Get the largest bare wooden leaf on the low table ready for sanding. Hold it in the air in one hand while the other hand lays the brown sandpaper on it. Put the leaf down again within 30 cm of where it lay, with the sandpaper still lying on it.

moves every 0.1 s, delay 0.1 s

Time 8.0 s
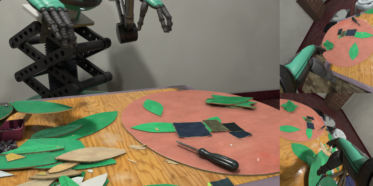C519 R444526426500600500585500447096t515488623i521606624m504606625r487607622l472604602e358512477 L511525504500600501415499553096t515512623i521394624m504394625r487393622l472396602e484536577

hold
Rt507504501i500503499m500501500
Rt537527501i501509496m500509499r500504499
Rt558557487i503525486m500522495r499513495l497504497
Rt551582467i505530479m500539482r497528485l494509493
Rt511588453i505530475m500535479r496531480l490516486
Rt486562464i503516485m501522484r496522484l491516485
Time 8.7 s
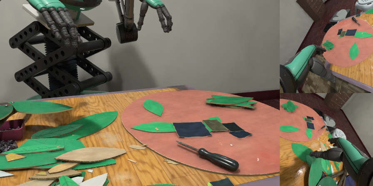C519 R444526426500600500585500447074t574539612i524627613m504630620r486621616l470606601e358512477 L511525504500600501415499553096t515512623i521394624m504394625r487393622l472396602e484536577

Ri501508491m501509491r498511489l493513487
Rt487510495r499504495l497505494
Rt492505498i500502497m500502498l499503496
Rt495503499 Lm500502500
Li498500500m500519499r500511501l500502501
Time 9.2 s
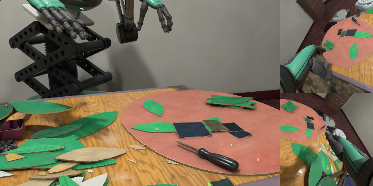C519 R444526426500600500585500447030t559602576i526640601m505653602r483644598l460622586e358512477 L511525504500600501415499553096t515512623i521394624m504394625r487393622l472396602e484536577

Rt498501499 Li496500500m500544485r500542494l502524507
Rt501500499 Li495500500m501555462r502564467l506554496
Rt500500499 Lm502542456r503551448l507561468
Li498500500m502518469r502524456l504538454
Lm501504487r501504479l502512463
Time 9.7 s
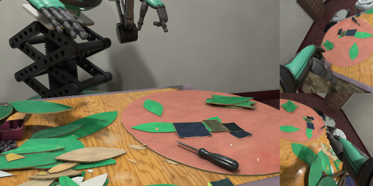C519 R444526426500600500585500447028t556604574i526641601m505654602r483644598l460623585e358512477 L511525504500600501415499553073t515512623i516395624m505452591r489457591l477450598e484536577

Lm500501494l500500483
Li500501500m500500495r500499495l501500494
R503502500 L503502501499498502500t500494501i500506501e503500503
R508505501 L508505503498494504500t500489501i500511501e507500506
R518511501499498500500 L514509506496490507500t500488501i500515501e504501508
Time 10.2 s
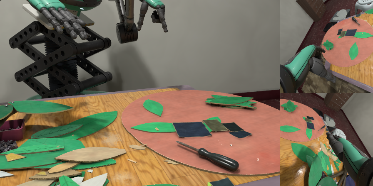C519 R445526426500600500585500447028t556604574i526641601m505654602r483644598l460623585e358512477 L512525504499600500414499552069t515511623i516397624m506456575r490460567l479461560e484536577

R528518502498497499500 L518511508495487510500t500487500i500514500e496503507
R537523502498497499500 L520513508494486511500t500487500i500513500e492504506
R542526502497497499500 L521513508494485510500t500487500i500511500e499502508
R545529503497497499500 L521514508494485510500t500494500i500506500e508501513
R546529503497497498500 L521513509494485511500t500496500i500504500e513500516
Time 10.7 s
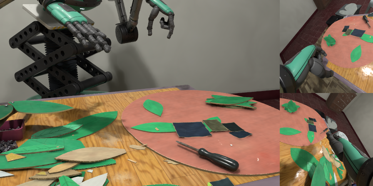C519 R460536426499600497587499451028t556604574i526641601m505654602r483644598l460623585e363511468 L520531507483598489406487532038t515491624i516419625m506456574r490460566l479461559e484537581

R546529503497496498500e529507478 L520514509494485511500t500497500e514499517
R546529503497496498500e533513483 L520514508494485511500i499501500e514499518
R546529503497496498500e536517489 L520514508494485511500t499500500i500501500e513498518
R546529503498497498500e539520495 L520513509494485511500t500490499i500511499m500500498r500500498l500499499e512498518
R547528503498497498500e541522500 L520513509494485510500t500498500i500501500m500501500r500500499l500499500e511497519
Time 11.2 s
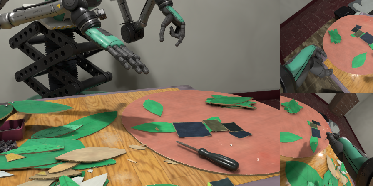C519 R483552427501600492590496457028t556604574i526641601m505654602r483644598l460623585e378516457 L530539511469591472405470508032t515486624i515422625m506456574r490460566l479461559e491536589

R547529503497496498500 L520514509494485510500t501490499i501508499m500500499r500500499e511496519
R547529503497496498500 L520514509494485511500t500503500i500494500m500500501r500500501l500500501e506498515
R546529503497497498500 L519514509493485511500e498501507
R546529503497497498500 L519515509494485511500i499494501e494503502
R546529503497496499500 L519514509494485511500e499500506
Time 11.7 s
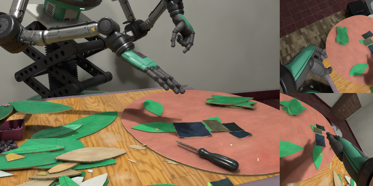C519 R507567428503599488592493463028t556604574i526641600m505654602r483644598l460623585e400525458 L540546515463580453413452487026t515481624i516425625m506456574r490460566l479461560e494535597

R545527503497496499500 L519514508494485511500e502499508
R541525503497497498500 L519514509494485510500
R532520503498498498500 L519515509494485510500
R522513502498498499500 L518514509494486511500e496501499
R513506501499499499500 L518514508494485511500e503499505
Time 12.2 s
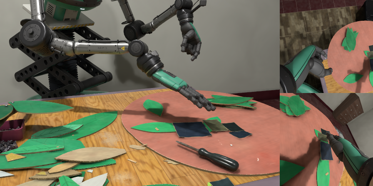C519 R528581429504599484594491468028t556604574i526641600m505654602r483644598l460623585e421528463 L551553519463567435431434471029t515484624i515422626m506456574r490460566l479461560e493536598

R505502501 L518514508494485510500e503499505
R501501501 L518514509494485510500
L518514509494485511500
L518514508494485511500e502499499
L518514508494485511500e506497505
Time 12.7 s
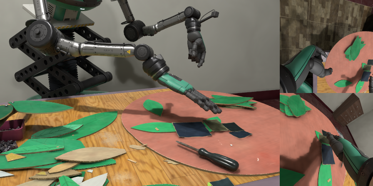C519 R531583429505598483595490469028t556604574i526641600m505654602r483644598l460623585e424528464 L560560523471552419455419464029t515484624i515422626m506456574r490460566l479461560e493536598

L518514508494485510500e505498503
L518514508494485510500
L517516508494485511500
L517517507494485511500e506497500
L515522507495487510500e507497504
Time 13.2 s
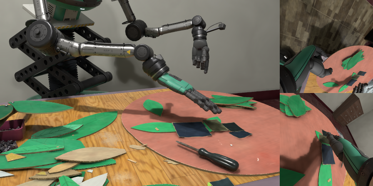C519 R531583429505598483595490469028t556604574i526641600m505654602r483644598l460623585e424528464 L570568526486538408482408465029t515484624i515422626m506456574r490460566l479461560e495535598

L514529506496489508500e505498500
L509530504497492505500e502500496
L504522501499496502500
L501513501
hold
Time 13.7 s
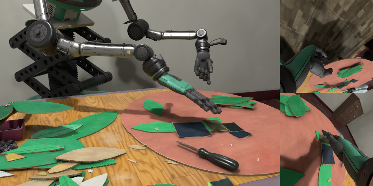C519 R531583429505598483595490469028t556604574i526641600m505654602r483644598l460623585e424528464 L577581528498530405499405470029t515484624i515422626m506456574r490460566l479461560e498534598

hold
hold
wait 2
L499499500
hold
hold
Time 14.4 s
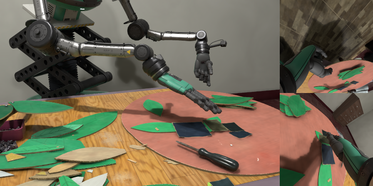C519 R531583429505598483595490469028t556604574i526641600m505654602r483644598l460623585e424528464 L576582529498531405499405469029t515484624i515422626m506456574r490460566l479461560e498534597

hold
R499503500 L500499500
R499509500
R499517501
R499522501
R499521501
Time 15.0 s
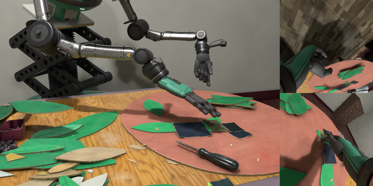C519 R531587429505598483595490469028t556604574i526641600m505654602r483644598l460623585e424529465 L576582529498531405499405469029t515484624i515422626m506456574r490460566l479461560e498534597

R500516500
R500511500
R500508500
hold
Ri500500499
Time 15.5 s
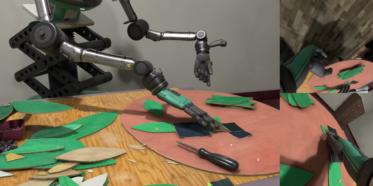C519 R531595429505598483595490470029t556604574i526642599m505654602r483644598l460623585e426529467 L576582529498531405499405469029t515484624i515422626m506456574r490460566l479461560e498534597

R500501500i501501498
hold
R499501501i501501497
R497502505i501502496 L501503499500501500500
R495502511i502502496 L501506497500502500500
R493501516i502503494 L502507497500502500500
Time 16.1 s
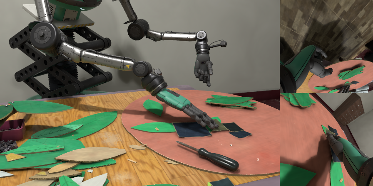C519 R530595431506598483595489469029t556604574i526643598m505654602r483644598l460623585e425530467 L577583528497531405499405469029t515484624i515422626m506456574r490460566l479461560e498534597

R492501520i502502494 L502506497500502500500
R490501524i502503493 L501504498
R489500527i500501497
R487500531i499498503m500498502
R485500535i499498504
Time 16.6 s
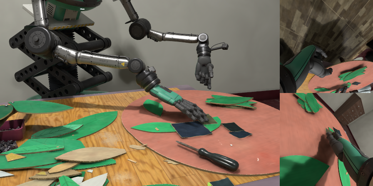C519 R526596443506598483595489470031t556604574i528646592m504655600r483644598l460623585e419534472 L577585527495531405498405469029t515484624i515422626m506456574r490460566l479461560e500533596

R484501538i499498504
R485500538
R487500538m500501500
R489500539
R494500539
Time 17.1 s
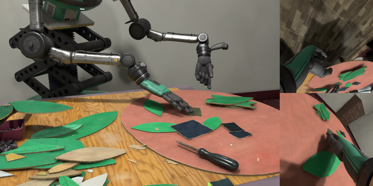C519 R518596463506598483595489470030t556604574i526644597m504654602r483644598l460623585e409538482 L577585527495531405498405469029t515484624i515422626m506456574r490460566l479461560e500533596

R501500540500501500500e501504520
R508500540e509502511
R513500539e515500502
R516500538e520499497
R517500538e524498496
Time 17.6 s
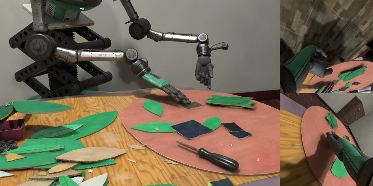C519 R521597483506598482594489469030t556604574i526643597m504654602r483644598l460623585e410539489 L577585527495531405498405469029t515484624i515422626m506456574r490460566l479461560e500533596

R518499538501499501500e526498497
R519499537m501499500e526498505
R522500535e527498514
R526500532e530497520
R533500524m501499500e536493518
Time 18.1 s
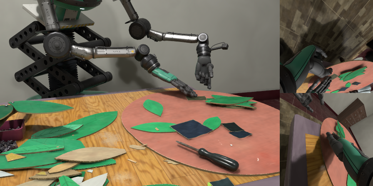C519 R532596502505598482595489470029t556604574i526643597m503653603r483644598l460623585e423538491 L577585527495531405498405469029t515484624i515422626m506456574r490460566l479461560e500533596

R539501517m502499499e544487507
R538501512m502499499e546482498
R533501508m502499498e542480496
R524501505e531483499
R517500503m502500496e521487501
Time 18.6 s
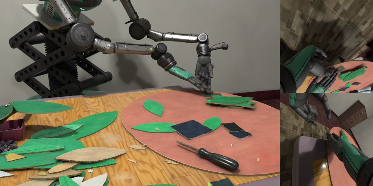C519 R550596509506598482595489469029t556604574i526643597m504653602r483644598l460623585e445531495 L577585527495531405498405469029t515484624i515422626m506456574r490460566l479461560e500533596

R509500502
Rm501502498
Rm500503499
Rm499502500
Rm499499502
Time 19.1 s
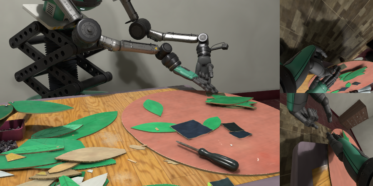C519 R553597509505598482595489469031t556604574i526644597m505656598r483644598l460623585e450528496 L577585527495531405498405469029t515484624i515422626m506456574r490460566l479461560e500533596

Rm499497504
hold
Rm500499502
hold
hold
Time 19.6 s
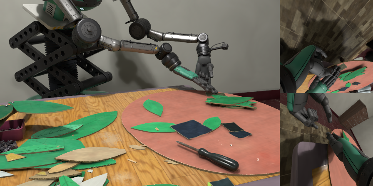C519 R553597509505598482595489469030t556604574i526644597m504654601r483644598l460623585e450528496 L577585527495531405498405469029t515484624i515422626m506456574r490460566l479461560e500533596

Rm500499502
hold
Rm500498502
Rm500499500
Rm500499501
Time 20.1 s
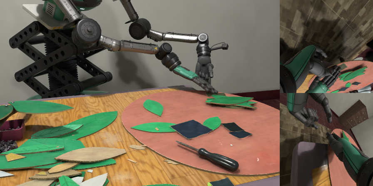C519 R553596509506598482595489469030t556604574i526644597m504654601r483644598l460623585e450528496 L577585527495531405498405469029t515484624i515422626m506456574r490460566l479461560e500533596

Rm500498502
hold
hold
hold
hold
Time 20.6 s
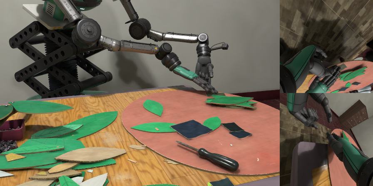C519 R553596509506598482595489469030t556604574i526644597m504654601r483644598l460623585e450528496 L577585527495531405498405469029t515484624i515422626m506456574r490460566l479461560e500533596

Rm500498503
hold
hold
hold
Rm500497502
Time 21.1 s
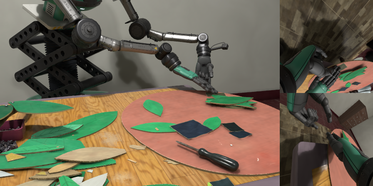C519 R553596509506598482595489469030t556604574i526644597m504654602r483644598l460623585e450528496 L577585527495531405498405469029t515484624i515422626m506456574r490460566l479461560e500533596

hold
Rm501497502
hold
Rm501498503
hold
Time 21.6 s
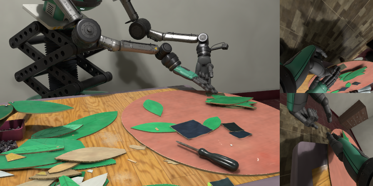C519 R553596509506598482595489469029t556604574i526644597m504653601r483644598l460623585e450528496 L577585527495531405498405469029t515484624i515422626m506456574r490460566l479461560e500533596

hold
hold
hold
hold
hold
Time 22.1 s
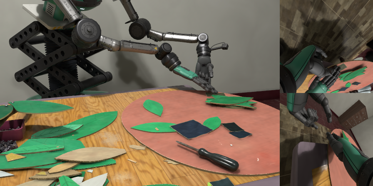C519 R553596509506598482595489469030t556604574i526644597m504653602r483644598l460623585e450528496 L577585527495531405498405469029t515484624i515422626m506456574r490460566l479461560e500533596

hold
hold
hold
hold
hold
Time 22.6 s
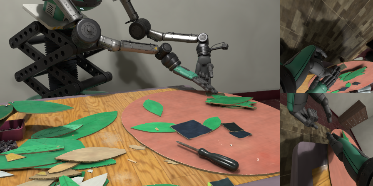C519 R553596509506598482595489469030t556604574i526644597m504653602r483644598l460623585e450528496 L577585527495531405498405469029t515484624i515422626m506456574r490460566l479461560e500533596

Rm500498503
hold
hold
hold
Rm501497503
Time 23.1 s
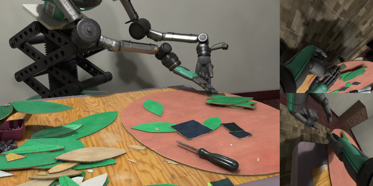C519 R553596509506598482595489469030t556604574i526644597m504654602r483644598l460623585e450528496 L577585527495531405498405469029t515484624i515422626m506456574r490460566l479461560e500533596

hold
hold
hold
hold
hold
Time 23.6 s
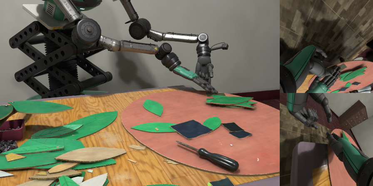C519 R553596509506598482595489469030t556604574i526644597m504653602r483644598l460623585e450528495 L577585527495531405498405469029t515484624i515422626m506456574r490460566l479461560e500533596

hold
R500495500
R499489498501498501500e500499489
R499488493500492500500m500499501e498497476
R499491487500486500500m500502498e495497470
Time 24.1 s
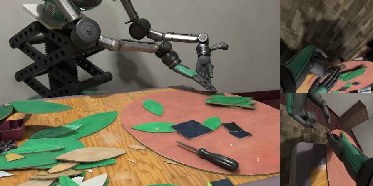C519 R553594509506598483595489471028t556604574i526644597m505651605r483644598l460623585e450528494 L577585527495531405498405469029t515484624i515422626m506456574r490460566l479461560e500533596

R499495483500483500500
R500496482500482500500m499502498
R501498482500482500500
R502499483500482500500
R502500483500482500500
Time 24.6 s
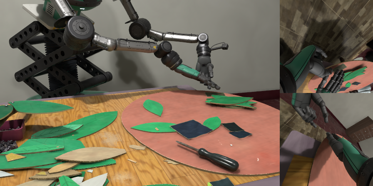C519 R553592500510598485599490502030t556604574i526644597m504653602r483644598l460623585e447526479 L577585527495531405498405469029t515484624i515422626m506456574r490460566l479461560e500533596

R503500483501482500500
R504500483501482500500
R505500483501481499500
R506500484500481500500
R507501483500482500500
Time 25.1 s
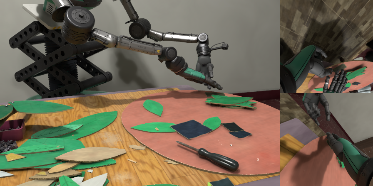C519 R556592491515598489593490535030t556604574i526644597m504653602r483644598l460623585e449519468 L577585527495531405498405469029t515484624i515422626m506456574r490460566l479461560e500533596

R509501484500482500500
R510501484500483499500
R510504487501485499500
R508509491501488499500
R504511496
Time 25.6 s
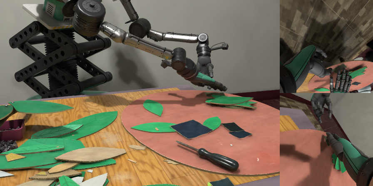C519 R560593483517598494579490560030t556604574i526644597m504653602r483644598l460623585e458512470 L577585527495531405498405469029t515484624i515422626m506456574r490460566l479461560e500533596

R501510499
R500506500
hold
hold
Rm501499501
Ri501500500
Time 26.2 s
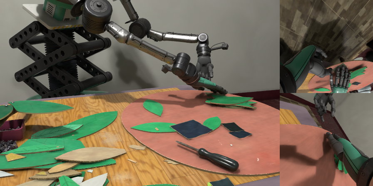C519 R561597483518598495577489563030t556604574i526644597m504654601r483644598l460623585e464511478 L577585527495531405498405469029t515484624i515422626m506456574r490460566l479461560e500533596

R499502500m501498501
R499503500
hold
R499502500499499501500i500498502m501498503
Rm501497503
Rm501497504
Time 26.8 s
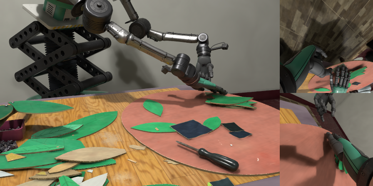C519 R561597483518598496577489563031t556604574i527645595m504655600r483644598l460623585e464511479 L577585527495531405498405469029t515484624i515422626m506456574r490460566l479461560e500533596

hold
Ri500498503m502497505
Ri500497503m502496505
hold
hold
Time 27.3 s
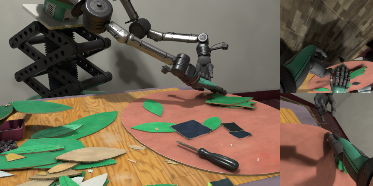C519 R561597483518598496577488563031t556604574i527644596m504655601r483644598l460623585e464511479 L577585527495531405498405469029t515484624i515422626m506456574r490460566l479461560e500533596

Ri501498503m501496505
R499502500m501495505
hold
hold
hold
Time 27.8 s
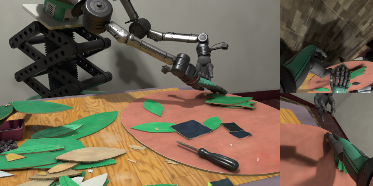C519 R561597483519598496577488563030t556604574i527644597m504654601r483644598l460623585e464511479 L577585527495531405498405469029t515484624i515422626m506456574r490460566l479461560e500533596

hold
Ri500497502
Rm501496505
hold
Ri500498502
hold
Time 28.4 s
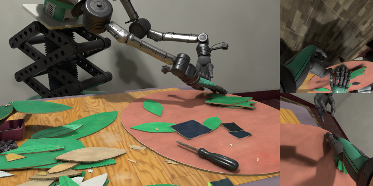C519 R561597483519598496577488563029t556604574i527643597m505654602r483644598l460623585e464511479 L577585527495531405498405469029t515484624i515422626m506456574r490460566l479461560e500533596

Rm501495505
hold
Ri500499502
R499501499
R499498499
R499496498
R499494494
R500494491i500501499
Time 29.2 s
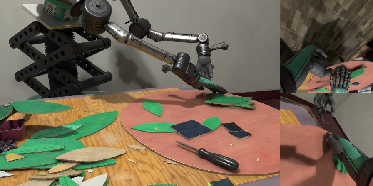C519 R561596482518598495577489563028t556604574i527642599m505652603r483644598l460623585e463511477 L577585527495531405498405469029t515484624i515422626m506456574r490460566l479461560e500533596

R501500490i500502498m500499501
R501505493500500500500m499503497
R500508497m499504496
R499507500m499503497e516489522
R499504502e510493514
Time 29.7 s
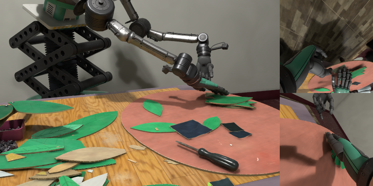C519 R561596478518598495577489563030t556604574i527644597m505654602r483644598l460623585e467508481 L577585527495531405498405469029t515484624i515422626m506456574r490460566l479461560e500533596

R500502500499501501500m499499501e497503496
R499501501499504501500i501498502m500498502e480515476
R495501505500506501500m499498503
R493501508500509501500i501497502m499497503
R491501511499513502500i501497502m499497504
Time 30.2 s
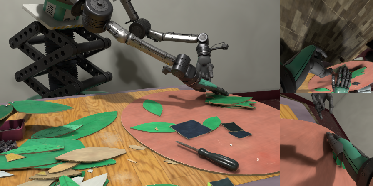C519 R561597479518598494580489559031t556604574i526645595m505655600r483644598l460623585e463511476 L577585527495531405498405469029t515484624i515422626m506456574r490460566l479461560e500533596

R490502514500515502500i501498502e485501478
R489503516500516502500i501498503m499497504e488501486
R490503517500516502500m499496504e490505493
R492502517500517501500i502498503m500496504e489511501
R493503517500518501500m500495504e489516507
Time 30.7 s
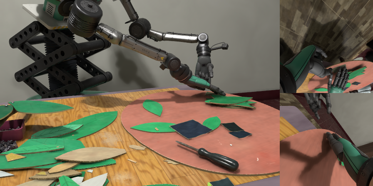C519 R557596485515598490592489537030t556604574i526644596m504655600r483644598l460623585e455513467 L577585527495531405498405469029t515484624i515422626m506456574r490460566l479461560e500533596

R494502517500518501500i502498503e491517513
R495501518500518502500m501496505e493516517
R496501518500519502500i502497503m501496505e496515521
R497501518499519502500e500512523
R498502518499519502500
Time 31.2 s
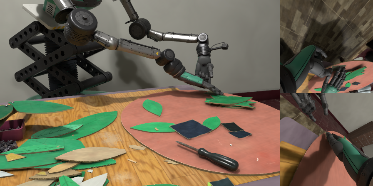C519 R555597494512598487599489506030t556604574i527643597m504654601r483644598l460623585e450521473 L577585527495531405498405469029t515484624i515422626m506456574r490460566l479461560e500533596

R499502519500518502500m500496505
R499502519500518502500
R500502519500518502500e513498528
R501503519500519502500e518493527
R502503519500519502500i501499502m500495505e521488529
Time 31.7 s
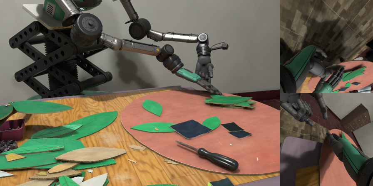C519 R555596503507598483596489473030t556604574i527643597m505654601r483644598l460623585e453524486 L577585527495531405498405469029t515484624i515422626m506456574r490460566l479461560e500533596

R503503519500518502500e523485533
R504503519501518502500m500494506e524481538
R503503517501515502500e522479538
R502503513501512502500i501497502m501494507e518479536
R501502507501507502500e511485525
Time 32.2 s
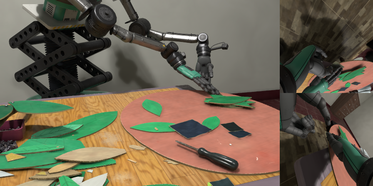C519 R557596511502598481582488445031t556604574i527645596m503655600r483644598l460623585e464516503 L577585527495531405498405469029t515484624i515422626m506456574r490460566l479461560e500533596

Rm501493508e505493511
Rm501493508
hold
Rm501492508
hold
R499502502502498502500
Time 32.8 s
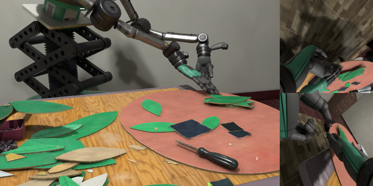C519 R558596513501598480579487440030t556604574i527643597m504654601r483644598l460623585e467512509 L577585527495531405498405469029t515484624i515422626m506456574r490460566l479461560e500533596

R499502503502496502500
R500502504502495502500
R500501504502495502500m503493508
R500496502502496501500
R498491499502497501500i500500501m504494507e499503477
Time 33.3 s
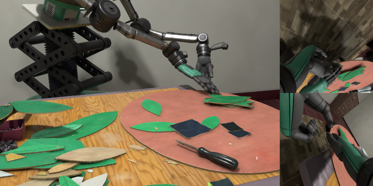C519 R558596513501598481582488444029t556604574i527642597m502653602r483644598l460623585e467513507 L577585527495531405498405469029t515484624i515422626m506456574r490460566l479461560e500533596

R496484495501496501500i499501500e497503467
R495477489501494501500i499502499m502499501 L499500500
R492472482501493501500m499505495 L497502498
R490470474500492501500m498506494 L496504496500499500500
R488474465500492500500m498505494 L495505495
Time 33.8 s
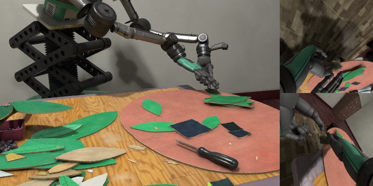C519 R557587510502598482587489451027t556604574i527644597m506649608r483644598l460623585e463515489 L577585527495531405498405469029t515484624i515422626m506456574r490460566l479461560e500533596

R486480458500492500500 L495504496500499500500e498502503
R484483454500493500500 Le499501504
R485484455500494500500m500499500 L499501500
R487484459500494500500m500499500
R488487466500495500500m500503496
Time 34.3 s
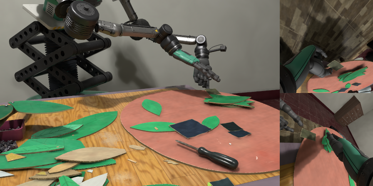C519 R549575489504598482592489463028t556604574i527644597m505650606r483644598l460623585e452514464 L575587525496531405499405469029t515484624i515422626m506456574r490460566l479461560e499534596

R491492476500497500500
R495496486500498501500
R498498494
R500499498500500500500
R500500500
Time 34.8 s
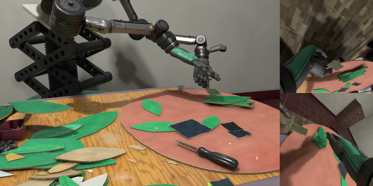C519 R546571477505598482594490469028t556604574i527644597m505650607r483644598l460623585e445511455 L575587525496531405499405469029t515484624i515422626m506456574r490460566l479461560e499534596

hold
Rt501500501i500501499
Rt514488507i499495505m500500499r500497504l500499500
Rt523462525i498483517m501490508r501472519l501487511
Rt509432541i498474522m501471516r504421515l508449518
Rt471412544i498473519m502466515r507403476l516422494
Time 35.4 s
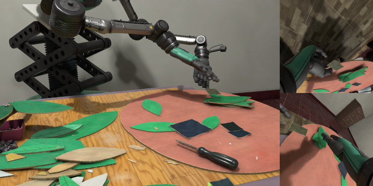C519 R546571477505598482594489468040t574583588i526634607m505642614r483628612l461615592e445511455 L575587525496531405499405469029t515484624i515422626m506456574r490460566l479461560e499534596

Rt440418527i499477512m501469507r506429449l515434466
Rl516469459
Rt471475498r501497481
Rt489491498i500499501r500500495l500499492
Rt496497499l501500497
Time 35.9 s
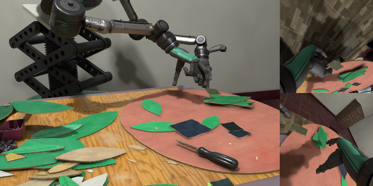C519 R546571477505598482594489468096t518490624i524606624m506607625r490540568l478539562e445511455 L575587525496531405499405469029t515484624i515422626m506456574r490460566l479461560e499534596

Rr500500499
hold
Rt500505501i500498500m500497500 Lt500498501i500502500
R497499496501501500500i500495501m500494500 L500501495t500495501i500506500
R492499491501503500500t500504501i500494501m500494500 L500503489500501500500t500495500
R484500480501506500500t500505501m500498501l500500499 L500504484t500495500i500506500e507496494
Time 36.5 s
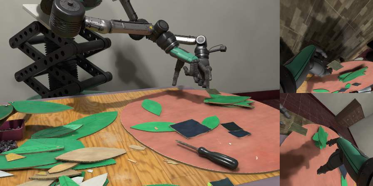C519 R545571477505598483594490468096t515492624i524603625m506604625r490540566l479539560e444511455 L575588525496531405499405469026t515482625i515424626m506456574r490460566l479461560e499533596

R476500470501509500500t500502500m500498500 L500505483t500495500i500506500e509495497
R470500462502511500500t500501500m500498500 L500504485t500496500i500506500e508496496
R467499459503513500500m500498500 L499503488t500495500i500506500
R465500457503513500500 L499502492t500495500i500506500
R466500457502513500500e467491483 Lt500495500i500506500
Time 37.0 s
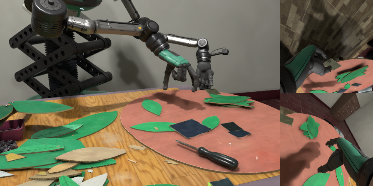C519 R532571461503599485587490452090t515494624i524599625m506599625r490540566l479539559e432510447 L575590517495531405498405469015t515475625i515433626m506456574r490460566l479461560e502532593

R466500457502513500500e469488484 Lt500495500i501507500
R466500458502514500500e469488486 Lt500495500i501507500
R465500457503514500500e469487489 Lt500495500i501507500
R465500457503513500500e470486490 Lt500495500i501507500
R466499457502513500500e471485491 Lt500494499i501506499
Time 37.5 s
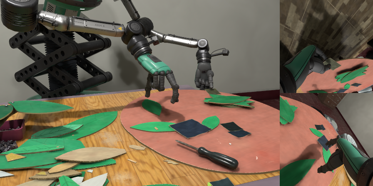C519 R514571439501599490573492432090t515494624i524599625m506599625r490540566l479539559e415505439 L575590516495531405498405469002t515467625i516443626m506456574r490460566l479461560e502532592

R466500457502513500500e474485493 Lt500494500i501506499
R466500457502513500500e475484494 Li500505499
R465500457503513500500e477484495 Lt499495500i500504499
R465501457503513500500e479484496 Lt499493500
R466500456502514500500 Lt500492499i501504499
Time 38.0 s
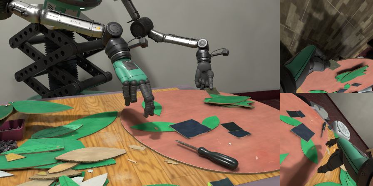C519 R495571417500600494555495417090t515494624i524599625m506599625r490540566l479539559e401496435 L575590516495531405498405469000t515462625i517449626m506456574r490460566l479461560e502531592

R466499457502514500500 Lt501493497i501505498r500500499
R465500457502513500500 Lt501489496i502511497m500500497r500500497l500500497
R467500459502512500500 Ll501500497
R470500463502511500500 Lm500500497r500500497
R477500472502509500500 L500497501m500500497r500500497l501499498
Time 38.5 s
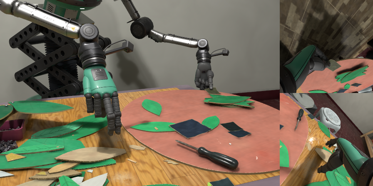C519 R477571394500600498534499406090t515494624i524599625m506599625r490540566l479539559e392489434 L575590516495531405498405469000t515461625i517448626m506456572r490460564l479461557e502531592

R485499482501506500500 L501493502m500500497l500500498
R493499491500503500500 L501486504m500500497r500500497l500500498
L501480506m500500497r500500497l500500498
L502476506m500500497l500499498
L502476506r500499498
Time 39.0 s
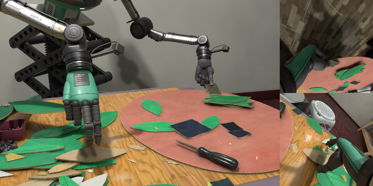C519 R470571386500600500524500403090t515494624i524599625m506599625r490540566l479539559e390487434 L575585518495531405498405469000t515461625i517448626m506456567r490460560l479460554e502532594

L501481505m500499498l500499499
L501487504r500499499l500499499
L501493501r500499499
L500497500
hold
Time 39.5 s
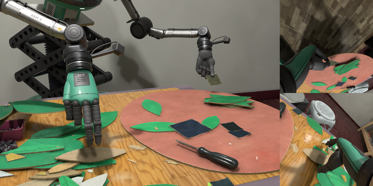C519 R470571386500600500524500403090t515494624i524599625m506599625r490540566l479539559e390487434 L576577520495531405498405469000t515461625i517448626m506455565r490459558l478459552e502532596

hold
R500506499
R501514497
R501525496
R502530496500501500500e513515502
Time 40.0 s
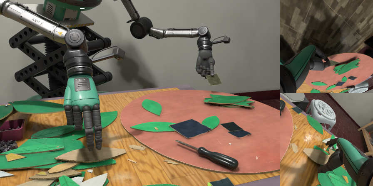C519 R470575385500600500525500403090t515494624i524599625m506599625r490540566l479539559e391489435 L576577520495531405498405469000t515461625i517448626m506455565r490458557l478459552e502532596

R502529497e513514502
R501522497
R500516499
R500510500
R499508502
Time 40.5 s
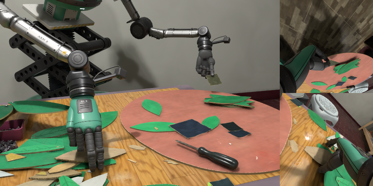C519 R471586383500600500524500403090t515494624i524599625m506599625r490540566l479539559e396496436 L576576520495531405498405469000t515461625i517448626m506455565r490458557l478459552e502532596

hold
R499507502
hold
R499506502t500503500i500497500m501496501
R499501502t500509500i500492500m501490501
R499496502t500512500i500488500m500486501
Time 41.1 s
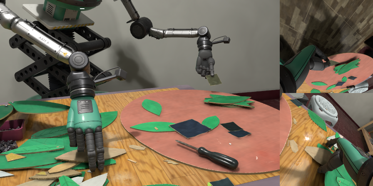C519 R471587383500600498524498403088t515495624i524598626m506599624r490540566l479539559e397496436 L576577520495531405498405469000t515461625i517448626m506455565r490458557l478459552e502532596

R499495503t500512500i500489500m500487501
R499496503t500512500i500489500m500488501
R499499502t500503500i500499500m500499500
Rt500507500i500497500m500497500r500500498l500500499
R500502501t500507500m500497499r500500497l501500497
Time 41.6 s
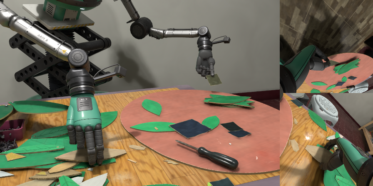C519 R471585384500600500524500403057t515511624i524583626m506582626r490540566l479539559e396495436 L576577520495531405498405469000t515461625i517448626m506455565r490458557l478459552e502532596

Rt500506500r500500497
Rt500506500i500497500m500495500r500500497l501501497
Rt500506499m500494499r500500497
Ri499497499r500500497l500501498
Rt500507499l500501498
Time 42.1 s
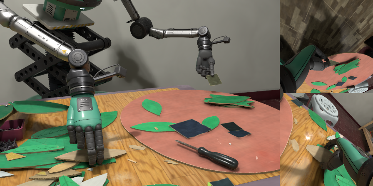C519 R471586384500600500524500403054t515513625i524582626m506582625r490540562l479540555e396495436 L576577520495531405498405469000t515461625i517448626m506455565r490458557l478459552e502532596

hold
Rt500507500i500497500r500501498l500501499
Rt500508500i500496501m500494500l500501498
hold
Rt500507500i500495500m500493500r500501498
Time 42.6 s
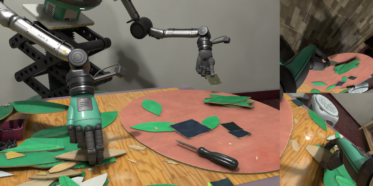C519 R471585384500600500524500403048t515517624i523580625m506580625r490541559l478541553e396495436 L576577520495531405498405469000t515461625i517448626m506455565r490458557l478459552e502532596

Rt500505499i500497499m500494499
Rt500503499m500495499r500501499
Rt500502500i500499500m500497500r500501501l500499501
Rt500502500r500500502l501499502
Rt500501500i500500501m500498500r500499503l501499503
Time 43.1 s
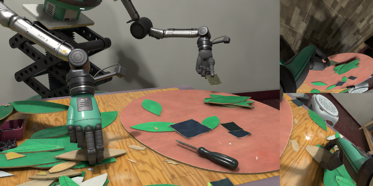C519 R471585384500600500524500403048t515516624i524579625m506579625r490542557l478541552e396495436 L576577520495531405498405469000t515461625i517448626m506455565r490458557l478459552e502532596

R499498500r500499503l501499503
R499493500r500499503l500499503
R500487500i500500499r500500503
R500481500t500501500l500500502
R500476500
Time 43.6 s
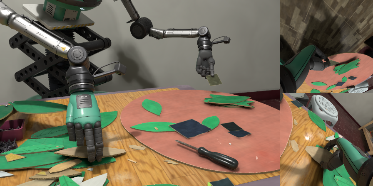C519 R471583384500600500524500403049t516515624i524579626m506579626r490541562l479539556e395494435 L576577520495531405498405469000t515461625i517448626m506455565r490458557l478459552e502532596

R500474500r500500501
R500477500m500499500
R500484500l500500501
R500491500t500501500
Rr500500501
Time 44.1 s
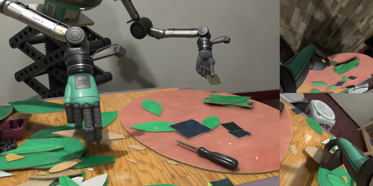C519 R471572384500600500524500403049t515515624i524579625m506579626r491541564l479540558e391488434 L576577520495531405498405469000t515461625i517448626m506455565r490458557l478459552e502532596

hold
hold
hold
hold
hold
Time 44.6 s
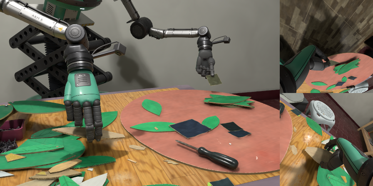C519 R471571384500600500524500403049t515515624i524579625m506579626r491541565l478540558e391488434 L576577520495531405498405469000t515461625i517448626m506455565r490458557l478459552e502532596

hold
hold
hold
hold
hold
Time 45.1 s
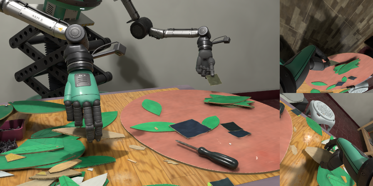C519 R471571384500600500524500403049t515515624i524579625m506579626r491541565l478540558e391488434 L576577520495531405498405469000t515461625i517448626m506455565r490458557l478459552e502532596

hold
hold
hold
hold
hold
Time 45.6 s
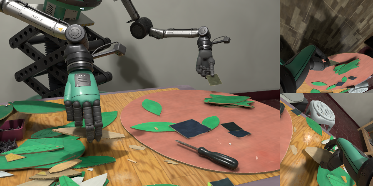C519 R471571384500600500524500403049t515515624i524579625m506579626r491541565l478540558e391488434 L576577520495531405498405469000t515461625i517448626m506455565r490458557l478459552e502532596

hold
hold
hold
hold
hold
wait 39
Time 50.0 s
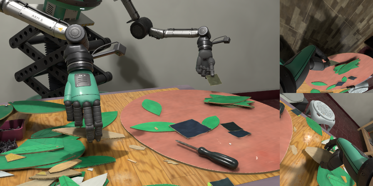C519 R471571384500600500524500403049t515515624i524579625m506579626r491541565l478540558e391488434 L576577520495531405498405469000t515461625i517448626m506455565r490458557l478459552e502532596

hold
hold
hold
hold
hold
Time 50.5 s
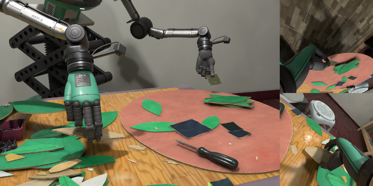C519 R471571384500600500524500403049t515515624i524579625m506579626r491541565l478540558e391488434 L576577520495531405498405469000t515461625i517448626m506455565r490458557l478459552e502532596

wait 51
R502498503500500499500 L496496497499500500500
R506497506501501499500 L492493492
R511495513501502498500 L484487483497500501500
R517493519502503497500 L478482476496499502500e490505497
R520492523503503496500 L472478470496499503500e492504502
R523492525503503496500 L469476467495499503500e493504502
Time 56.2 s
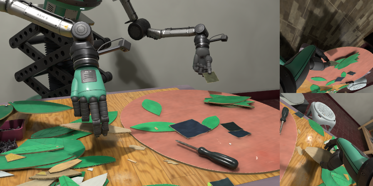C519 R475569389503600502521501402049t515515624i524579625m506579626r491541565l478540558e392489434 L570572513495528404500404472000t515461625i517448626m506455565r490458557l478459552e498534596

R523493526503504496500 L466478465494499503500e494503502
R524494527502504496500e512506500 L466480464494499503500e493503499
R524494527502503496500 L465482463494499503500e496501498
R524497527503503496500 L464486462494499504500e499500498
R524497527503503496500 L464489462494499504500e499501496
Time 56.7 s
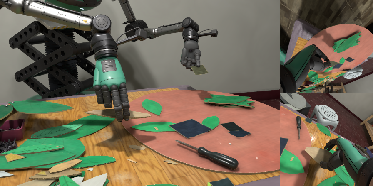C519 R488566403511599506515504401049t515515624i524579625m506579626r491541565l478540558e398492434 L553560495497519402506402481000t515461625i517448626m506455565r490458557l478459552e495535596

R524497526502503496500 L465492462494498503500e498501493
R524497526502504496500 L464494461494498503500e496501490
R523497527503504496500 L464496461494499504500e491502484
R521498525502503496500 L464498462494499504500e485504479
R519498522502502497500 L466498461494499503500e483503476
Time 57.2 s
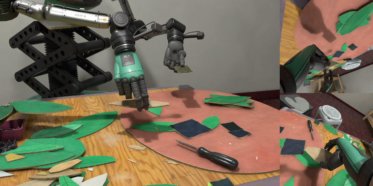C519 R501565417518598510509508401049t515515624i524579625m506579626r491541565l478540558e406499436 L534556474499508400513401492000t515461625i517448626m506455565r490458557l478459552e493535591

R514499516502502498500 L472499460495499502500e486500473
R509499510 L479501460497499502500e493496471
R504500505500500499500 L486503462498499502500e505492474
R501499501 L492504464e516488477
L498504467e522484478
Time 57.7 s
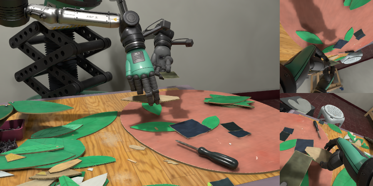C519 R508565425522597511507510401049t515515624i524579625m506579626r491541565l478540558e411502437 L521556453501500400517401500000t515461625i517448626m506455565r490458557l478459552e489535577

L501504470500500500500e522482478
L502504476e517484481
L502503484e511489486
L502502492
L501500498
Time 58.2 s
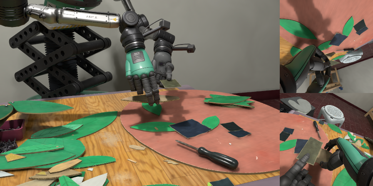C519 R508565424522597511507510401049t515515624i524579625m506579626r491541565l478540558e411502437 L521558439501500400517401500000t515461625i517448626m506455565r490458557l478459552e498527567

hold
hold
hold
hold
hold
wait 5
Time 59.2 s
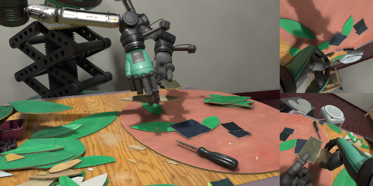C519 R508565424522597511507510401049t515515624i524579625m506579626r491541565l478540558e411502437 L521559439501500400517401500000t515461625i517448626m506455565r490458557l478459552e498527566

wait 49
L499504500
L498509501e503499502
L496514501499499501500e506498503
L497515501e507497503
L497514501e505498501
L499512501500500501500e504498500
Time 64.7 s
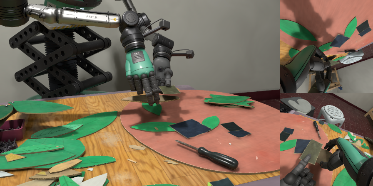C519 R508565424522597511507510401049t515515624i524579625m506579626r491541565l478540558e411502437 L520564439502499400518402501000t515461625i517448626m506455565r490458557l478459552e500526567

L499509501e504498499
L500507501e504497499
L500504500
L500501500
hold
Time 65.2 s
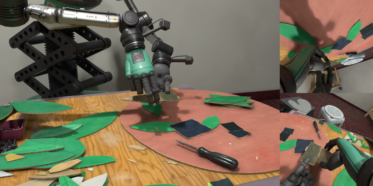C519 R508565424523597511507510401049t515515624i524579625m506579626r491541565l478540558e411502437 L520568439502499400519402501000t515461625i517448626m506455565r490458557l478459552e501525566

hold
hold
hold
hold
hold
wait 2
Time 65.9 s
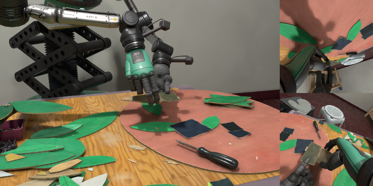C519 R508565424522597511507510401049t515515624i524579625m506579626r491541565l478540558e411502437 L520568439502499400519402501000t515461625i517448626m506455565r490458557l478459552e501525566

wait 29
Lt501490497i501509497
Lt500498498i499501499m500501503r500501502l501501502
Lt500508499i498490500m500501507r500501504l500501503
Lt500512499i498485500m500501508r500501508l500501504
Lt500512500i498484500m500500506
Li499491500m500500503
Li500497500l500500502
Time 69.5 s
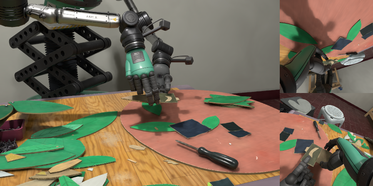C519 R508565424522597511507510401049t515515624i524579625m506579626r491541565l478540558e411502437 L520568439502499400519402501010t515471625i515436625m506456573r490460565l478460556e501525566

Lm500500501
hold
Ll501501502
hold
hold
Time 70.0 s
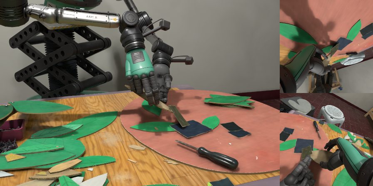C519 R508565424522597511507510401049t515515624i524579625m506579626r491541565l478540558e411502437 L520568439502499400519402501015t515474625i515433625m506456574r490460566l478460558e501525566

L500500502
L499500507
L499500513
L499500518
L499500521
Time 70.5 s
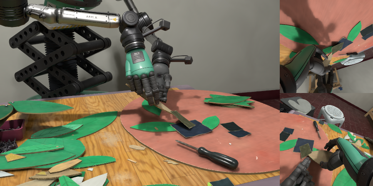C519 R508565424522597511507510401049t515515624i524579625m506579626r491541565l478540558e411502437 L520568442502499400519402501015t515474625i515433625m506456574r490460566l479461560e502526569

L499499523
L501497526
L504493531
L507489535
L508486537e494508536
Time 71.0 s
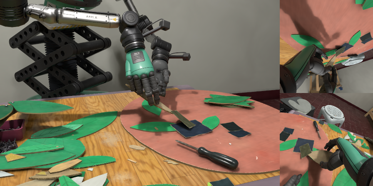C519 R508565424522597511507510401049t515515624i524579625m506579626r491541565l478540558e411502437 L520567455502499400519402501015t515474625i515433625m506456574r490460566l479461560e502530583

L509485538e485510533
L509486536e483509529
L509487531500500499500e490504525
L506491522
L503494513
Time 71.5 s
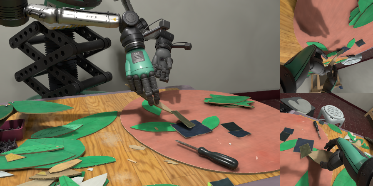C519 R508565424523597511507510401049t515515624i524579625m506579626r491541565l478540558e411502437 L524560473502500400519402501015t515474625i515433625m506456574r490460566l479461560e498534600

L502497505
hold
L500500500
hold
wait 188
L500502495501499501500
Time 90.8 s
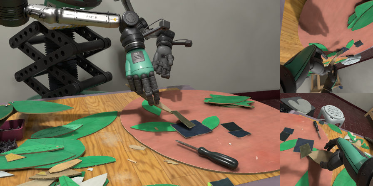C519 R508565424522597511507510401049t515515624i524579625m506579626r491541565l478540558e411502437 L525559477502499400518402501015t515474625i515433625m506456574r490460566l479461560e498534603

L500506489503498503500e492505483
L499512479506495506500e487507469
L498517470509493509500
L499519464511491510500
L499520462511491511500
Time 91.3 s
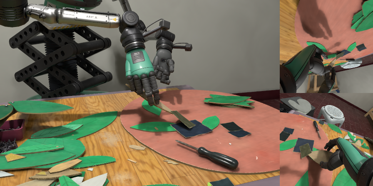C519 R508565424522597511507510401049t515515624i524579625m506579626r491541565l478540558e411502437 L525564469508508401526404495015t515474625i515433625m506456574r490460566l479461560e494535592

L499520463511491510500e491490446
L500520465510492509500e485487445
L499519469507494507500
L500517473505497505500
L502512480
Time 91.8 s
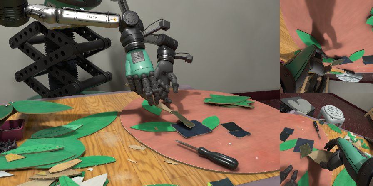C519 R508565424522597511507510401049t515515624i524579625m506579626r491541565l478540558e411502437 L525576450518527405543411484015t515474625i515433625m506456574r490460566l479461560e490530565

L503508487e508487485
L502505494500499500500e506493494
hold
hold
hold
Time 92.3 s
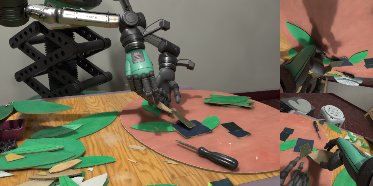C519 R508565424522597511507510401049t515515624i524579625m506579626r491541565l478540558e411502437 L526580444520529406545413482015t515474625i515433625m506456574r490460566l479461560e493524557

hold
hold
hold
hold
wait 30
L500501496
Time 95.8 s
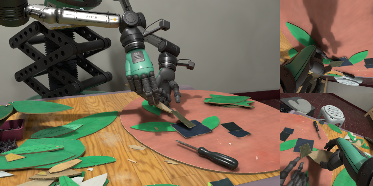C519 R508565424522597511507510401049t515515624i524579625m506579626r491541565l478540558e411502437 L526580444519529406545413482015t515474625i515433625m506456574r490460566l479461560e493524557

L501502491e506490490
L501503487e509484485
L503505487e509480481
L502504487e506477478
L502503490e503478480
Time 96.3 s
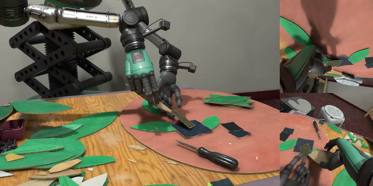C519 R508565424522597511507510401049t515515624i524579625m506579626r491541565l478540558e411502437 L527582439520529406545413483015t515474625i515433625m506456574r490460566l479461560e496518551

L501501494e501486487
hold
hold
hold
hold
hold
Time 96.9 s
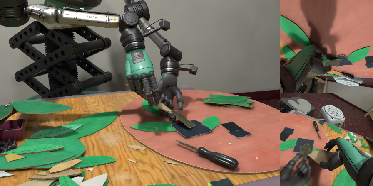C519 R508565424522597511507510401049t515515624i524579625m506579626r491541565l478540558e411502437 L528582436520529406545413482015t515474625i515433625m506456574r490460566l479461560e496512546

hold
hold
hold
hold
hold
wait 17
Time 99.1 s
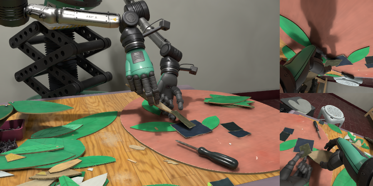C519 R508565424522597511507510401049t515515624i524579625m506579626r491541565l478540558e411502437 L528583436520529406545413482015t515474625i515433625m506456574r490460566l479461560e496512546

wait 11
Lt500494500i500505500
L500500499
Lt500494500i500505500
Lt500495500i500506500
Lt500495500i501505500
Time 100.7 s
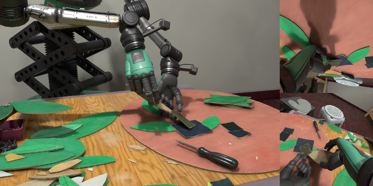C519 R508565424522597511507510401049t515515624i524579625m506579626r491541565l478540558e411502437 L528583436520529406545413482006t515468625i515438626m506456574r490460566l479461560e496511545

Lt500495500i501506500
Lt500495500i501506500
Lt500495500i500506500
Lt500494500i501506500
Lt500497499
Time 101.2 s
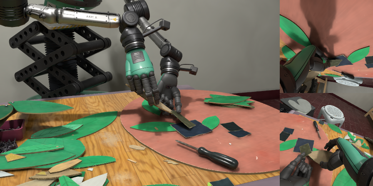C519 R508565424522597511507510401049t515515624i524579625m506579626r491541565l478540558e411502437 L528583436520529406545413482000t515461625i516446626m506456574r490460566l479461560e496511545

Lt500492497i501509497m500500498r500500498l500500498
Lt500491497i501510497m500500497r500500497
Lm500500497l501500497
L500499501m500500497r500500497
L502495503m500500497r500500497l501500498
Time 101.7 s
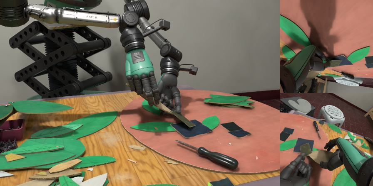C519 R508565424522597511507510401049t515515624i524579625m506579626r491541565l478540558e411502437 L528583436520529406545413482000t515461625i516448626m506456571r490460563l479461557e496511545

L502491506m500500497l500500498e507512516
L503487510500501499500m500500497r500500497l500500498e507519523
L505484515499503497500m500500497l500500498e503523528
L510482523497504493500m500500497l500499498e504526536
L513479528495506489500r499499498e510522543
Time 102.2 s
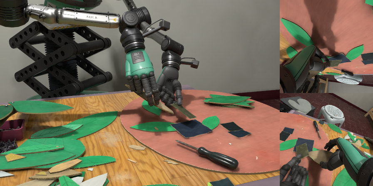C519 R508565424522597511507510401049t515515624i524579625m506579626r491541565l478540558e411502437 L529577441518528406542411482000t515461625i516448626m506456567r491460559l479461554e498519554

L511479530495507488500m500499498e512518543
L510481528496507489500l500499499e510513538
L508485521496505492500r500498499e507508528
L506489514497503495500
L502495507499502497500t501490497
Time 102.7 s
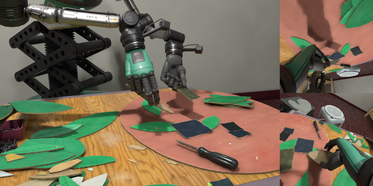C519 R508565424522597511507510401049t515515624i524579625m506579626r491541565l478540558e411502437 L535567454512518402524404485000t515461625i516448626m506455564r490458557l478459552e503527574

hold
hold
hold
hold
L500499500
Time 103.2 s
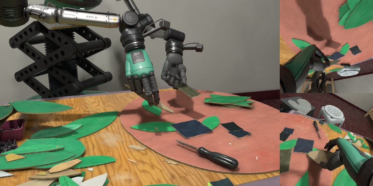C519 R508565424522597511507510401049t515515624i524579625m506579626r491541565l478540558e411502437 L535567455511518402522404485000t515461625i516448626m506455564r490457557l478459552e504527576

hold
hold
hold
hold
hold
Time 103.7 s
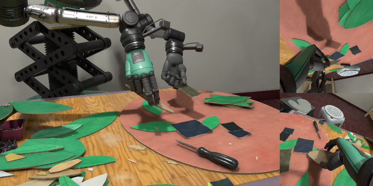C519 R508565424522597511507510401049t515515624i524579625m506579626r491541565l478540558e411502437 L535567455511518402522404485000t515461625i516448626m506455564r490457557l478459552e504527576

hold
hold
hold
hold
hold
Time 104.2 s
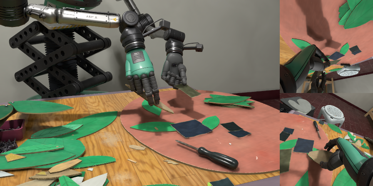C519 R508565424522597511507510401049t515515624i524579625m506579626r491541565l478540558e411502437 L535567455511518402522404485000t515461625i516448626m506455564r490457557l478459552e504527576

hold
hold
hold
hold
hold
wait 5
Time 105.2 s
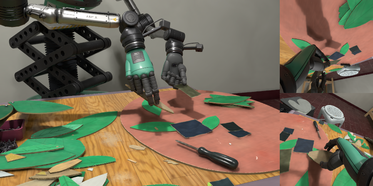C519 R508565424522597511507510401049t515515624i524579625m506579626r491541565l478540558e411502437 L535567455511518402522404485000t515461625i516448626m506455564r490457557l478459552e504527576

hold
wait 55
R498500497500500501500
R495500492500499502500
R490500484500497503500
R486500477499495504500
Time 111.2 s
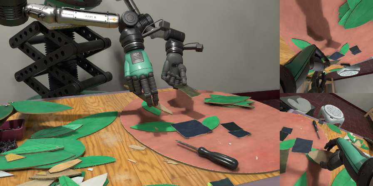C519 R507565422520597511508510401049t515515624i524579625m506579626r491541565l478540558e411502437 L535567455511518402522404485000t515461625i516448626m506455564r490457557l478459552e504527576

R482501472499494505500
R481501470499493506500
R480501469499493506500
R480501469499493506500
R480501468499493506500
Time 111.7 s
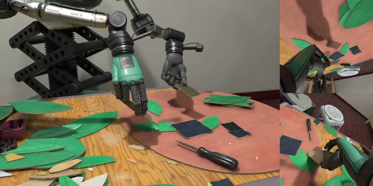C519 R497566407509599512518510402049t515515624i524579625m506579626r491541565l478540558e405497435 L535567455511518402522404485000t515461625i516448626m506455564r490457557l478459552e504527576

R480501468499493506500
R481502469499494505500e494490497
R482503471499495505500
R484506476499496503500
R486510481499498502500
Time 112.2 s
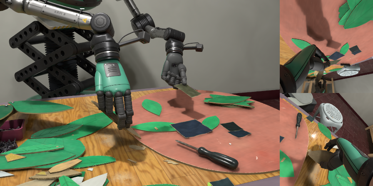C519 R486567391498599511528511405049t515515624i524579625m506579626r491541565l478540558e401492434 L535566455511518402522404485000t515461625i516448626m506455564r490457557l478459552e504527576

R488513485
R489514488
R488514492
R488514495
R488517497t499500500m500501499r500499501l500500501
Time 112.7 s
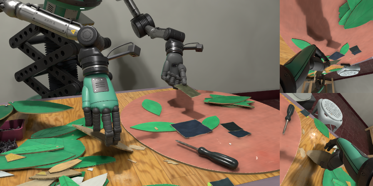C519 R479574385497599510529511405048t516515624i524579625m506578626r491541565l478540558e400493434 L535567455511518402522404485000t515461625i516448626m506455564r490457557l478459552e504527576

R490518498
R492517499m500501500
R494514499
R496511499
R497508500
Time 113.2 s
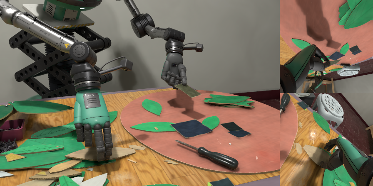C519 R475583383497599510529511405049t515515624i524579625m506579625r491540566l478540559e399495435 L535567455511518402522404485000t515461625i516448626m506455564r490457557l478459552e504527576

R499505500
hold
hold
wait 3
R500498500
hold
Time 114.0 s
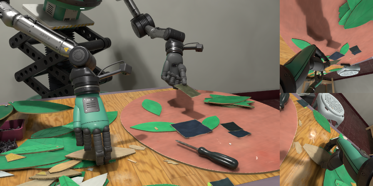C519 R475584383497599510529511405049t515515624i524579625m506579625r491540566l478540559e400496436 L535567455511518402522404485000t515461625i516448626m506455564r490457557l478459552e504527576

hold
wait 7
R500497501t500496500i500503500m500503500
R500494501t500491500i500509500m500509500
R499493500t500486500i500514500m500514500
R500494500t500486500i500513500m500513500
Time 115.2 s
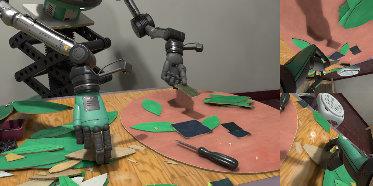C519 R475583384497599510529511405055t515512624i524582625m506582625r491540566l478540559e399496435 L535567455511518402522404485000t515461625i516448626m506455564r490457557l478459552e504527576

R500496501499501499500
R500497502497502499500m500504500
R499499503496503499500
R499499504496504499500
R498500504495505499500
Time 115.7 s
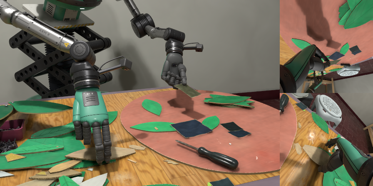C519 R475581384498600507527507404082t515498624i524595625m506596625r491540566l478540559e398495435 L535567455511518402522404485000t515461625i516448626m506455564r490457557l478459552e504527576

R499499504495504499500
R500499503495503499500
R500499503496503499500
hold
hold
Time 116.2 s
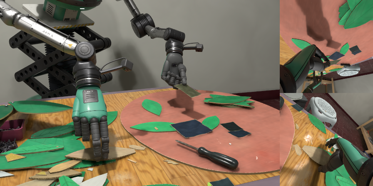C519 R474581385500600498520498402083t515498624i524595625m506596625r491540566l478540559e396496436 L535567455511518402522404485000t515461625i516448626m506455564r490457557l478459552e504527576

hold
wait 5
R499500500
R499503499
R499507499e503501499
R499510499e504502500
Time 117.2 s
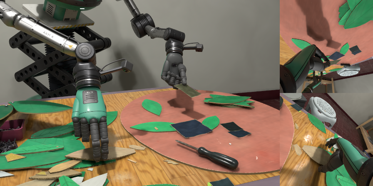C519 R474582385500600498519498402083t515498624i524595625m506596625r491540566l478540559e396496436 L535566455511518402522404485000t515461625i516448626m506455564r490457557l478459552e504527576

R499511499
R499509499
R499507500499500500500
R500503500
hold
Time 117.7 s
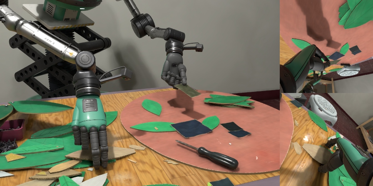C519 R474587385500600497520497402083t515498624i524595625m506596625r491540566l478540559e398498436 L535567455511518402522404485000t515461625i516448626m506455564r490457557l478459552e504527576

hold
hold
hold
hold
Rt501500500
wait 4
Rm500499500
Rt500503500i500496500m500497500
Rt500509500i500490500m500492500
Rt500512500i500487500m500488500
R500500500t500513500i500488500m500488500
Rt500511500i500494500m500490500
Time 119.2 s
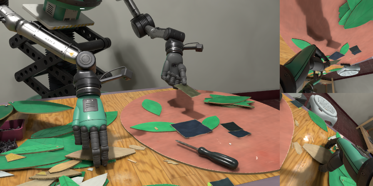C519 R474587385500600497520497402069t515503624i524586625m506589625r491540566l478540559e398498436 L535566455511518402522404485000t515461625i516448626m506455564r490457557l478459552e504527576

Rt500505500i500496500m500495500
Rt500501500i500499500m501500500
Rt501506500i500496500m500499500r499500499l501500499
Rt501509500i499495500m500498500r500500497l501500497
Rr500500497
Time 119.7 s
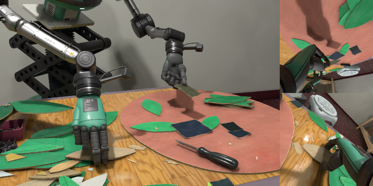C519 R474587385500600497520497402058t515508624i524581625m507582625r490540565l479540559e398498436 L535567455511518402522404485000t515461625i516448626m506455564r490457557l478459552e504527576

Rt500510500i499494500m500496500r500500497
Rm500496499r500500497l500500498
Rl500500498
Rr500500497l500500498
Rr500500497l500501498
hold
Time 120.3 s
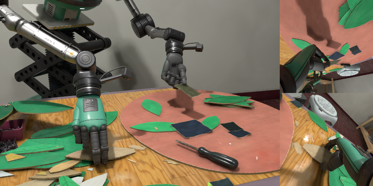C519 R474587385500600497520497402056t515509624i523580626m506580625r490540560l479540555e398498436 L535566455511518402522404485000t515461625i516448626m506455564r490457557l478459552e504527576

Ri500494499r500501498l500501498
hold
hold
Rr499501499l500501499
hold
hold
Rr500502499l500500499
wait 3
R500500500
R499497500
R499493500
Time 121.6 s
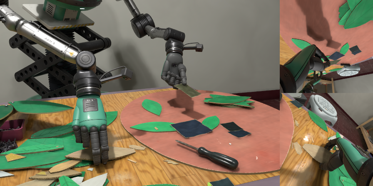C519 R474587385500600498519497402056t515509624i524580625m506580625r490543556l478542551e398498436 L535566455511518402522404485000t515461625i516448626m506455564r490457557l478459552e504527576

R500487500
R500483500
R500480500t502510500m500498500
R500479500
R500481499
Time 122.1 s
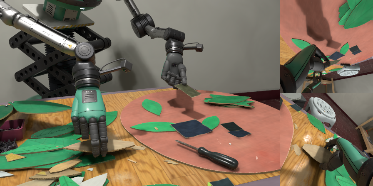C519 R474580385501600497519497402056t515509625i524580625m506580625r490543556l478542551e396495435 L535566455511518402522404485000t515461625i516448626m506455564r490457557l478459552e504527576

R500486500
R500492500
hold
hold
hold
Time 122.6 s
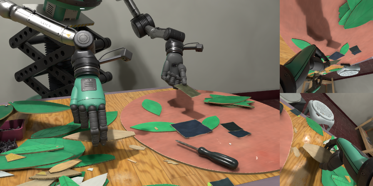C519 R474574385500600497519497402056t515509625i524580625m506581625r490543556l478542551e394492435 L535567455511518402522404485000t515461625i516448626m506455564r490457557l478459552e504527576

hold
hold
hold
hold
hold
hold
hold
Rt500510499
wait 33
Rt502510500
hold
hold
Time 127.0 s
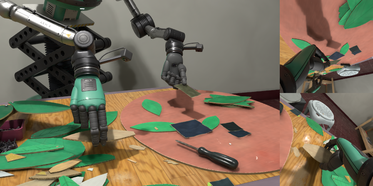C519 R474574385500600497519497402056t515509624i524580625m506581625r490543556l478542551e394492435 L535567455511518402522404485000t515461625i516448626m506455564r490457557l478459552e504527576

hold
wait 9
Rt500510499
hold
hold
hold
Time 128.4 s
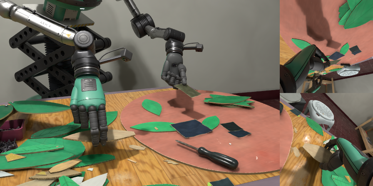C519 R474574385500600497519497402056t515510624i524580625m506581625r490543556l478542551e394492435 L535567455511518402522404485000t515461625i516448626m506455564r490457557l478459552e504527576

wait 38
R502498503
R505496508500499500500
R511492515501498499500
R515490521501497498500 L499499500499500500500
R519489527501497498500 L497498500498502499500
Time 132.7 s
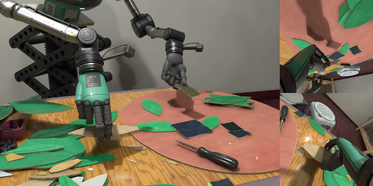C519 R477572389501600498521498402056t515510624i524580625m506581625r490543556l478542551e394492435 L535567455511518402522404485000t515461625i516448626m506455564r490457557l478459552e504527576

R521490531501497499500e507502499 L493497501497504498500
R523491532500496499500e509503499 L488495501495507496500
R522492532500496499500 L484493501493509495500
R522494533501497499500 L482492501492510495500
R523495533501497498500 L482492501491510494500
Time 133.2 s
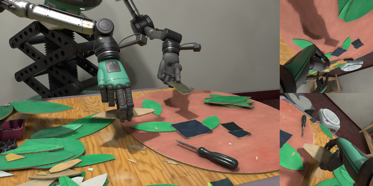C519 R489568405504600499527498404056t515510624i524580625m506581625r490543556l478542551e398494435 L529564455501509400516402492000t515461625i516448626m506455564r490457557l478459552e503529579

R524497533501497498500 L482493499492510494500
R523497532501497499500 L483494496493509495500
R521496530501497499500 L485496491494508496500
R518497526501497499500e514507502 L487498487495506497500
R513498519e511504501 L491499485
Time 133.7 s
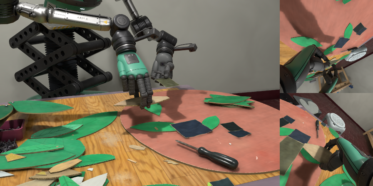C519 R501566422506600501532499405056t515510624i524580625m506581625r490543556l478542551e405500436 L520561453486496401506400503000t515461625i516448626m506455564r490457557l478459552e502530582

R508499512500499499500 L494502484499502500500
R504499506500499499500 L497502486499501500500
L498501490
L499501495
hold
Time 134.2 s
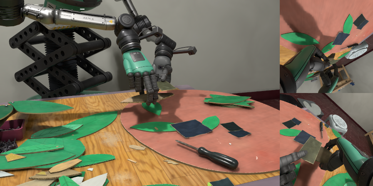C519 R504566426507600501534498406056t515510624i524580625m506581625r490543556l478542551e409501437 L517561446483494402506400505000t515461625i516448626m506455564r490457557l478459552e501529575

hold
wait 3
L501500501
hold
hold
hold
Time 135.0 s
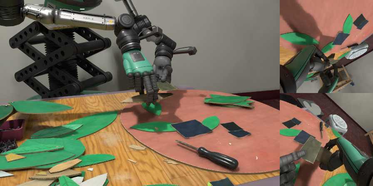C519 R504566426507600501534499406056t515510624i524580625m506581625r490543556l478542551e409501437 L518562446483494402506400505000t515461625i516448626m506455564r490457557l478459552e501529575

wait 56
L497503498500499500500
L495507497500498500500
L495511497
L497511498500499500500
L498510499500499500500
L499507499e500499499
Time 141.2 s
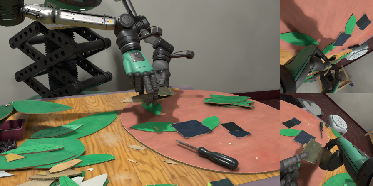C519 R504566426507600501534499406056t515510624i524580625m506581625r490543556l478542551e409501437 L516566445485494401506400505000t515461625i516448626m506455564r490457557l478459552e499530573

L500504500e502498500
hold
hold
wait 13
Rm499496499
hold
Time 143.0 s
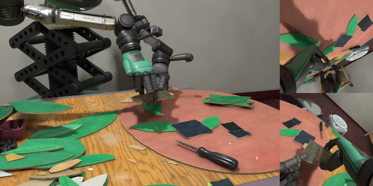C519 R504566426507600501534499406056t515510624i524580625m506581625r490543556l478542551e409501437 L516568445486494401506400505000t515461625i516448626m506455564r490457557l478459552e499529573

hold
hold
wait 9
Rt499510500m501497500
hold
hold
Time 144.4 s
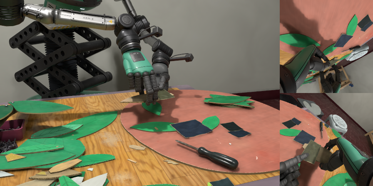C519 R504566426507600501534499406056t514509624i524580625m506581625r490543556l478542551e409501437 L516568445486494401506400505000t515461625i516448626m506455564r490457557l478459552e499529573

hold
hold
Rt502510500
hold
hold
hold
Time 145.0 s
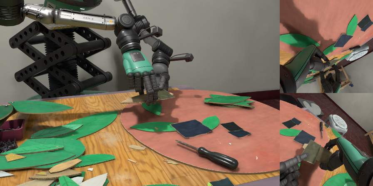C519 R504566426507600501534499406056t514510625i524580625m507581626r490543556l478542551e409501437 L516568445486494401506400505000t515461625i516448626m506455564r490457557l478459552e499529573

L499501500
Lt501494498i501505498m500501502r500501501l500500501
Lt500504499i499495500m500501505r500501502l501502503
Lt500512500i498486500m500502508r500501505l500501504
Lt500514500i498485500m500501507r500501504l500501503
Li499489500m500501504
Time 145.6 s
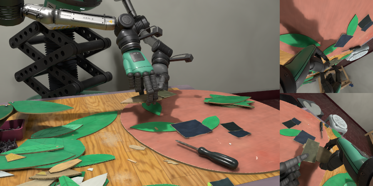C519 R504566426507600501534499406056t515509625i524580625m507581626r490543556l478542551e409501437 L516568445486494401506400505000t515464624i516444626m506457569r490459560l479460555e498529573

Lm500500502r500500502l500500502
L501500501t500501500m500499501r500500502
L501500506r500500502
Rt502510499m499496499 L502500513r500500502l501500502
L502500519r500500502
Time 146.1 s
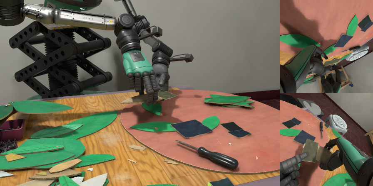C519 R504566426507600501534499406056t515509625i524580625m507581626r490543556l478542551e409501437 L516568446486494401506400505014t515474625i515433626m506457574r490459564l478460558e499530574

L504499523
L504497527r500501501
L506494531
L507490537e506502538
L508485540e508499542
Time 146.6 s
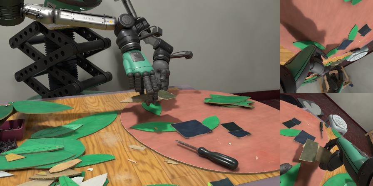C519 R504566426507600501534499406056t516509624i524580625m506580625r490543556l478542551e409501437 L518567458486495401506400505014t515474625i515432626m506456574r490460566l479460559e499533586

L509482541l500501500
L508482539
L506486530
L504491519
L503495509
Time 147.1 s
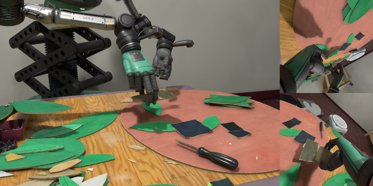C519 R504566426507600501534499406056t516509624i524580625m506580625r490543556l478542551e409501437 L522559478486495401506400504014t515474625i515432626m506456574r490460566l479461559e502531606

L501498503
hold
Rt500510500
hold
hold
hold
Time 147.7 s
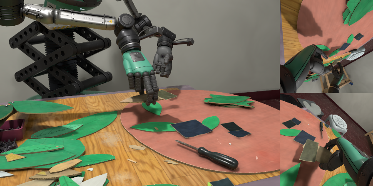C519 R504566426507600501534499406056t515509625i524580625m506580625r490543556l478542551e409501437 L523558480486494401506400505014t515474625i515432626m506456574r490460566l479461559e502531608

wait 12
Rt499510499m501497499
hold
hold
hold
hold
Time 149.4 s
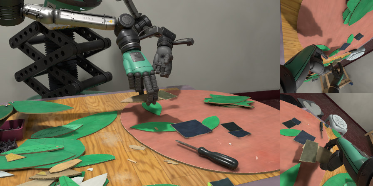C519 R504566426507600501534499406056t514510624i524580625m507581625r490543556l478542551e409501437 L523558480486494401506400505014t515474625i515432626m506456574r490460566l479461559e502531608

Rt502509500
hold
hold
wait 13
Rt502510500m499497500
hold
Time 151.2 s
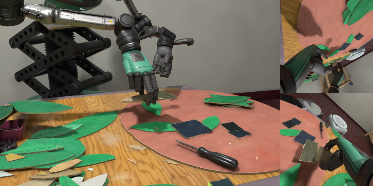C519 R504566426507600501534499406056t515509624i524580625m507581625r490543556l478542551e409501437 L523558480486494401506400505014t515474625i515432626m506456574r490460566l479461559e502531608

hold
hold
hold
R498500497
R495500494500501500500
R491501489500502500500
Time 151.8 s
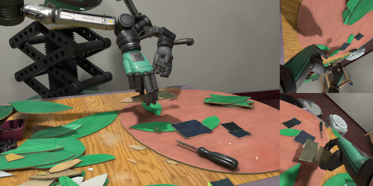C519 R504566426507600501534499406056t516509625i524580625m506580625r490543556l478542551e408501437 L523558480486494401506400505014t515474625i515432626m506456574r490460566l479461559e502531608

R488502484500502500500
R484503477500503500500
R481504472500504500500
R479504470500504500500
R478504469500504500500t500510499
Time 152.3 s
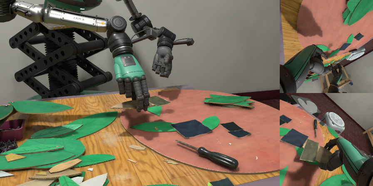C519 R497568416507600501529499404056t516509625i524580625m506580625r490543556l478542551e403498436 L523558480486494401506400505014t515474625i515432626m506456574r490460566l479461559e502531608

R477504469500505500500
R477505469500505500500e488488497
R477505469500504500500
R478505469500504500500
R479507471500504501500
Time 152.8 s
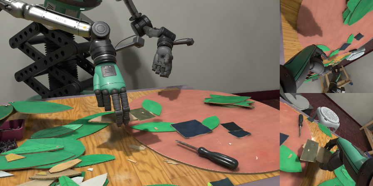C519 R485570400507600500522499402056t515509624i524580625m506581625r490543556l478542551e396493435 L523558480486494401506400505014t515474625i515432626m506456574r490460566l479461559e502531608

R481510474499503501500
R486515480499501502500
R490519485498500503500
R493520490498500503500
R495520493498499503500
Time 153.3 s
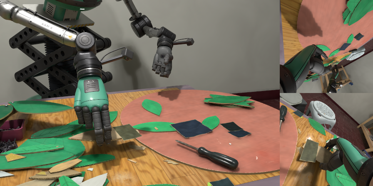C519 R476577388504600499518498402056t515509624i524580625m506581625r490543556l478542551e395493435 L523558480486494401506400505014t515474625i515432626m506456574r490460566l479461559e502531608

R497518495499499503500
R498516498
R499512499
R499508500499500500500
R500503500
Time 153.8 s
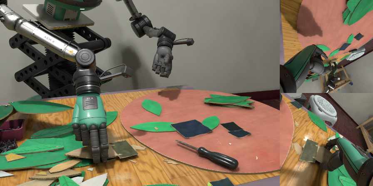C519 R474586385501600498519498402056t515509624i524580625m506581625r490543556l478542551e398498436 L523558480486494401506400505014t515474625i515432626m506456574r490460566l479461559e502531608

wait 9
Rt500506500i499496500m500498500
Rt500501500i500499500m500499500
R500499500t500499500i500501500m500501500
Rt500498500i500501500m500502500
Rt500498500i500502500m500503500
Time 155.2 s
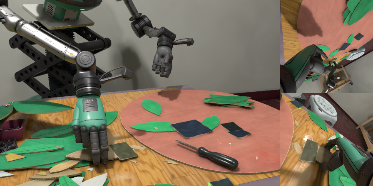C519 R474587385501600497519497402058t515508624i524581625m506581625r490543556l478542551e398498437 L523558480486494401506400505014t515474625i515432626m506456574r490460566l479461559e502531608

Rt500498500i500503500m500503500
Rt500494500i500508500m500508500r500499502l500499502
Rt500490500i500512500m500512500r500499504l500499503
Rt500493500i500510500r500497505l501498506
Rr500499506l501499504
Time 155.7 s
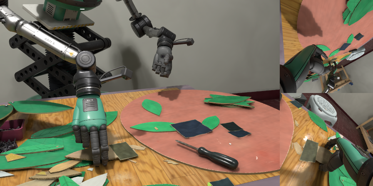C519 R474586385501600497519497402073t515502624i524590626m506590626r490542558l478541552e398498437 L523558480486494401506400505014t515474625i515432626m506456574r490460566l479461559e502531608

hold
Rr500501503l500500502
Rr500500502
Rr500500502l500500502
hold
Rr500499501
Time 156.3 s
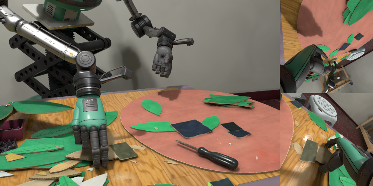C519 R474586385501600497519497402082t515498624i524595625m506595625r490541565l478540559e398498437 L523558480486494401506400505014t515474625i515432626m506456574r490460566l479461559e502531608

hold
Rl501499501
R500498500
R500492500
R500485501
R499477501
R498472503e491482495
R497467506
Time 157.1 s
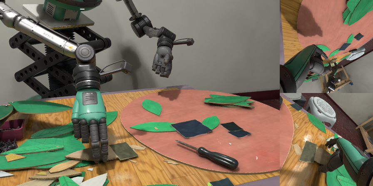C519 R474581385501600497519497402082t515498624i524595625m506595625r490540566l479539560e396496436 L523558480486494401506400505014t515474625i515432626m506456574r490460566l479461559e502531608

R495464512
R493461519
R491461523
R491462523
R492468520501499501500
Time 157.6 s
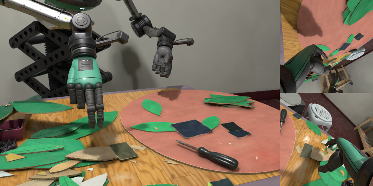C519 R471562393501600497519497402082t515498624i524595625m506595625r490540566l479539560e387484434 L523558480486494401506400505014t515474625i515432626m506456574r490460566l479461559e502531608

R494477514
R496487509
hold
R500498501
hold
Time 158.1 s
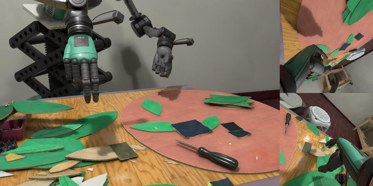C519 R469552399501600497520497402082t515498624i524595625m506595625r490540566l479539560e383477435 L523558480486494401506400505014t515474625i515432626m506456574r490460566l479461559e502531608

hold
hold
hold
hold
hold
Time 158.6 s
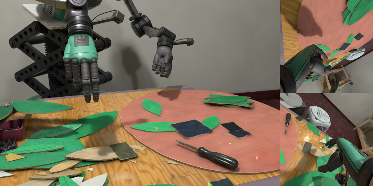C519 R469552399500600498520498402082t515498624i524595625m506595625r490540566l479539560e383477434 L523558480486494401506400505014t515474625i515432626m506456574r490460566l479461559e502531608

hold
hold
hold
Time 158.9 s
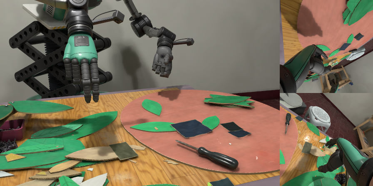C519 R469552399500600498520498402082t515498624i524595625m506595625r490540566l479539560e383477434 L523558480486494401506400505014t515474625i515432626m506456574r490460566l479461559e502531608

hold
hold
hold
hold
hold
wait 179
done
